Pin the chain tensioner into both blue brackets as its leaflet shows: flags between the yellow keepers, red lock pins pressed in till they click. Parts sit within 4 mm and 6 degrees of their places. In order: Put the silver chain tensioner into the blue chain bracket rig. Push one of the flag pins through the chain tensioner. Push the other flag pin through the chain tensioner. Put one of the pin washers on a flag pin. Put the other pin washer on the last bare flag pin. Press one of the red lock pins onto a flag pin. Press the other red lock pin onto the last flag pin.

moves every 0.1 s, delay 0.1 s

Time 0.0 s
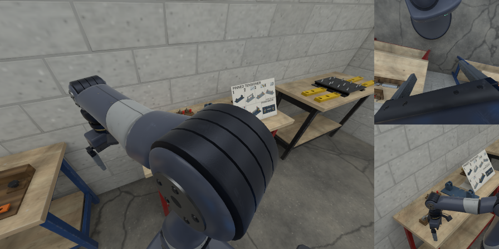C539 R442600328500600500441500420110e505532272 E447539

hold
E510503
E535509
E568518
E598525
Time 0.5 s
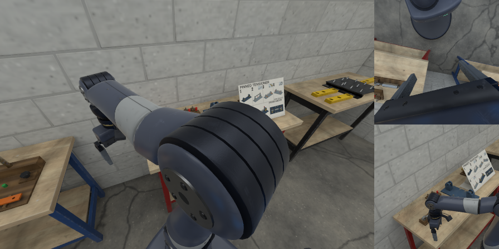C541 R454600335500600500431500427110e510531272 E454541

E616530
E616530
E597525
E564517
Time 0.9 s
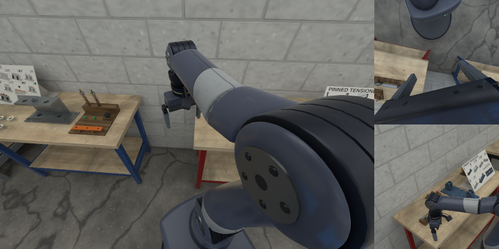C548 R508597345500600500405500467110e528529263 E481548

hold
hold
hold
hold
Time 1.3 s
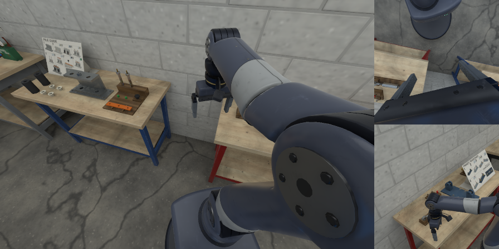C550 R521597343500600500402500478110e532528260 E488550

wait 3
B501496497
B502488490
R502500501 B504477482
B505466474
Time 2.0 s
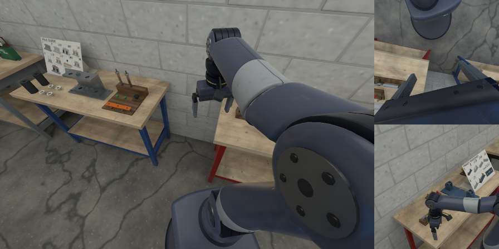C550 R521596344501600500402501478110e534528261 E488550

B506457467
B507449461
B508443456
B509439453
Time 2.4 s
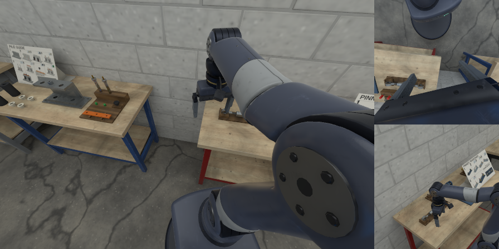C550 R521596344501600500402501478110e532528260 E488550

B509436450
B508433448
B508433448
B509434448
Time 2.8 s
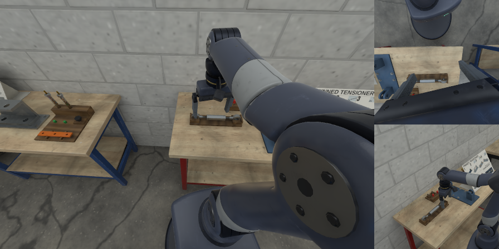C550 R521597344501600500402500478110e536528261 E488550

B509439452
B508442455
B507449461
B506458467
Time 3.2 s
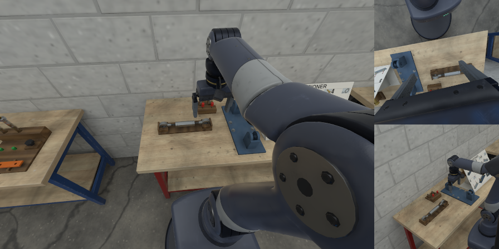C550 R521597343500600500402500478110e534528261 E488550

B505467474
B504477482
B502487490
hold
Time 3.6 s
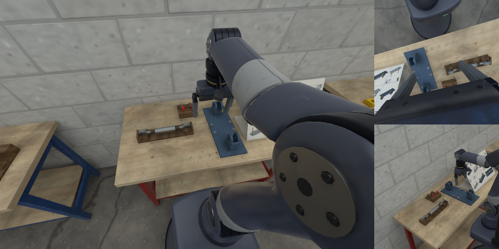C550 R521597343500600500402500478110e531528260 E488550

hold
hold
hold
hold
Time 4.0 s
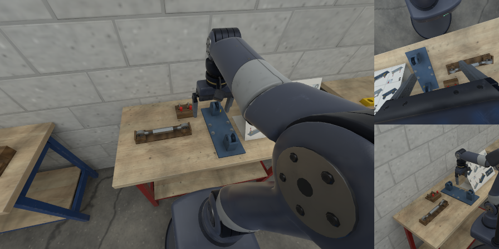C550 R521597344500600500402500478110e532528260 E488550

R496504502500496500460
R490510506500492500460
R481518511500485500460
R473525516500478500465
R468530518500474500500
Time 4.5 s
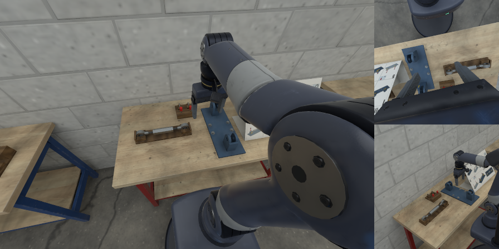C550 R515602347501600500408501462081e531528267 E488550

R466532519500472501500
R466532519500472501500
R466532520500472501500
R465532520501471501500
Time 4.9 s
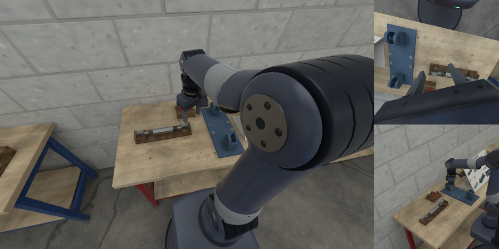C550 R500616355501600499430500428060e526529282 E488550

R465533520501471501500
R465533520501471501500
R465532520500471500500
R465532520500472500500
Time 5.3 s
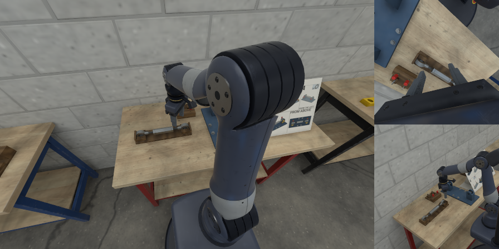C550 R486629362500600500462500407060e519532294 E488550

R466532520501472501500
R468531518501474501500
R471529516501476501500
R480526512500482501500
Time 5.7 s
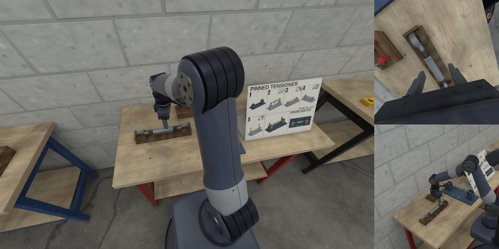C550 R470645371501600500508500400060e506542311 E488550

R489523507500490501500
R495516503501496501500
R499510501
hold
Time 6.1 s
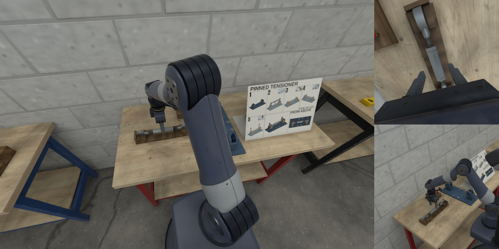C550 R465654374500600500522500402060e502546316 E488550

R501500499500500500500
R501499499
hold
hold
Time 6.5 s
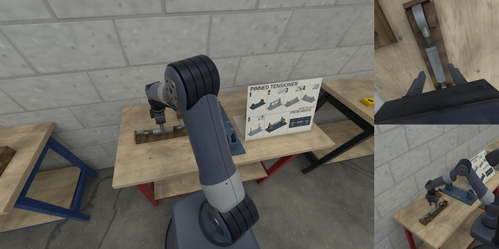C550 R465655374500600500522500402060e502546316 E488550

hold
hold
R502499499
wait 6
R500501499500500500484
R500504500
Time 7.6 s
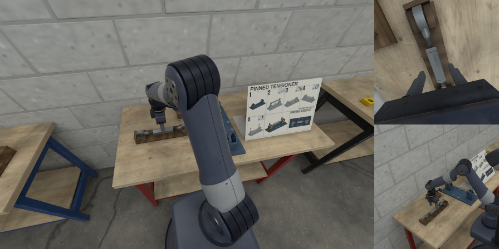C550 R465655374500600500522500402059e502546316 E488550

R500509500
R500513500
R500516500
R500517499
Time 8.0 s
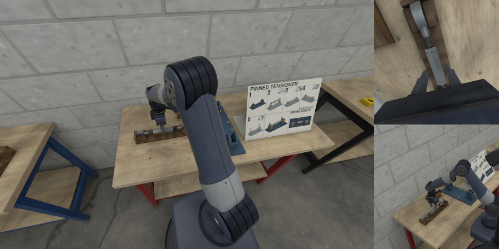C550 R465659374500600500522500402044e500548318 E488550

R501516499
R501514499
R501510500
R501506499
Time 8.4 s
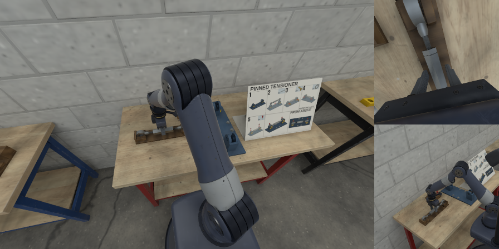C550 R465666374500600500522500402044e499551321 E488550

hold
R501500499
R501499500500500500475
hold
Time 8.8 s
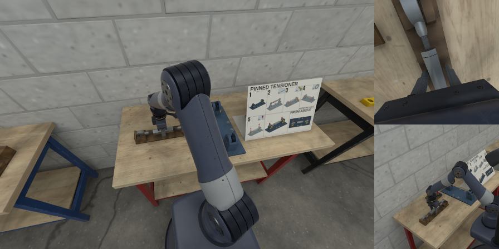C550 R465668374500600500522500402043e498551321 E488550

hold
hold
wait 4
R501496500
R501491500
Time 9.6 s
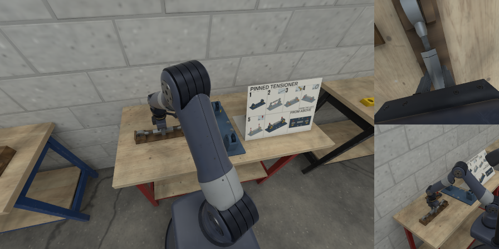C550 R465667374500600500522500402028e498551321 E488550

R501481500
R501472499
R503466499500502501500
R507467499500504501500
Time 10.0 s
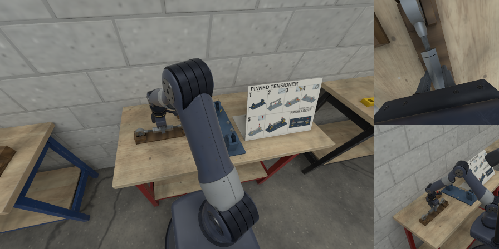C550 R465661374500600500521500402028e501547317 E488550

R516474500500508500500
R525482500500512500500
R531487500500515500500
R534488499500517500500
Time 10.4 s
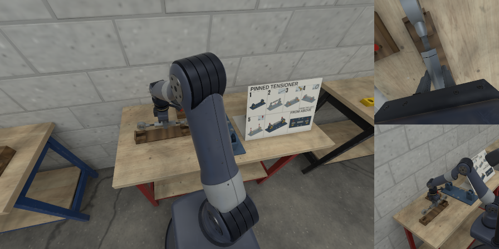C550 R471652374500600499510499400028e506544314 E488550

R536488499500518500500
R536488499500518500500
R535489499500517499500
R535489500500517499500
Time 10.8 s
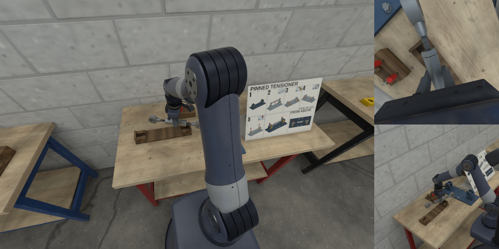C550 R486649374499600500482499402028e513540311 E488550

R536488500500518500500
R535488499500518500500
R536488499500518500500
R535489499500518500500
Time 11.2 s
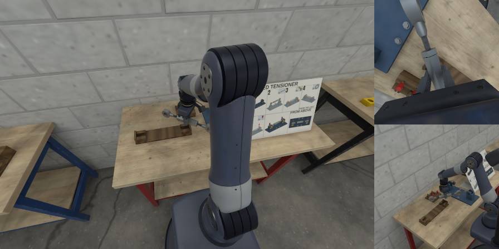C550 R503645375500600499453499412028e521537307 E488550

R536488499501518500500
R535488499500518499500
R535488499500518500500
R535489500500517500500
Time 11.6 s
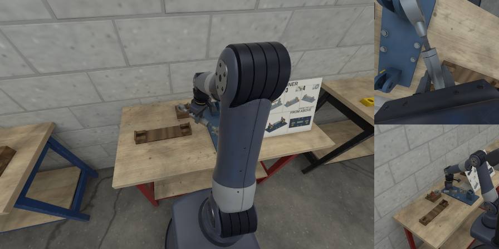C550 R518642375500600500430500428028e527535305 E488550

R536489499500518500500
R535489500500518499500
R534488500500517500500
R535488499500518500500
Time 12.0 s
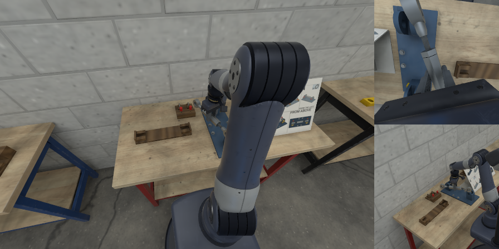C550 R533639375500600500413500450028e532534303 E488550

R534489499500518500500
R532490499500516499500
R526495499500513499500
R518500499501509500500
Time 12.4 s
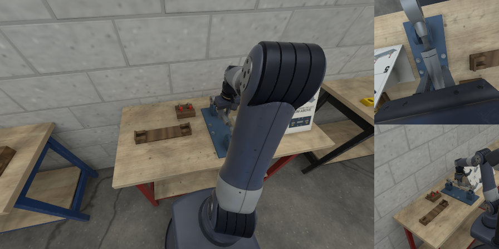C550 R546636375500600499404500471028e536534302 E488550

R509503500501504500500
R503503499
R500500499500500500500
hold
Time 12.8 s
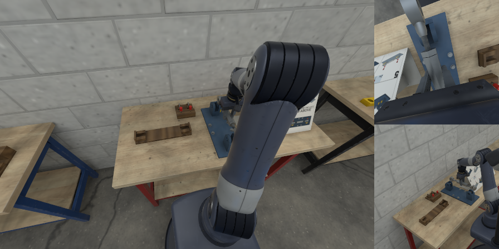C550 R551639375500600500402500480028e537535304 E488550

R500496499
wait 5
R499496499
hold
hold
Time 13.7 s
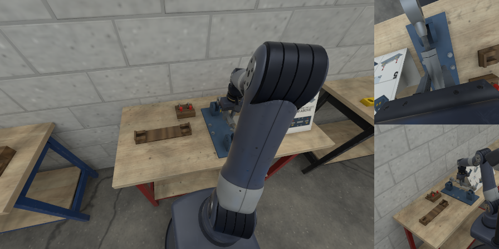C550 R551639375500600500402500480028e537535304 E488550

hold
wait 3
R500497501
R499500505
R499504510
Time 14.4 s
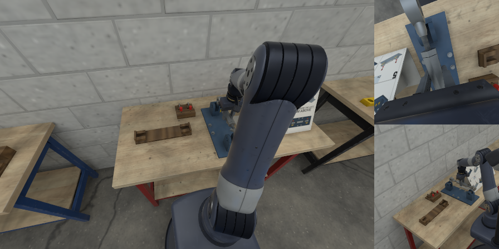C550 R550640376500600500402500480028e538536305 E488550

R498508513
R498510514
R498511512500500500500
R499512509
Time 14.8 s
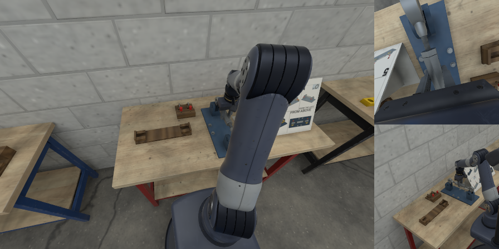C550 R550645381500600500402500480028e538538311 E488550

R499513506
R499513503
R499512501
R500511499
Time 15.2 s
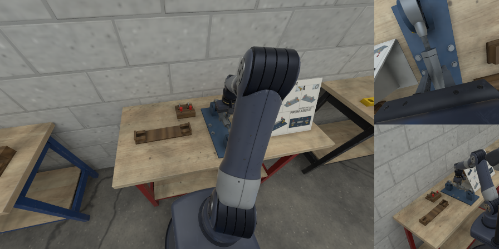C550 R549653384500600500402500480028e539542318 E488550

R500508499
R500504499
R500501499
hold
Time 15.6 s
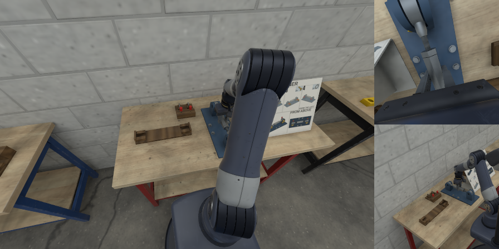C550 R549657384500600500402500480028e539544320 E488550

hold
R500496499
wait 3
R500499499500500500522
hold
hold
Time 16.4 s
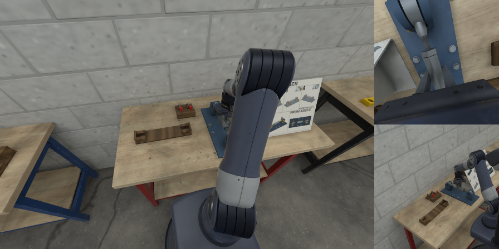C550 R549657385500600500402500480038e539544320 E488550

hold
hold
hold
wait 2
R500497499
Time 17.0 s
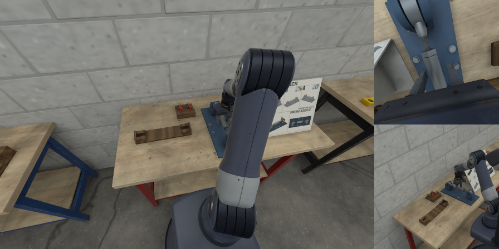C550 R549657385500600500402500480050e539544320 E488550

R501492499
R501482500
R501474504500500500510
R501473514
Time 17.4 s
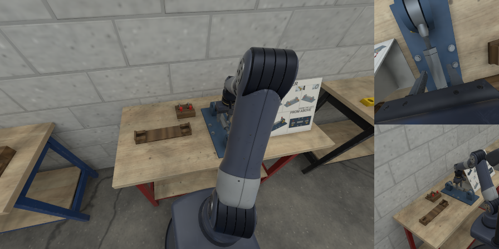C550 R549652385500600500402500480050e539542318 E488550

R503477526
R505486539
R507494547
R506502546
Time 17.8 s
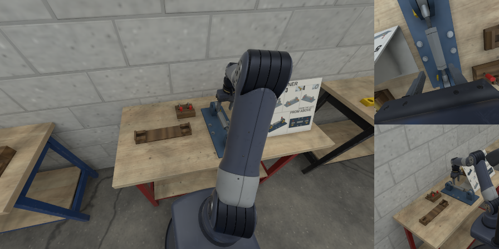C550 R551644401500600499402500480060e540548325 E488550

R505505539
R504505527
R503504516
R501502506
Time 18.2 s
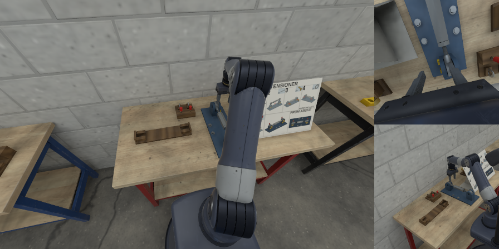C550 R553646413500600499402500480060e541556334 E488550

R500500501
R500499499
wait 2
R500494499e500495500
R500486499e500487500
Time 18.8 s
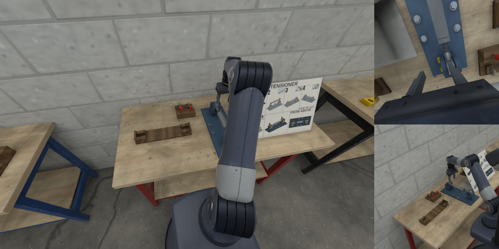C550 R553646414500600500402500480060e541557335 E488550

R500478499e500480500
R500474499e500477499
R500474499e500478499
R501477499e500480500
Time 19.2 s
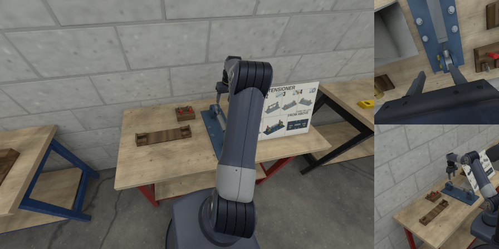C550 R553645414500600500402500480060e541556335 E488550

R501479499e500480500
R500483499e500481501
R500490499e500486502
hold
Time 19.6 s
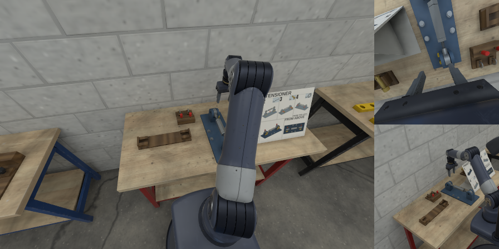C550 R553645414500600500402500480060e541557335 E488550

hold
hold
hold
hold
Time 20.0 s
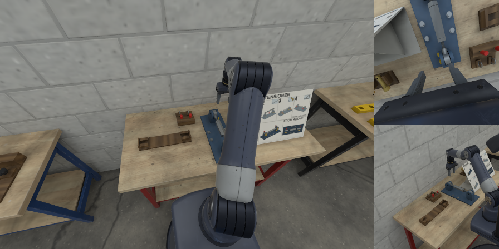C550 R553646414500600500402500480060e541558335 E488550

B500497500
B500489500
B501479500
B501469500
R502500499 B501461500
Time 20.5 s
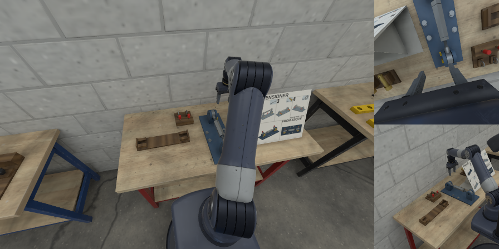C550 R553646414500600500402500480060e544557336 E488550

B501453499
B501446499
B501440500
B501435500
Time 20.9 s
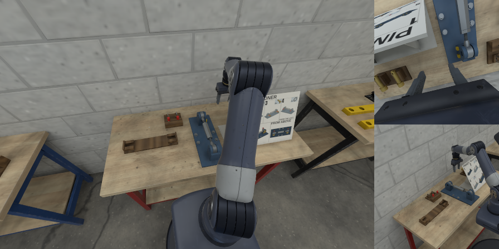C550 R553646414500600500402500480060e545557336 E488550

B502433499
B502432499
B502432500
B501433500
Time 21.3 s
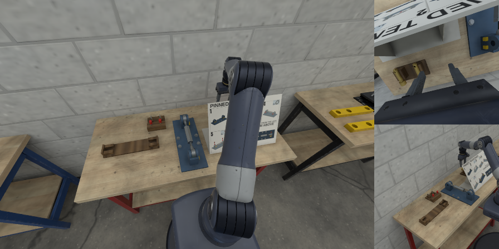C550 R553646414500600500402500480060e545557336 E488550

B501435499
B501441499
B501447500
B501454500
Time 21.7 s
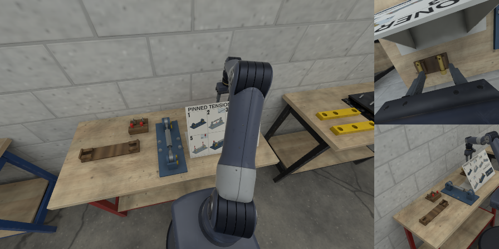C550 R553646414500600500402500480060e543557336 E488550

B501462500
B501472499
B501480500
B500490500
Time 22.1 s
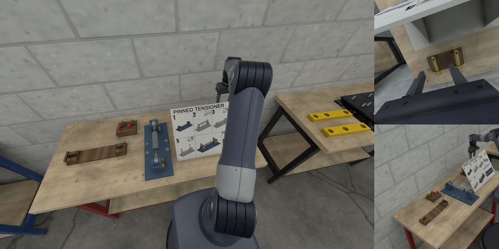C550 R553646414500600500402500480060e542557335 E488550

R499499499
hold
hold
hold
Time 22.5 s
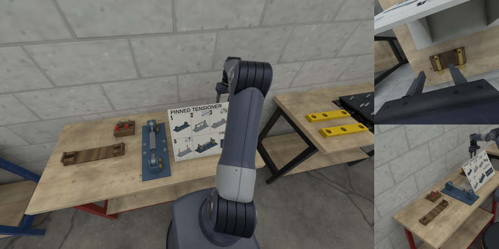C550 R553646414500600500402500480060e541557335 E488550

R499503504500500499500
R497508510501500498500
R495517519501501496500
R494523526501501494500
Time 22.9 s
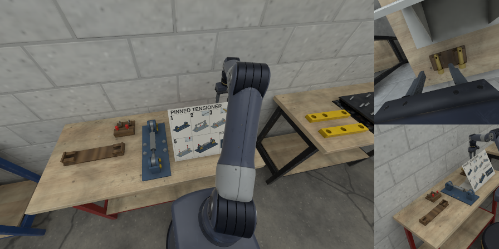C550 R552649417502600500402502480060e540562339 E488550

R493527530501501494500
R494527528502501494500
R495525520
R497520511501500498500
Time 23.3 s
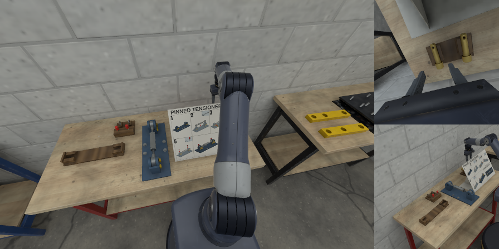C550 R549661429511599501402511482060e537576349 E488550

R499514505501500498500
R499510501
hold
hold
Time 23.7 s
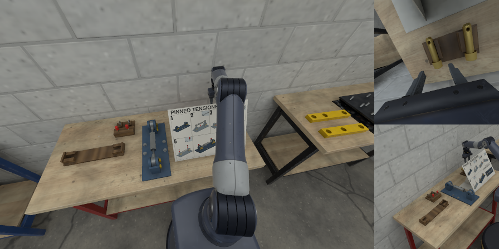C550 R548667432513599502403513482060e536579350 E488550

hold
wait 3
R500502500500499500486
R500505501
R500509502500498500500
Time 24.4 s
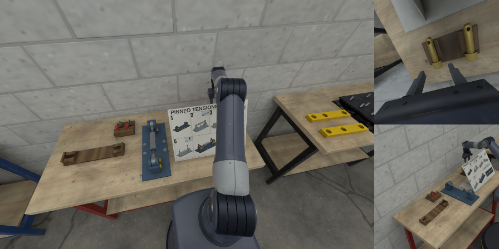C550 R548668432513599502403513481051e536580351 E488550

R500513502
R501517501
R502519500
R503517500
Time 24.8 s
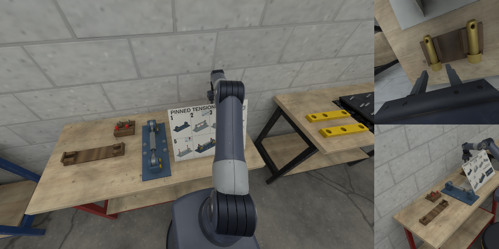C550 R548674433513599502403513479046e537585353 E488550

R503515500
R502511499
R501506499
R500503499
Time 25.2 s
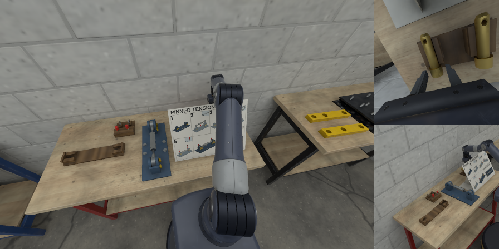C550 R549680433513599502403513480046e537587354 E488550

hold
hold
R500499499500500500474
hold
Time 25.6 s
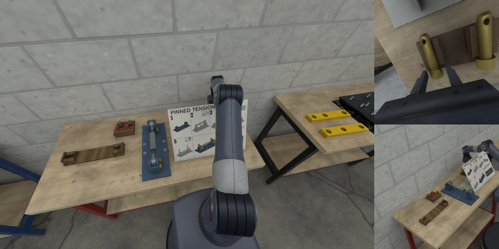C550 R549681433513599502403513480046e537588354 E488550

hold
hold
hold
hold
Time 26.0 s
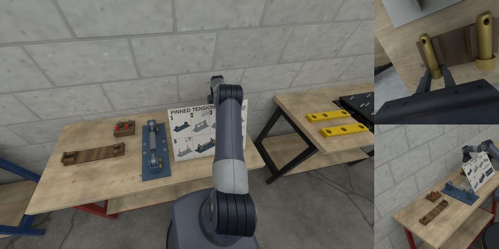C550 R549681433513599502403513480029e537588354 E488550

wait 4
R500495499
R500490499
R501481499
R500474499
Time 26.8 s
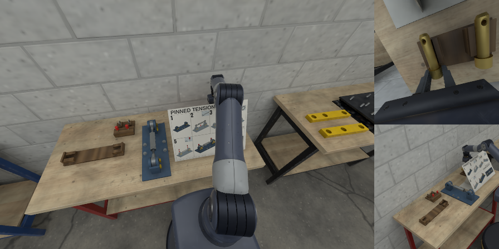C550 R549677433513599502403513480029e537586353 E488550

R497470498500501500500
R493471495500504501500
R482475490500511501500
R469480485499518501500
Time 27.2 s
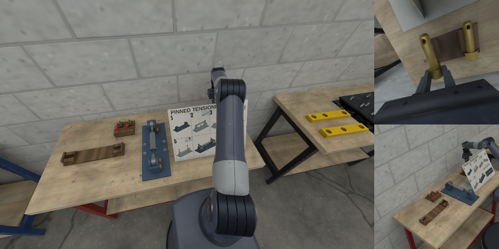C550 R547667432512599502402512485029e536580351 E488550

R459484481499523501500
R454486478499527501500
R451487476499528501500
R450488476498529501500
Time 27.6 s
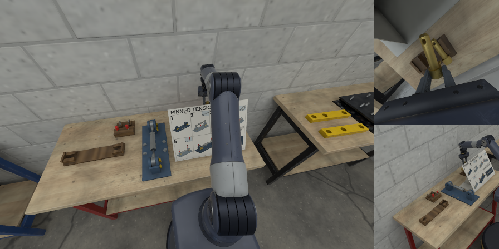C550 R526660422510599497404511526029e526570345 E488550

R451491476498529501500
R450494476498529500500
R450496476498529500500
R449497476498529500500
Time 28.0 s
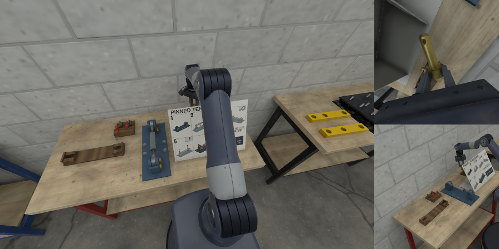C550 R507658414508599491421512560029e519566342 E488550

R451498477497528499500
R451498477497528498500
R450499477497529498500
R453499477498528498500
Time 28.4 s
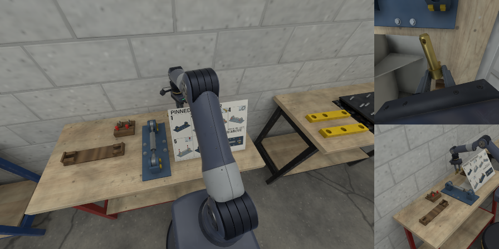C550 R483658402505599484458516589029e506565338 E488550

R463502482498522498500
R474505487498515499500
R486508493499508500500
R496506497500503500500
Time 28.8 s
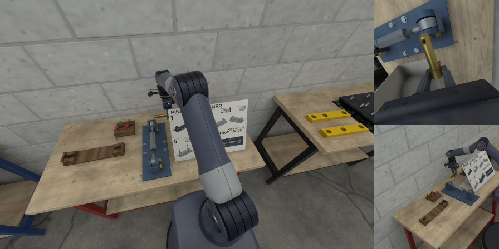C550 R471660397504598481480519596029e501566337 E488550

R500503499
R501500499500500501500
hold
hold
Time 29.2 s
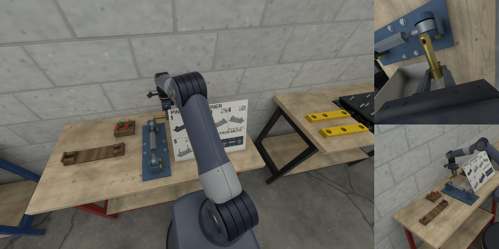C550 R470661396503598481482519596029e500567337 E488550

hold
hold
hold
R502498500
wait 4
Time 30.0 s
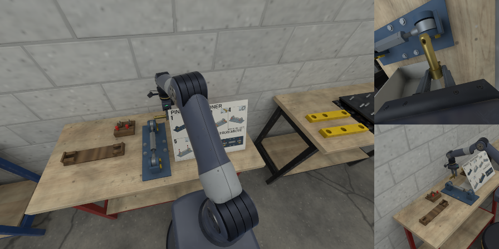C550 R470661397503598481481519596029e500567337 E488550

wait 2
R503501499
R505504499500499500500
R508510498
R508516498501499500500
R506519499
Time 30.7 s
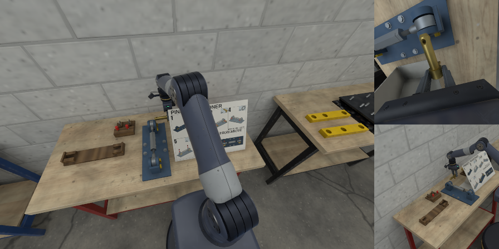C550 R472665396504598481481519596029e501568338 E488550

R503519500
R500515499
R497509498
R494503498
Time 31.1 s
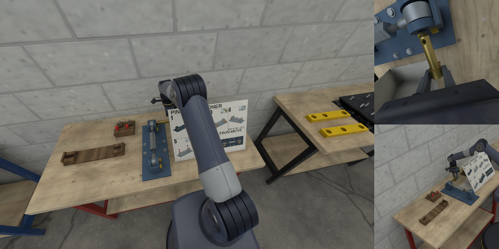C550 R473673396504598482480519596029e500571340 E488550

R492500498
R489499497
R486498496
R484498496
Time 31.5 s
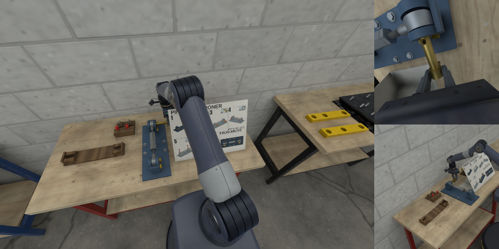C550 R469674395504598482480518596029e497572340 E488550

R484498496
R484498495
R484498495
R485498496
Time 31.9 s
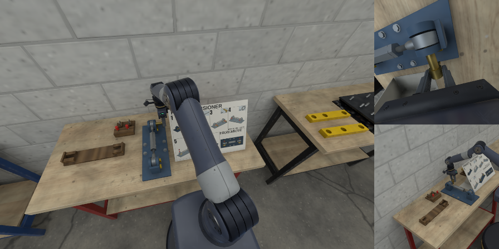C550 R461674394504598482480518596029e494574339 E488550

R486498497
R489498497
R492498497
R494498498
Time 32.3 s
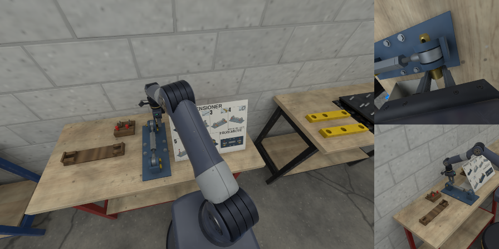C550 R456674393504598482480518596029e491575338 E488550

R496498498
hold
hold
hold
R500498499500500500515
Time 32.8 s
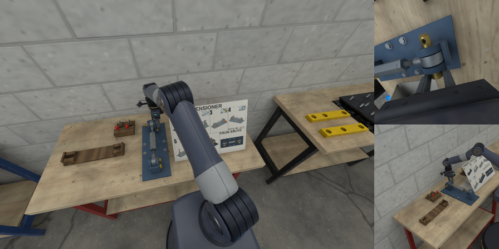C550 R454674392504598482480518596029e490576338 E488550

hold
hold
hold
hold
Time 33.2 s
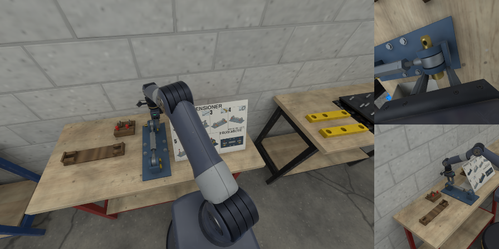C550 R454674392504598482480518596044e490576338 E488550

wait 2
R502495500
R502490501500499501500
R503483504
R507478506501497501516
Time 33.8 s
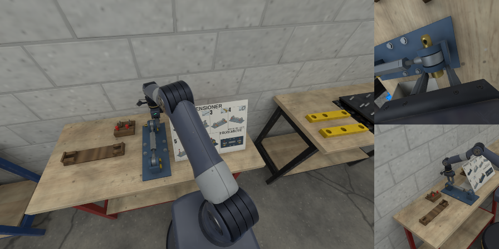C550 R454672393504598482479518596044e491575338 E488550

R518480510501490502500
R529486514501483504500
R540492518502476505500
R546496520503472506500
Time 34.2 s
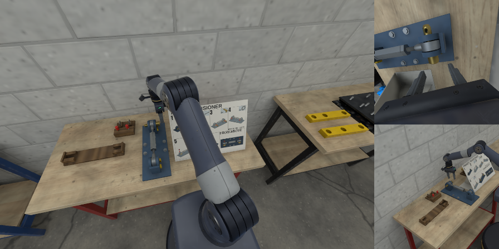C550 R463664398503599484461516591060e498570339 E488550

R548497521503471506500
R549498522503470506500
R549497522503470505500
R549497522504470505500
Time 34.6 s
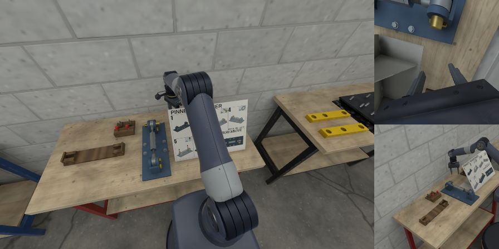C550 R483663408499599489425507566060e509569342 E488550

R548498522504470504500
R547498521504470504500
R549498521504470504500
R549498521505470503500
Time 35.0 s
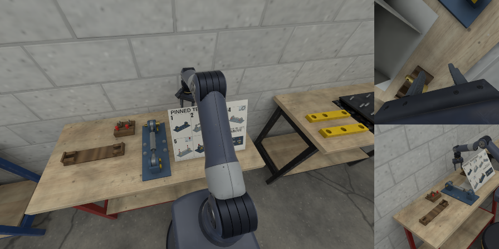C550 R504662418496600493404498527060e520570345 E488550

R545499520505471503500
R540500518504474502500
R530505513503481501500
R518510508503489501500
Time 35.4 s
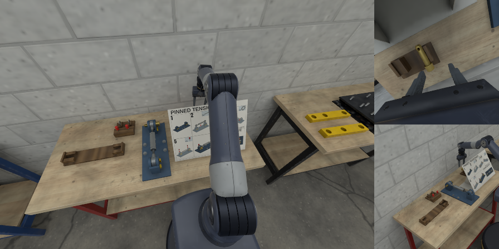C550 R522663426494600497401494486060e529575348 E488550

R508511503502495500500
R503508500
R500504499500500500500
hold
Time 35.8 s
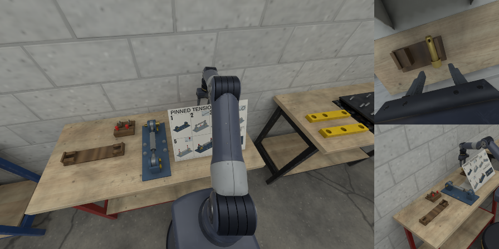C550 R526667428494600499402494479060e530577350 E488550

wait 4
R500500499
hold
hold
R500499499
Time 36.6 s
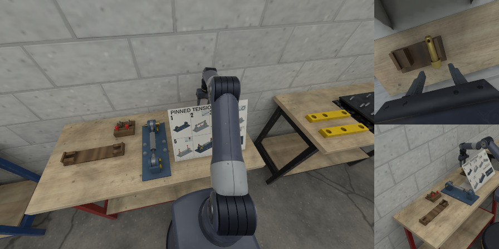C550 R525667428494600499402493480060e530577350 E488550

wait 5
R500501499500500500486
R500505499
R500510499
R499514499
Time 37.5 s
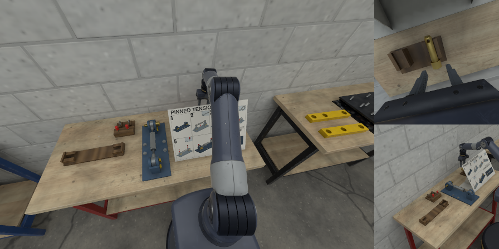C550 R525670428494600499402494480046e530578350 E488550

R499516499
R499517499
R499517499
R499515499
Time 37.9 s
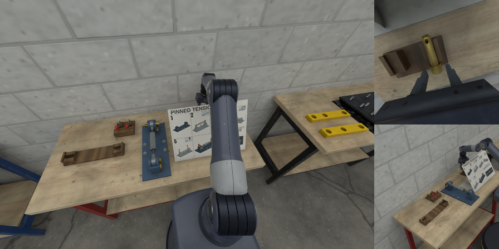C550 R525677428494600498402493480046e530582352 E488550

R500511500
R500506499
R500502499
hold
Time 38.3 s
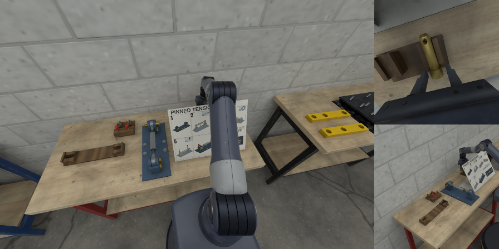C550 R524681428494600499402493480046e530584353 E488550

hold
R501499499500500500474
hold
hold
hold
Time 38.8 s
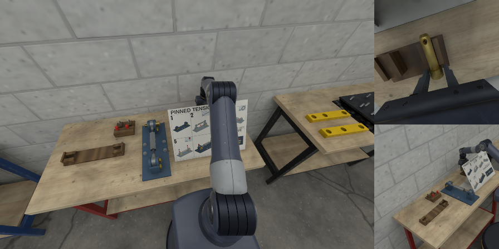C550 R525681428494600498402493480033e530584353 E488550

hold
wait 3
R500495499
R500490499
R500481499
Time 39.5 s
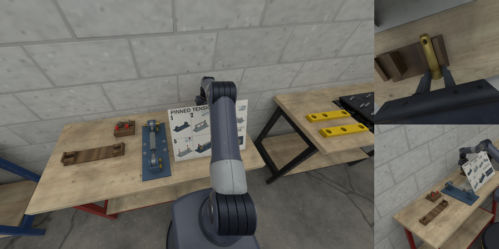C550 R525681428494600498402493480029e530584353 E488550

R500474499
R500469498500501500500
R499467495500504500500
R496463488499510499500
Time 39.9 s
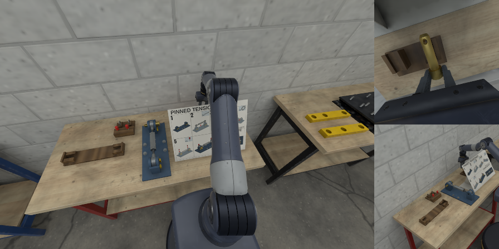C550 R524669427494600499402494481029e530576349 E488550

R493459482499516499500
R490455477499521499500
R489454474498524499500
R488452472498526499500
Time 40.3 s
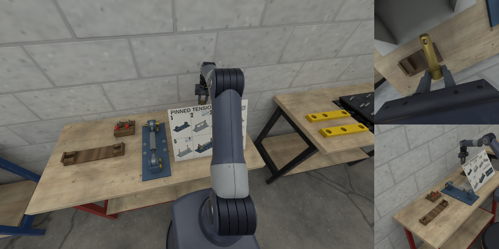C550 R521652420495600500400495507029e528561339 E488550

R489452472498526499500
R489453473498526499500
R489452472499526499500
R488452472499526499500
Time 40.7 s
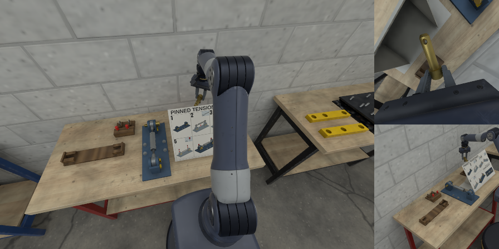C550 R517634410496600499409497540029e526551329 E488550

R488454471499526499500
R487460469499526499500
R485468465499526499500
R483478459499526500500
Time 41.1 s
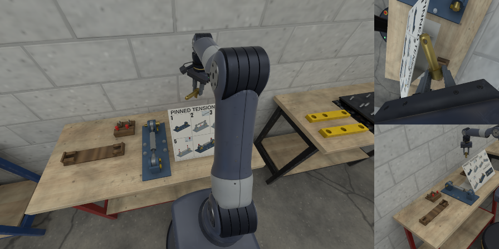C550 R510614396498600500435499576029e524538311 E488550

R481488455499525500500
R480496453499524499500
R480502454499521499500
R481511456500516500500
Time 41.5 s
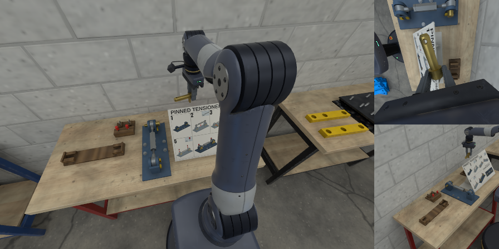C550 R503610379500600500463500593029e523533298 E488550

R483520460500510501500
R485531464499505501500
R486538468
R487541470
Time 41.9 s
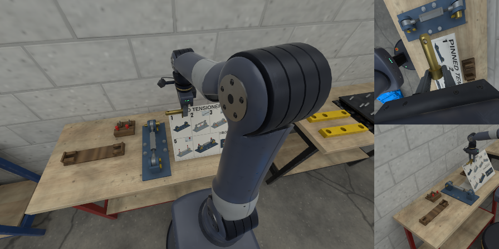C550 R494621360500600500479500598029e523530287 E488550

R487541471
R487542470
R487542471
R488542471
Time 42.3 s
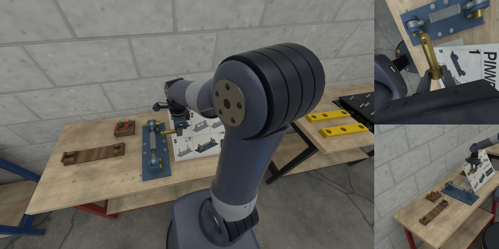C550 R488640347500600500479500598029e520530288 E488550

R488540472
R490535477
R493529484
R497520491
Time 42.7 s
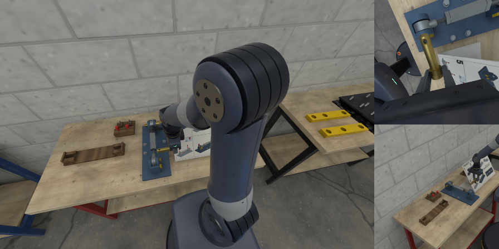C550 R483657337500600500479500598029e514533293 E488550

R500511497
hold
hold
hold
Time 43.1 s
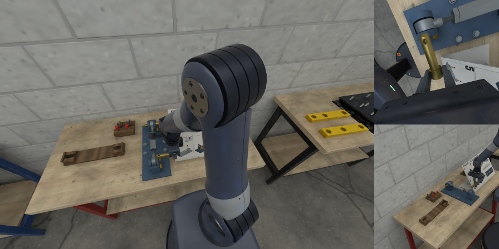C550 R483662335500600500479500598029e512534295 E488550

hold
hold
R501499500
hold
R501499500
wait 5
R502501501
R504505501501500500500
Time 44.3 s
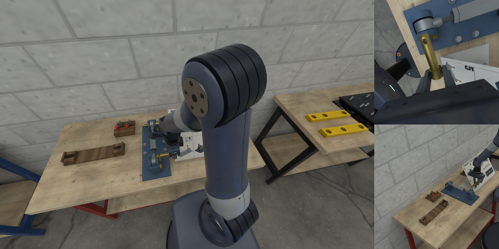C550 R483662335500600500479500598029e512534296 E488550

R506511501
R507517501501500501500
R505520501
R502519500
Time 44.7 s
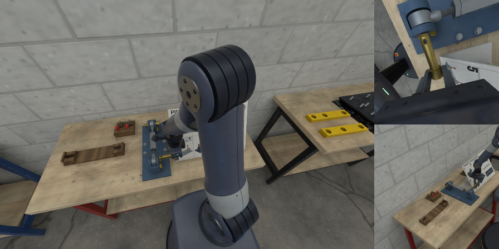C550 R485668336500600501479499598029e510535299 E488550

R499513499
R497508499
R494503498
R491500498
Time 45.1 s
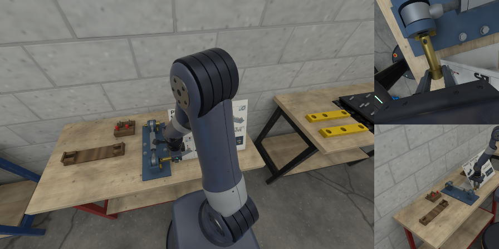C550 R484674336500600501479499598029e506539305 E488550

R489499497
R487499496
R485498496
R484498497
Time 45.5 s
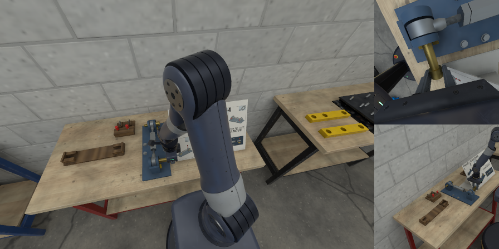C550 R478674334500600501479499598029e503539304 E488550

R483498497
R484499496
R485499496
R487498496
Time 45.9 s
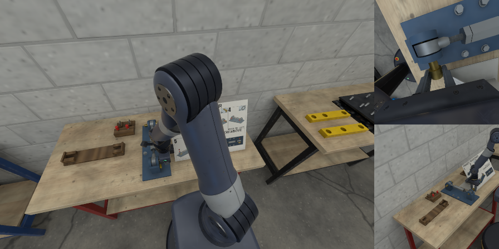C550 R471674333500600501479499598029e499541303 E488550

R489498497
R492498498
R495499499
R496499499
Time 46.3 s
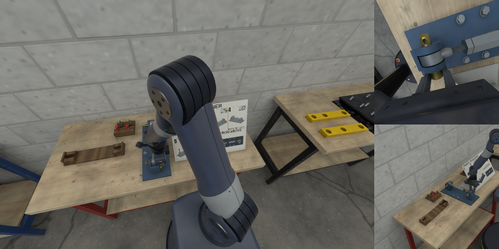C550 R467674332500600501479499598029e497541302 E488550

hold
hold
R500498500
R501499500500500500515
hold
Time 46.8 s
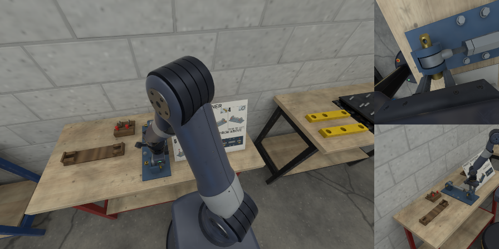C550 R466674332500600501479499598029e496541303 E488550

hold
hold
hold
hold
hold
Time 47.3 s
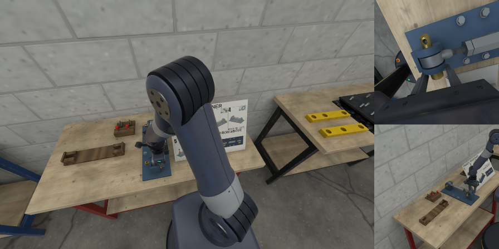C550 R466674332500600501479499598044e497541303 E488550

R501495500
R502490500
R502482501
R501475504500500500512
R499471513
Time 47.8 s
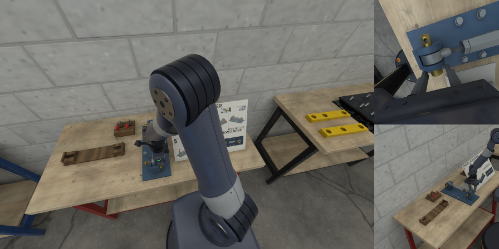C550 R467670332500600501479499598044e499539300 E488550

R497470521
R496472527
R496477526
R497485519
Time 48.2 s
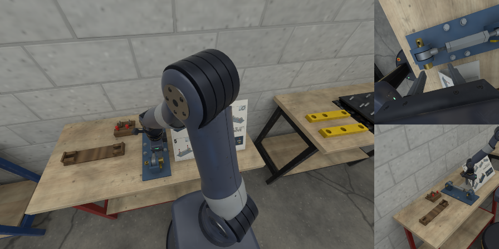C550 R465656342500600501479499598056e505536298 E488550

R498490513
hold
hold
hold
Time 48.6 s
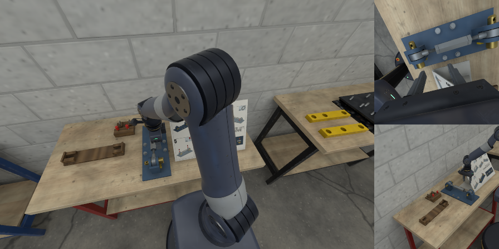C550 R464653347500600501479499598056e505537299 E488550

R501499500
R501499500
B500505500
B499515500
B498526500
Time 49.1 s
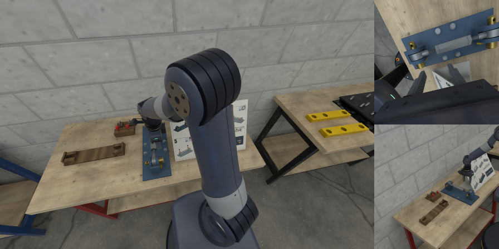C550 R463653347500600501479499598056e504537298 E488550

B498535499
B498544499
B497551500
B496559500
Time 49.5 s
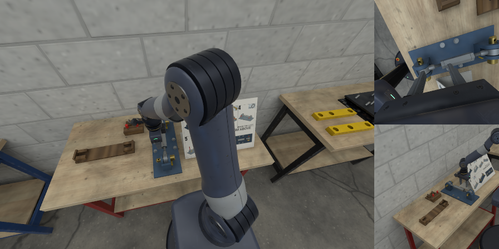C550 R464653347500600501479499598056e505537298 E488550

B496563499
B497566499
B497568499
B496568499
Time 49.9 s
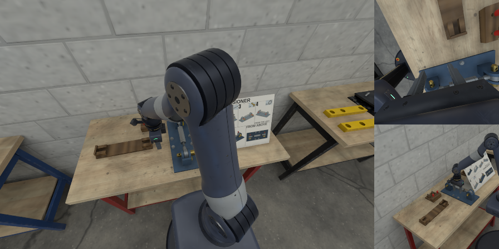C550 R464653347500600501479499598056e505537299 E488550

B496566499
B496562500
B497556500
B497549499
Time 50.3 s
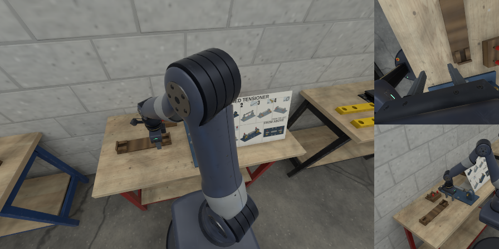C550 R464653347500600501479499598056e509536300 E488550

B498542499
B498532500
B499523500
B499512500
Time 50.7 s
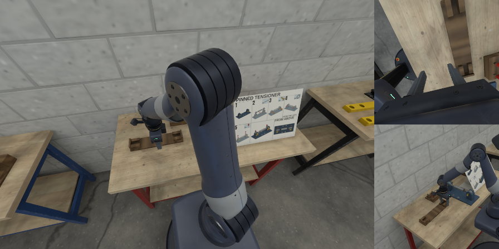C550 R464653347500600501479499598056e507536299 E488550

hold
hold
hold
hold
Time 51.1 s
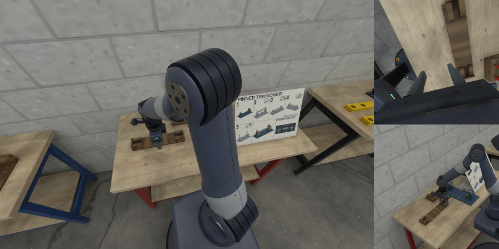C550 R464653347500600501479499598056e505536299 E488550

hold
hold
R502500506
R503502515
R504504528
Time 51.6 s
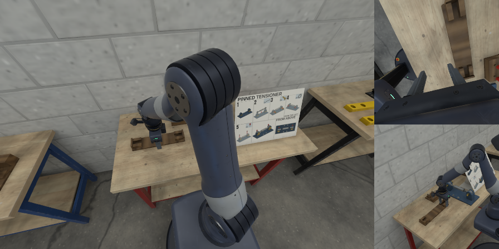C550 R464653349500600501479499598056e505537301 E488550

R505506538
R506507546
R506507549
R506507550
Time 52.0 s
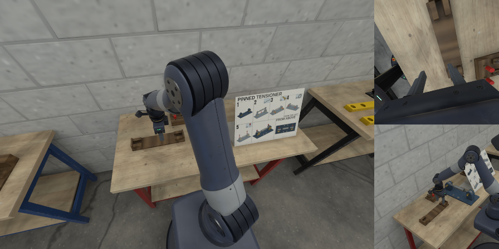C550 R466656366500600501479499598056e503544313 E488550

R507508550
R507508551
R506507550500499500500
R506507550
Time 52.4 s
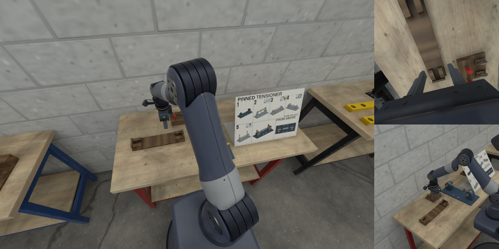C550 R468659385500600500479500598056e502552323 E488550

R506508549
R506508550
R506507549
R506508546
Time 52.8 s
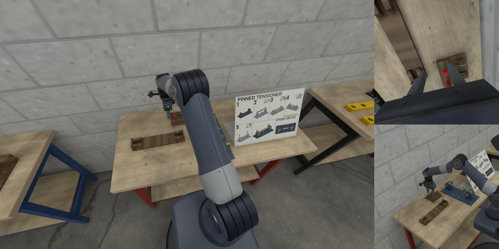C550 R470663407500600500478500598056e501566337 E488550

R506509541
R504511530
R503513518
R501511507
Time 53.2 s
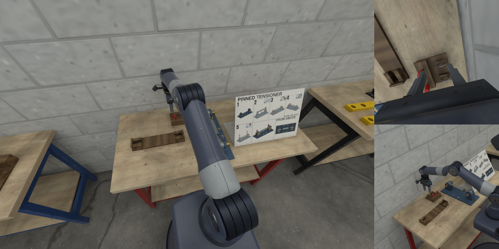C550 R472668425500600500478500598056e501588349 E488550

R501508502
R501504500
hold
hold
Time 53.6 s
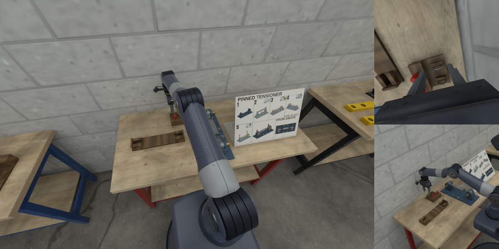C550 R472672426500600500478500598056e501589350 E488550

hold
hold
hold
R500498499
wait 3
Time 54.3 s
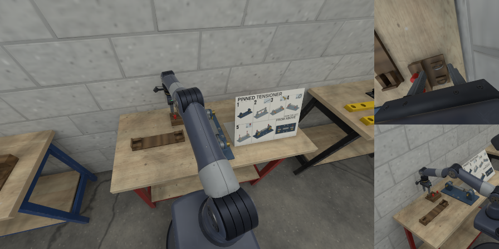C550 R472671427500600500478500598056e501589350 E488550

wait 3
R502502499500500500492
R502505499
R503509499
R503513499
R502516499
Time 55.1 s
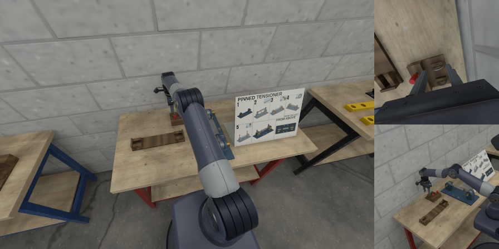C550 R473674426500600500478500598048e501591350 E488550

R501517499
R501516499
R501515499
R501510499
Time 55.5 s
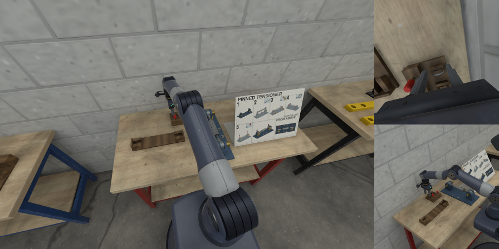C550 R473682426500600500478500598048e501595351 E488550

R501505499
R501502499
hold
hold
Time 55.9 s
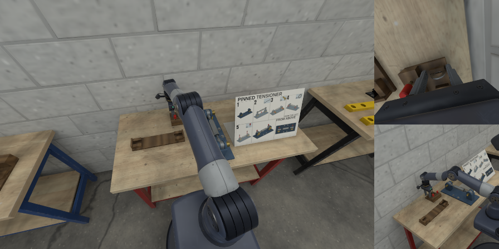C550 R473685426500600500478500598048e501595352 E488550

R501499499500500500479
hold
hold
hold
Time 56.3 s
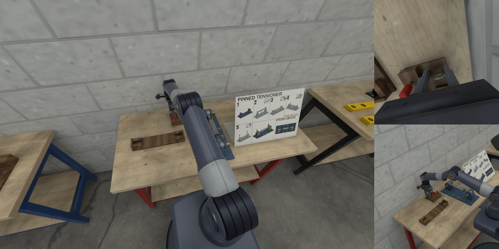C550 R473685426500600500478500598036e501596352 E488550

hold
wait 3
R500495500
R500490500
R501481499
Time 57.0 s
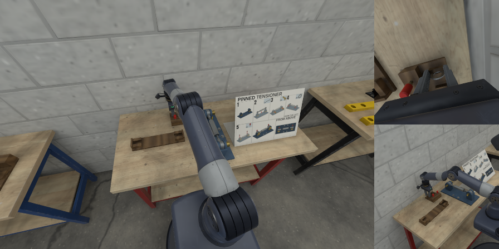C550 R473683426500600500478500598036e501595351 E488550

R501474498
R502466498
R504462495
R509465488
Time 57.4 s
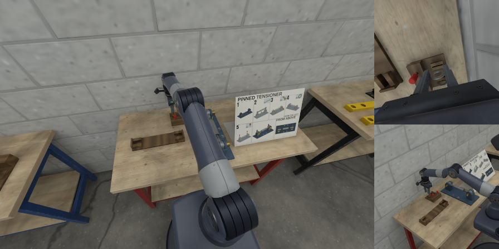C550 R474670426500600500478500598036e502586349 E488550

R514471479
R521482469
R527491461
R531496456
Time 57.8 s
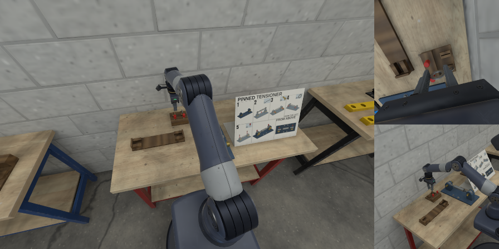C550 R482661414500600501478499598036e507567340 E488550

R533498454
R533499454
R532500454
R532500454
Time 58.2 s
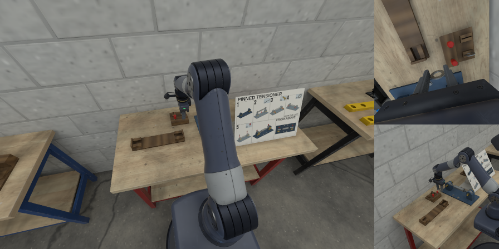C550 R496661395500600501478499598036e515552328 E488550

R532500454
R532501454
R532503454
R532504455
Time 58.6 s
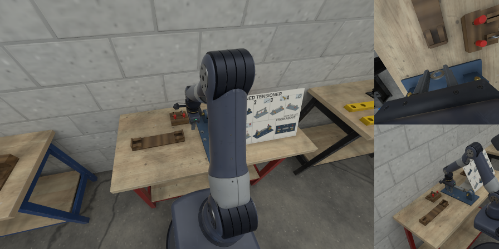C550 R508662378500600501478499598036e520544320 E488550

R531504456499501500500
R531505455
R530506457
R524508466500500499500
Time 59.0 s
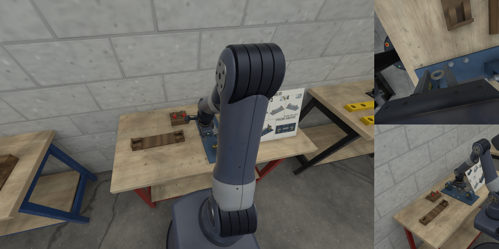C550 R521664359500600500479500598036e526537309 E488550

R517510476
R509510487
R503508495
R501504499
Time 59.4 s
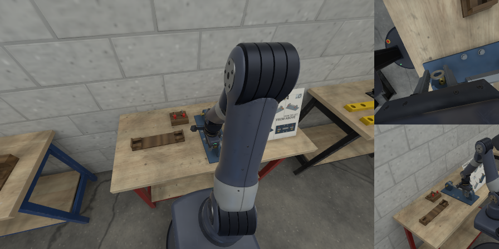C550 R527668350500600500479500598036e529536306 E488550

hold
hold
R500500500
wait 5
R500500500
hold
hold
hold
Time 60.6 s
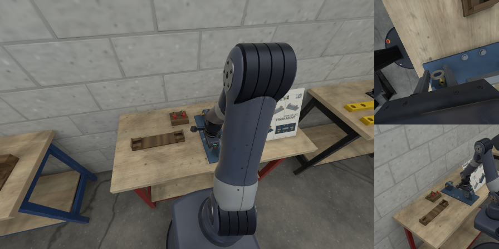C550 R527669350500600500479500598036e529536308 E488550

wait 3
R501502500
R502504501
R504506502
R505507502
R506506502
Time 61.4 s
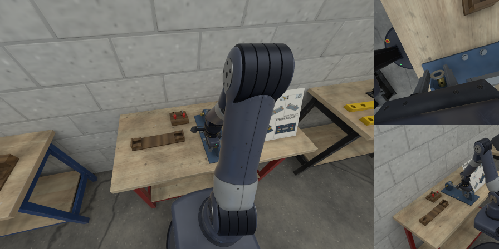C550 R528670351500600500479500598036e529537310 E488550

R507503502
R507501502
R507500501
R508500501
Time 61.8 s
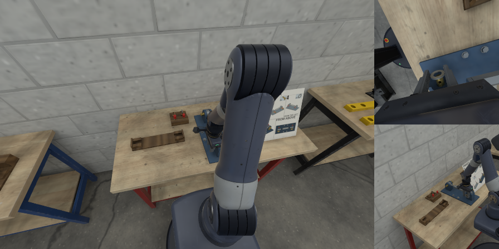C550 R531672352500600500479500598036e531538312 E488550

R508500501
R507500502
R507499502
R508499502500499499500
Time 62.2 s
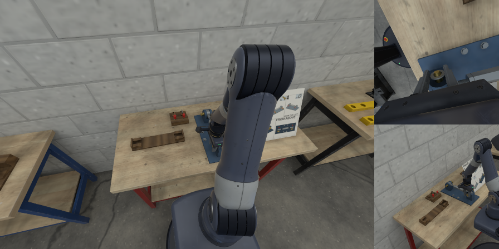C550 R534672353500600500479500598036e533539312 E488550

R508500502
R506500501
R504500501
R502499500
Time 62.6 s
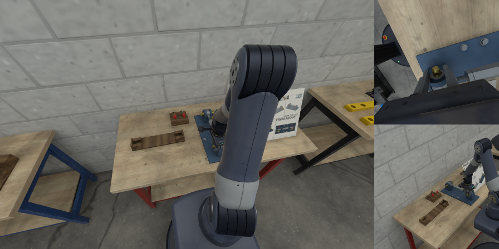C550 R537672353501600500478500598036e534539313 E488550

R502499500
hold
hold
R501500500
R500500500500500500512
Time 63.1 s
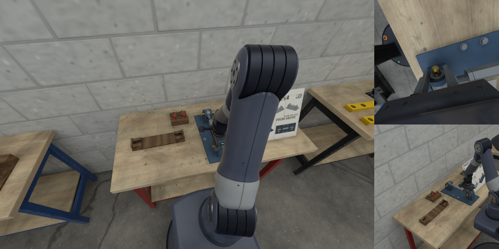C550 R537672353501600500479500598036e534539313 E488550

hold
hold
hold
hold
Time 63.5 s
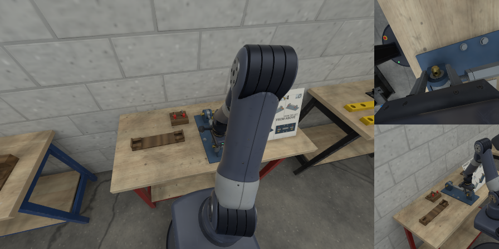C550 R537672353501600500479500598048e534539313 E488550

hold
R500498499
R499495499
R498487500
R497480502500500500508
R492479511
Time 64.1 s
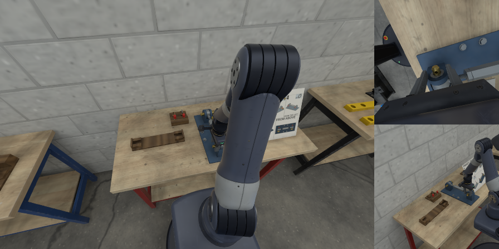C550 R536669354501600500479500598048e533537308 E488550

R486484521
R479491533
R474497542
R472500546
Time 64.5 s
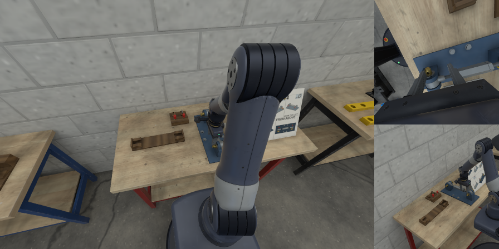C550 R530663362501600500479500598056e530537310 E488550

R472500545
R471499546
R472499545
R472500545
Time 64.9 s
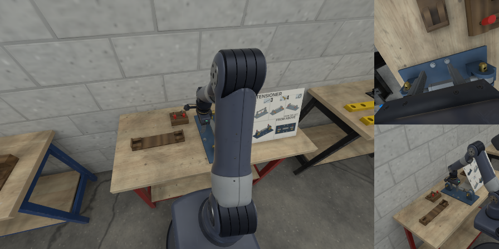C550 R518663382501600499479501598056e525545322 E488550

R472500545501500501500
R471499546
R472499545
R472502544
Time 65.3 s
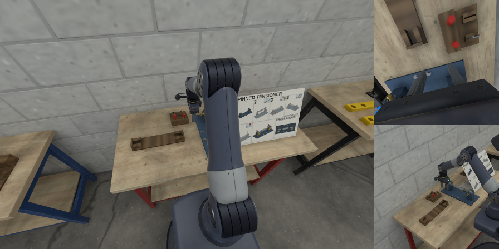C550 R504663404501600500479501598056e517559336 E488550

R473505544
R474509543
R477513538
R483516528
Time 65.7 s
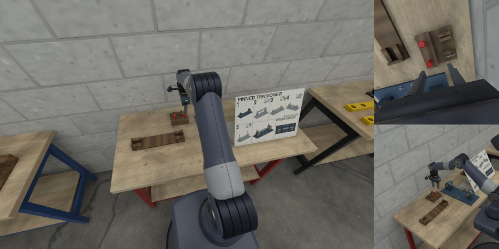C550 R492666423501600499479501598056e511579348 E488550

R490518517
R496514508
R499510502
R501504500
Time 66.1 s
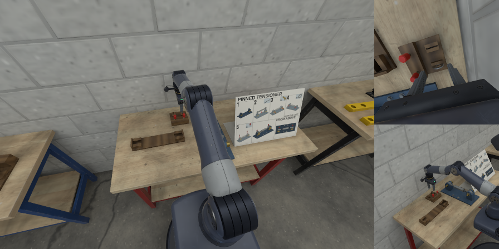C550 R488673430501600500479500598056e509588352 E488550

hold
hold
hold
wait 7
R501501499500500500492
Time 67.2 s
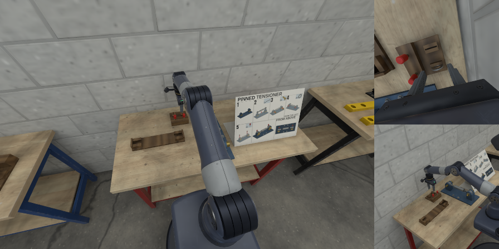C550 R488674430500600500479500598056e509588352 E488550

R501505499
R500511499
R500515499
R500517499
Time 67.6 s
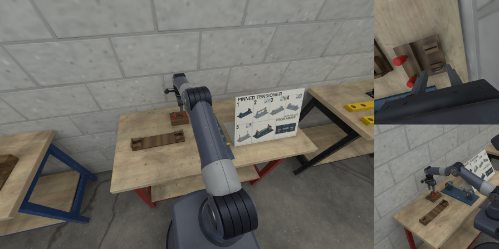C550 R488679430500600500479500598048e509591352 E488550

R501516499
R501511499
R501507499
hold
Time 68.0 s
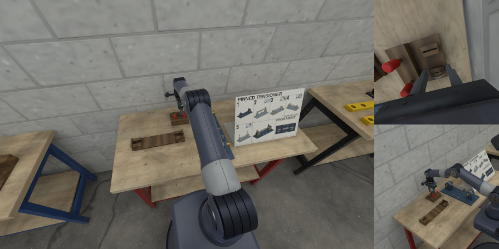C550 R488684430500600500479500598048e509593353 E488550

hold
R501499500500500500479
hold
hold
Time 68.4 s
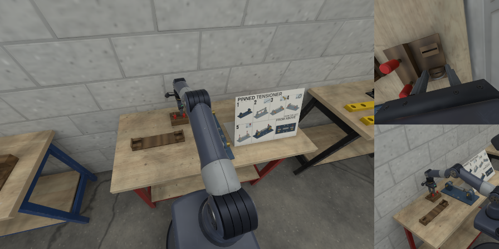C550 R488685430501600500479500598040e508594353 E488550

hold
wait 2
R500495499
R500489499
R501481498
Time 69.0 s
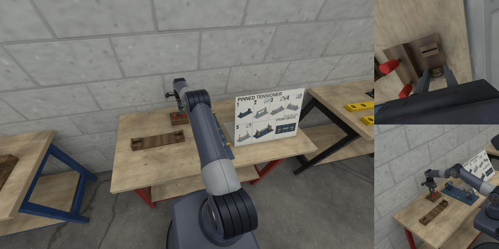C550 R488684430501600500479500598036e509594353 E488550

R503474497
R508468494
R515466489
R525470482
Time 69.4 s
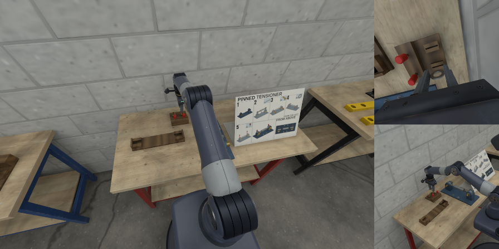C550 R489674429501600500479500598036e510586351 E488550

R533478476
R540488472
R541496470
R535503474
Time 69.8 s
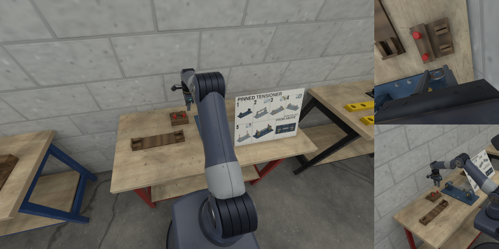C550 R505664418500600500479500598036e519566342 E488550

R526507481
R514508490
R506507496
R501504499
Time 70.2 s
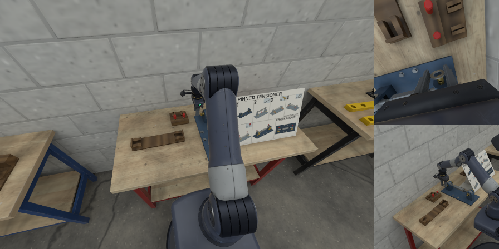C550 R514667411500600500479500598036e523563340 E488550

hold
R500499499
hold
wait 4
R501501499
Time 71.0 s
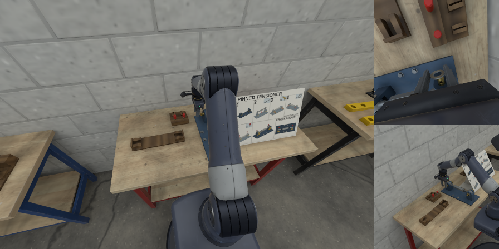C550 R514668411500600500479500598036e523563340 E488550

R502503500
R504507500
R506508500
R507507500
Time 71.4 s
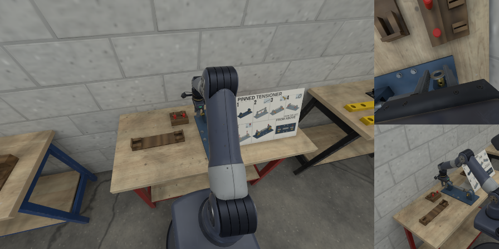C550 R515671412500600500479500598036e523565342 E488550

R507504501
R507502501
R508501501
R508500500
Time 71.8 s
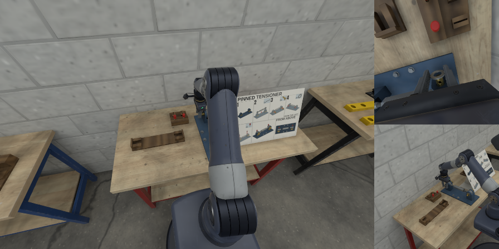C550 R518673413500600500479500598036e525566342 E488550

R508499500
R508499501
R508499502
R508499502
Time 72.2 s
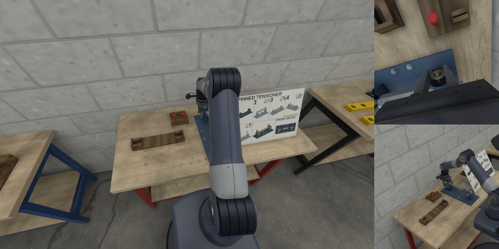C550 R521673413500600500479500598036e526566343 E488550

R508499501501500499500
R506499501
R504499500500500500500
R503499500
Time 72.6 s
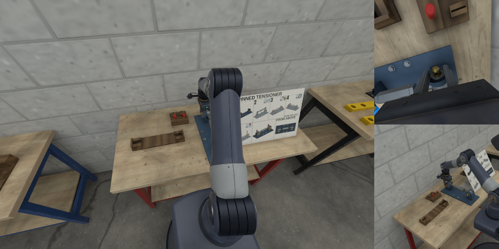C550 R524673414501600500479500598036e527566343 E488550

hold
hold
R501499500
R501499499501500500512
hold
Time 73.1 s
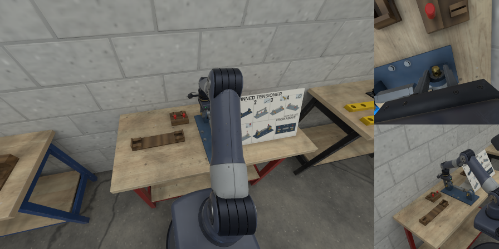C550 R524673414501600500479500598042e528566343 E488550

hold
hold
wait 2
R500497499
R499495499
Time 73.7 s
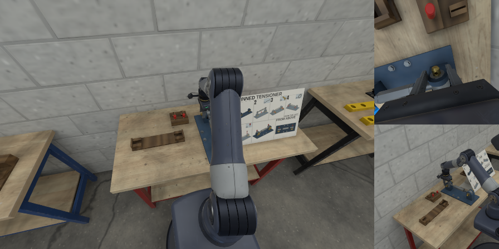C550 R524673414500600501479500598048e528566343 E488550

R498487499
R496481498
R487479499
R477481499499500500496
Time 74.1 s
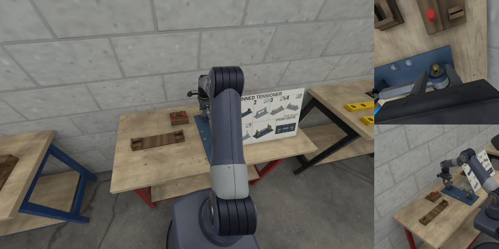C550 R523668414501600501479499598048e527564341 E488550

R465487499
R456493498
R452496498
R456499499
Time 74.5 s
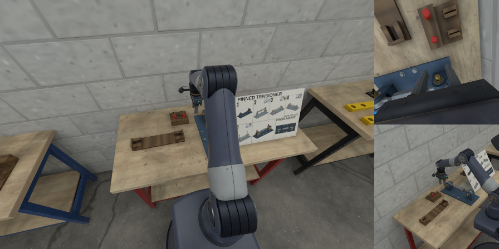C550 R506662414501600500479500598044e517563340 E488550

R469505499
R481509499500499501500
R492510499
R498508499
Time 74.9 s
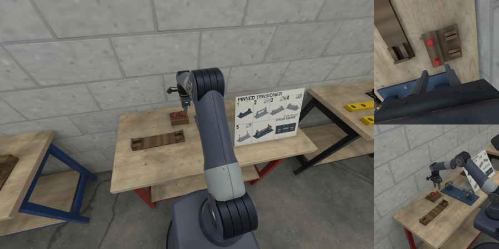C550 R494665414501600500478500598044e512566341 E488550

R501504499
R501501499
hold
hold
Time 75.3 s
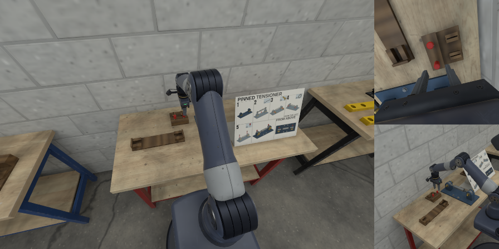C550 R493667413500600500478500598044e512567341 E488550

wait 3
R501501500500500500488
R501504500
R500509500
R500513499
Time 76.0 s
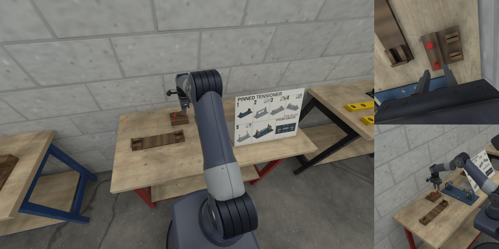C550 R493669414500600500478500598032e512568342 E488550

R500515499
R501513499
R501510499
R501506499
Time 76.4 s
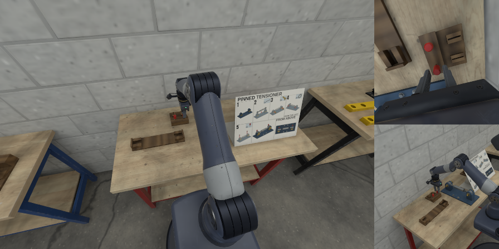C550 R493675413500600500478501598032e512571344 E488550

hold
hold
R501499500500500500477
hold
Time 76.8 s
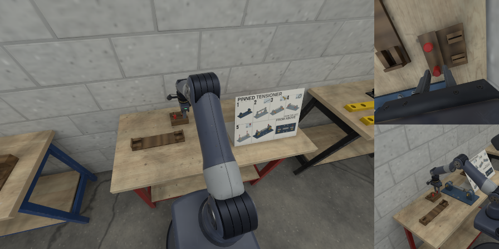C550 R493675414500600500478500598028e512571344 E488550

hold
R500499499
hold
hold
hold
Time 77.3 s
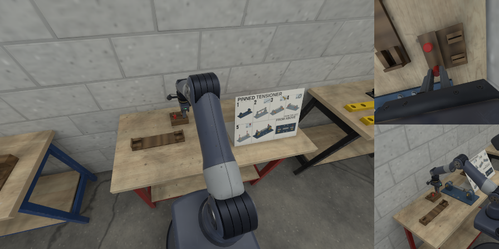C550 R493675414500600500478501598016e512571344 E488550

hold
R501496499
R501491499
R501484499
R501479499
R502476499
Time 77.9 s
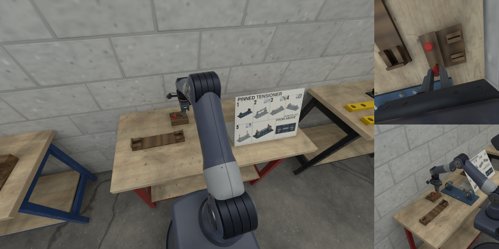C550 R493672414500600500478500598016e512569343 E488550

R506474499
R516474499
R527475499
R537477499
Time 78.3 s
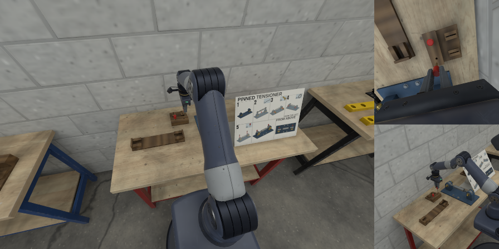C550 R498660414500600500478500598016e516563339 E488550

R543478499
R544479498500501500500
R541481498
R532489499
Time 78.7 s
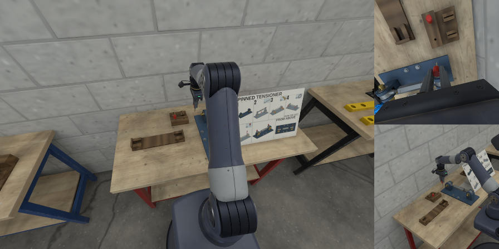C550 R516651414500600500479500598016e525557336 E488550

R521498499
R511503499
R504505499
hold
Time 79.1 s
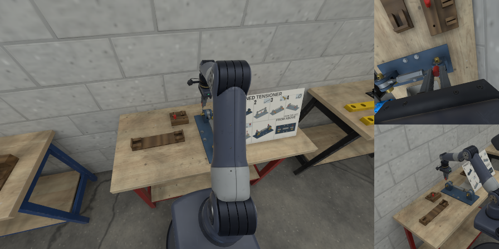C550 R523650414500600500479500598016e528557336 E488550

R500501499
hold
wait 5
R501501499
R501503499
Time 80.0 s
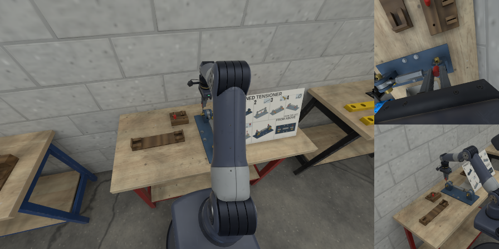C550 R524651414500600500479500598016e528558336 E488550

R502506499
R502508499
R502508499501500500500
R501508499
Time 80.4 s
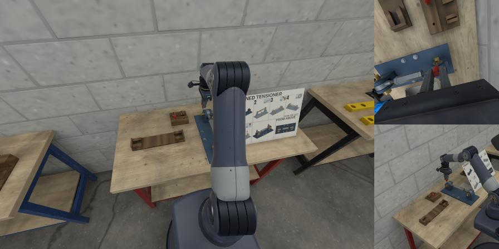C550 R524654414500600500479500598016e528559337 E488550

R501507499
R501507499
R500508499
R500510499
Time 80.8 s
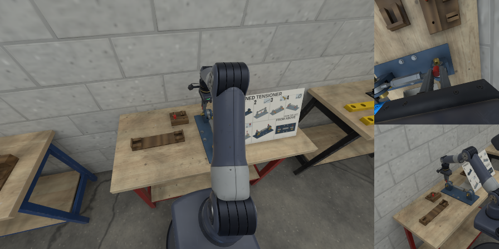C550 R524658414500600500479500598016e528560338 E488550

R500511499
R500511499
R500510499
R500509499
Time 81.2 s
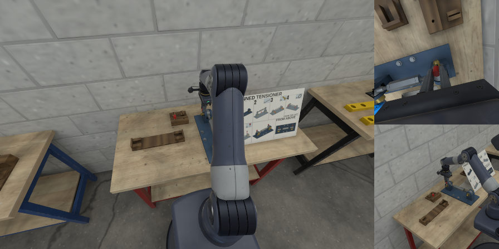C550 R524663414500600500479500598016e528562340 E488550

R500506499
R500507499
hold
hold
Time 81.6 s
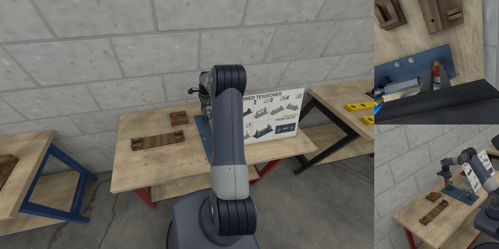C550 R524664414500600501479499598016e528562341 E488550

R501508499
R500508499
R500509499
hold
hold
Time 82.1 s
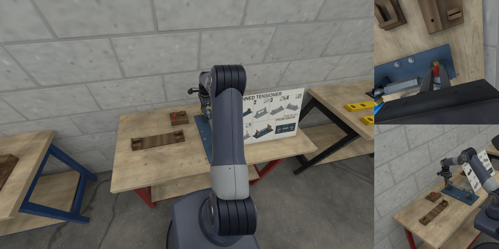C550 R524664414500600501479499598016e528562341 E488550

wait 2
R501508499
R501505499
R501502499
R501499499
R500497499
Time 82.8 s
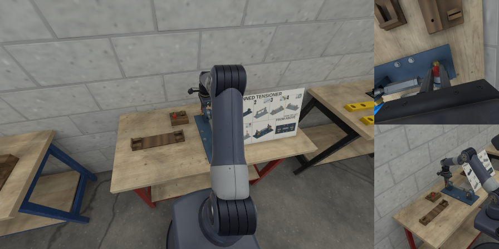C550 R524664414500600500479500598016e528562340 E488550

R500495499
hold
R501496499
hold
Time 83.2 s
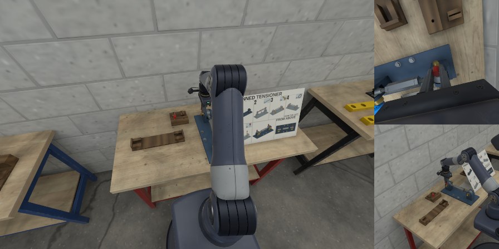C550 R524664414500600500479500598016e528562340 E488550

R501496499500500499500
hold
hold
R500497499
R500498499500500500518
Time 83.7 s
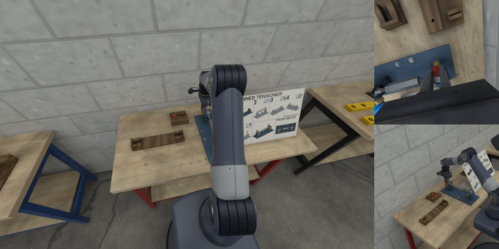C550 R524664414500600500479500598016e528562340 E488550

hold
hold
R501501499
hold
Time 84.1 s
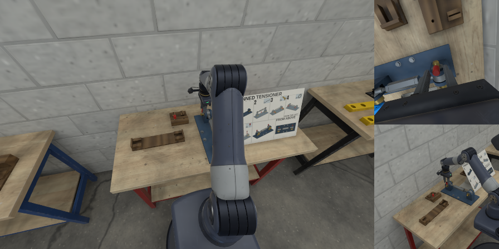C550 R524663414500600500479500598034e528562340 E488550

hold
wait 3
R500500498
hold
hold
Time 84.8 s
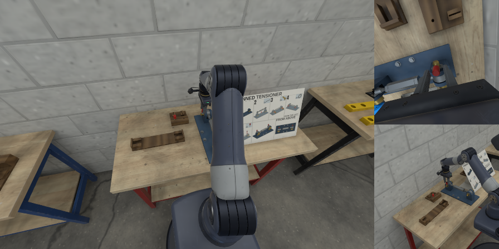C550 R524664414500600500479500598034e528562340 E488550

R500499499
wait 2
R500495499
R499491499
R496485499
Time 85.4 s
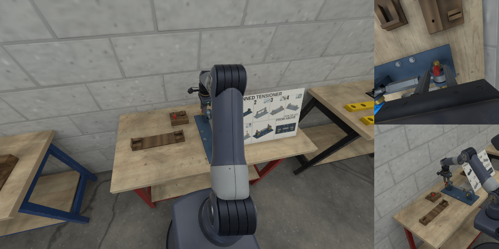C550 R524662414500600500479500598034e528561339 E488550

R489483498500500500510
R476488497
R465496496
R457501496
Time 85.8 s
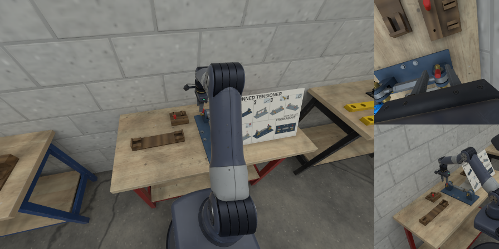C550 R516658413500600500479500598044e525560338 E488550

R451503496
R450505496
R451505495
R453506495
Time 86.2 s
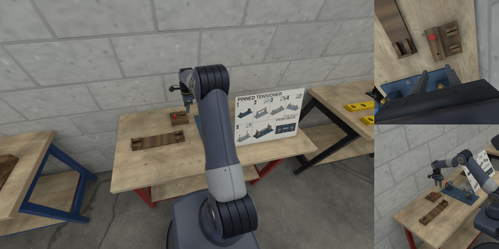C550 R492660411501600500479500598044e512562338 E488550

R459506496500499501500
R470510497
R483512499
R493512499
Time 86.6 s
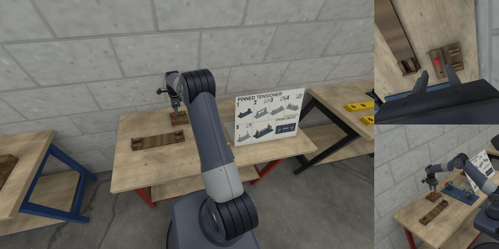C550 R479664410500600500478500598044e506567339 E488550

R499509499
hold
hold
hold
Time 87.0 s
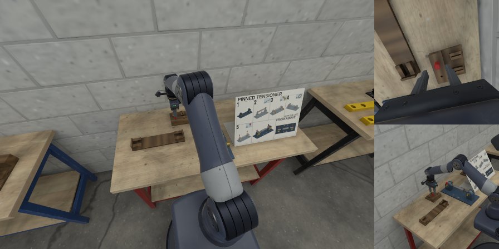C550 R479667410500600500478500598044e505568340 E488550

hold
hold
R501499500
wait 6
R501501499500500500488
R501504499
R501509500
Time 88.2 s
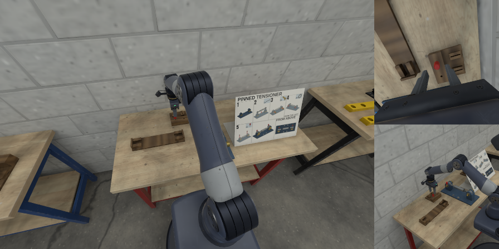C550 R479667410500600500478500598035e505568340 E488550

R501513500
R501514499
R501514499
R500511499
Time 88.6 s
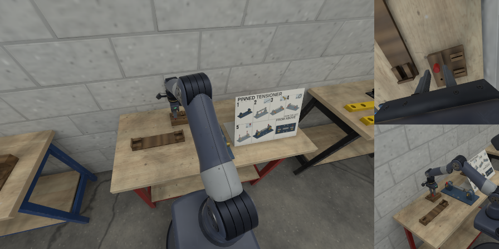C550 R479673410500600500478500598032e504571342 E488550

R500506499
R501502499
hold
R501499499500500500476
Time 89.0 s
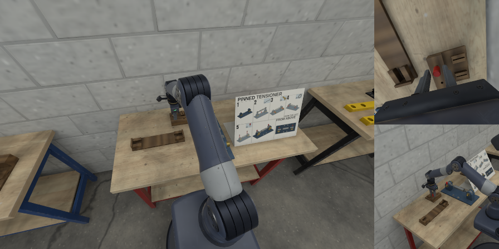C550 R479676410500600500478500598032e504572342 E488550

hold
hold
hold
hold
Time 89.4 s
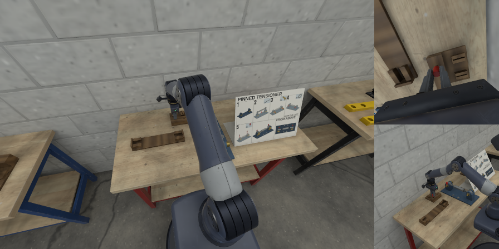C550 R479675410500600500478500598017e504572342 E488550

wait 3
R501496499
R501491499
R501483499
R501477499
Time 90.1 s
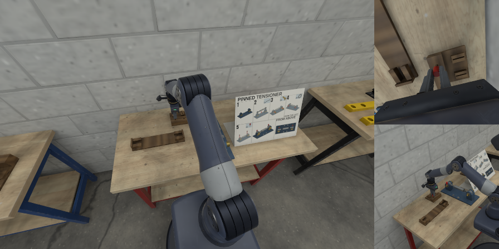C550 R479673410500600500478500598016e505570341 E488550

R503474497
R507475493
R516479485
R524483476
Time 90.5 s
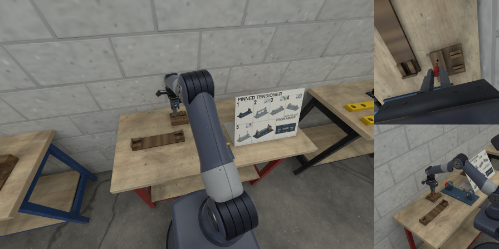C550 R480664409500600500478500598016e506565338 E488550

R531487468
R535490464
R537490463
R538490462
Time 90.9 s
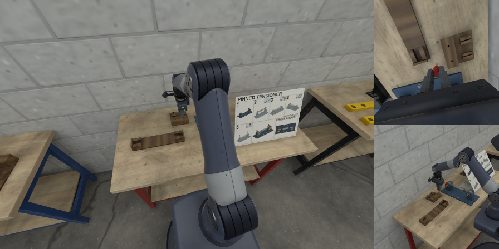C550 R494658395500600500478500598016e515549326 E488550

R538491462
R538490462
R537490463
R537490462
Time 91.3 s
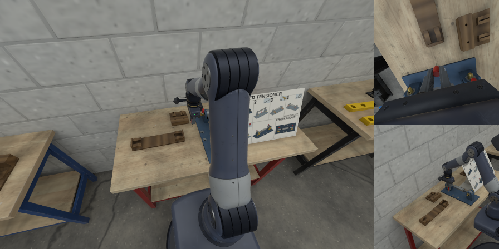C550 R510654379500600500478500598016e524539313 E488550

R537491462500501499500
R536491463
R536491464
R535493466
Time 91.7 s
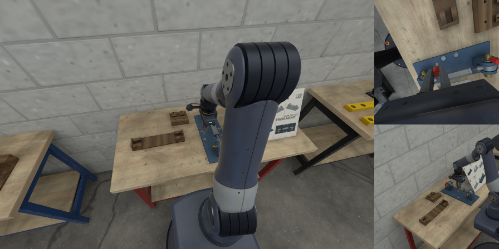C550 R526650363500600500479500598016e530533298 E488550

R527498473
R518503481
R510506491
R504506497
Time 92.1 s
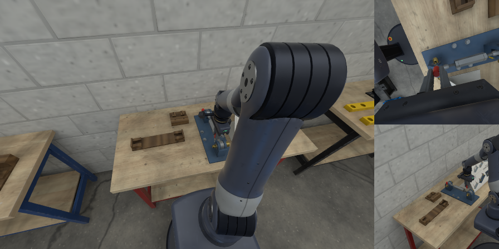C550 R537650353500600500479500598016e532531293 E488550

R501504499
hold
R500500500
hold
hold
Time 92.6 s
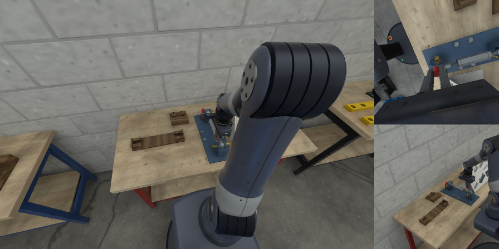C550 R537651353501600500479500598016e533531294 E488550

hold
R500500500
hold
R500500500
R500500500
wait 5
R500502500
R500504500
R501507500
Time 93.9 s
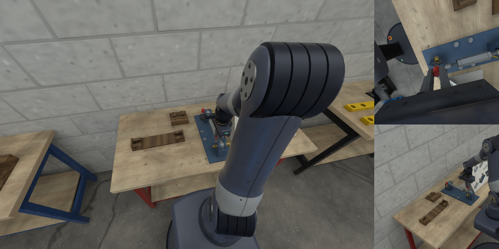C550 R537652353501600500479500598016e533531295 E488550

R501508500
R501508500
R500508500
R500508500
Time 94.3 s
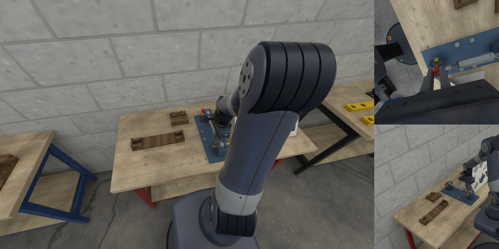C550 R537655353501600500479500598016e533532298 E488550

R500508500
R501510499
R500512499
R500512500
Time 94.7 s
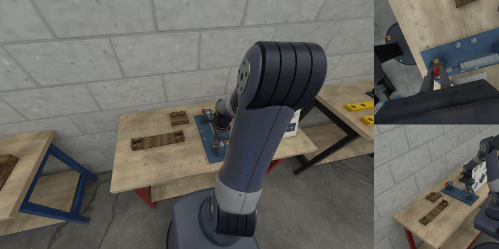C550 R537660353500600500479500598016e533534302 E488550

R500511500
R501510499
R501509499
R501509500
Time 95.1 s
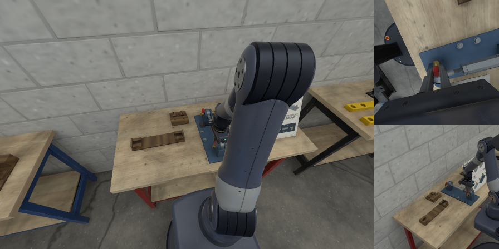C550 R537664353500600500479500598016e533535305 E488550

R501510500
hold
hold
hold
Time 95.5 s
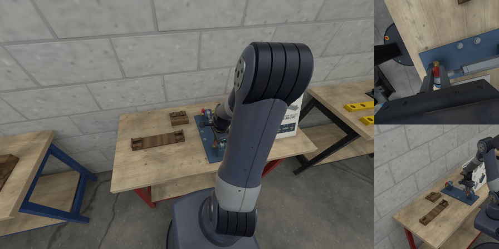C550 R537664354500600500479500598016e534535306 E488550

R501507499
R501505499
R501502499
R501499499
R501497499
R500496500500500500500
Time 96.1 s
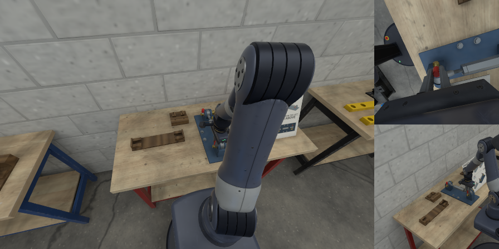C550 R537664353500600500479500598016e534535305 E488550

R500496500
hold
hold
R501498500
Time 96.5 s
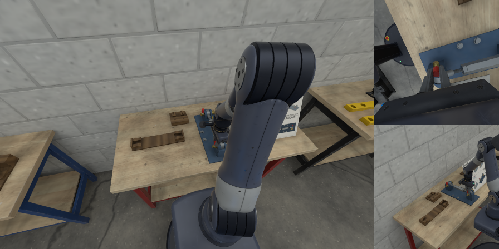C550 R537664353500600500479500598016e533535305 E488550

R501499500500500500518
hold
R500499499
hold
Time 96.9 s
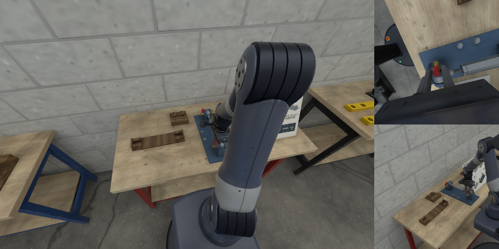C550 R537664353500600500479500598034e534535305 E488550

hold
hold
R500497499
R500492499
R500484498
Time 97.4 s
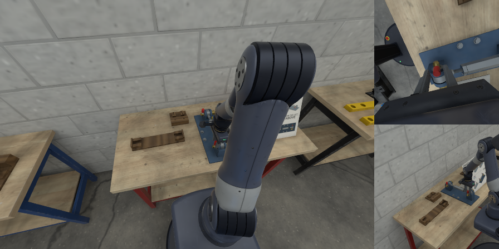C550 R537663353500600500479500598034e533534303 E488550

R500477495500500500540
R500471487500500500540
R500466480500500500540
R500464475500500500532
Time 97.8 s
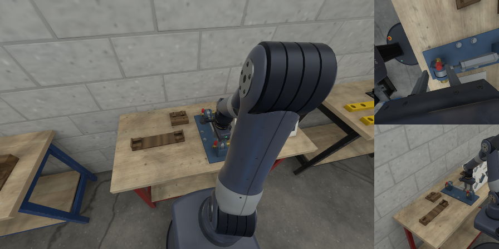C550 R537652349500600500479500598052e532530289 E488550

R499465473
R499470475
R500476480
R500483486
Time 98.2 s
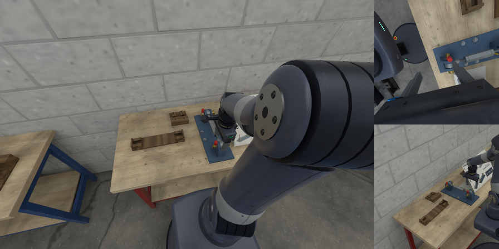C550 R536638339500600501479500598080e531528269 E488550

R500489492
R500495497
hold
hold
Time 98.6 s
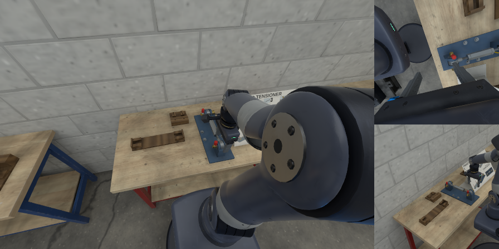C550 R536634336500600500479500598080e530528265 E488550

hold
hold
hold
hold
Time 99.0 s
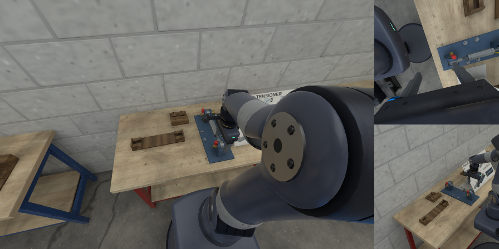C550 R536634336500600500479500598080e530528265 E488550

hold
hold
hold
hold
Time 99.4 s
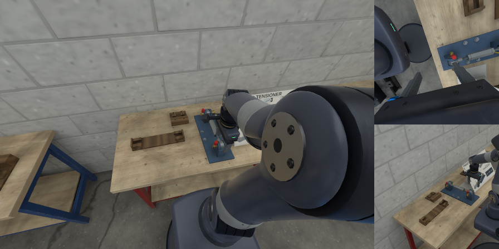C550 R536634336500600500479500598080e530528265 E488550

done
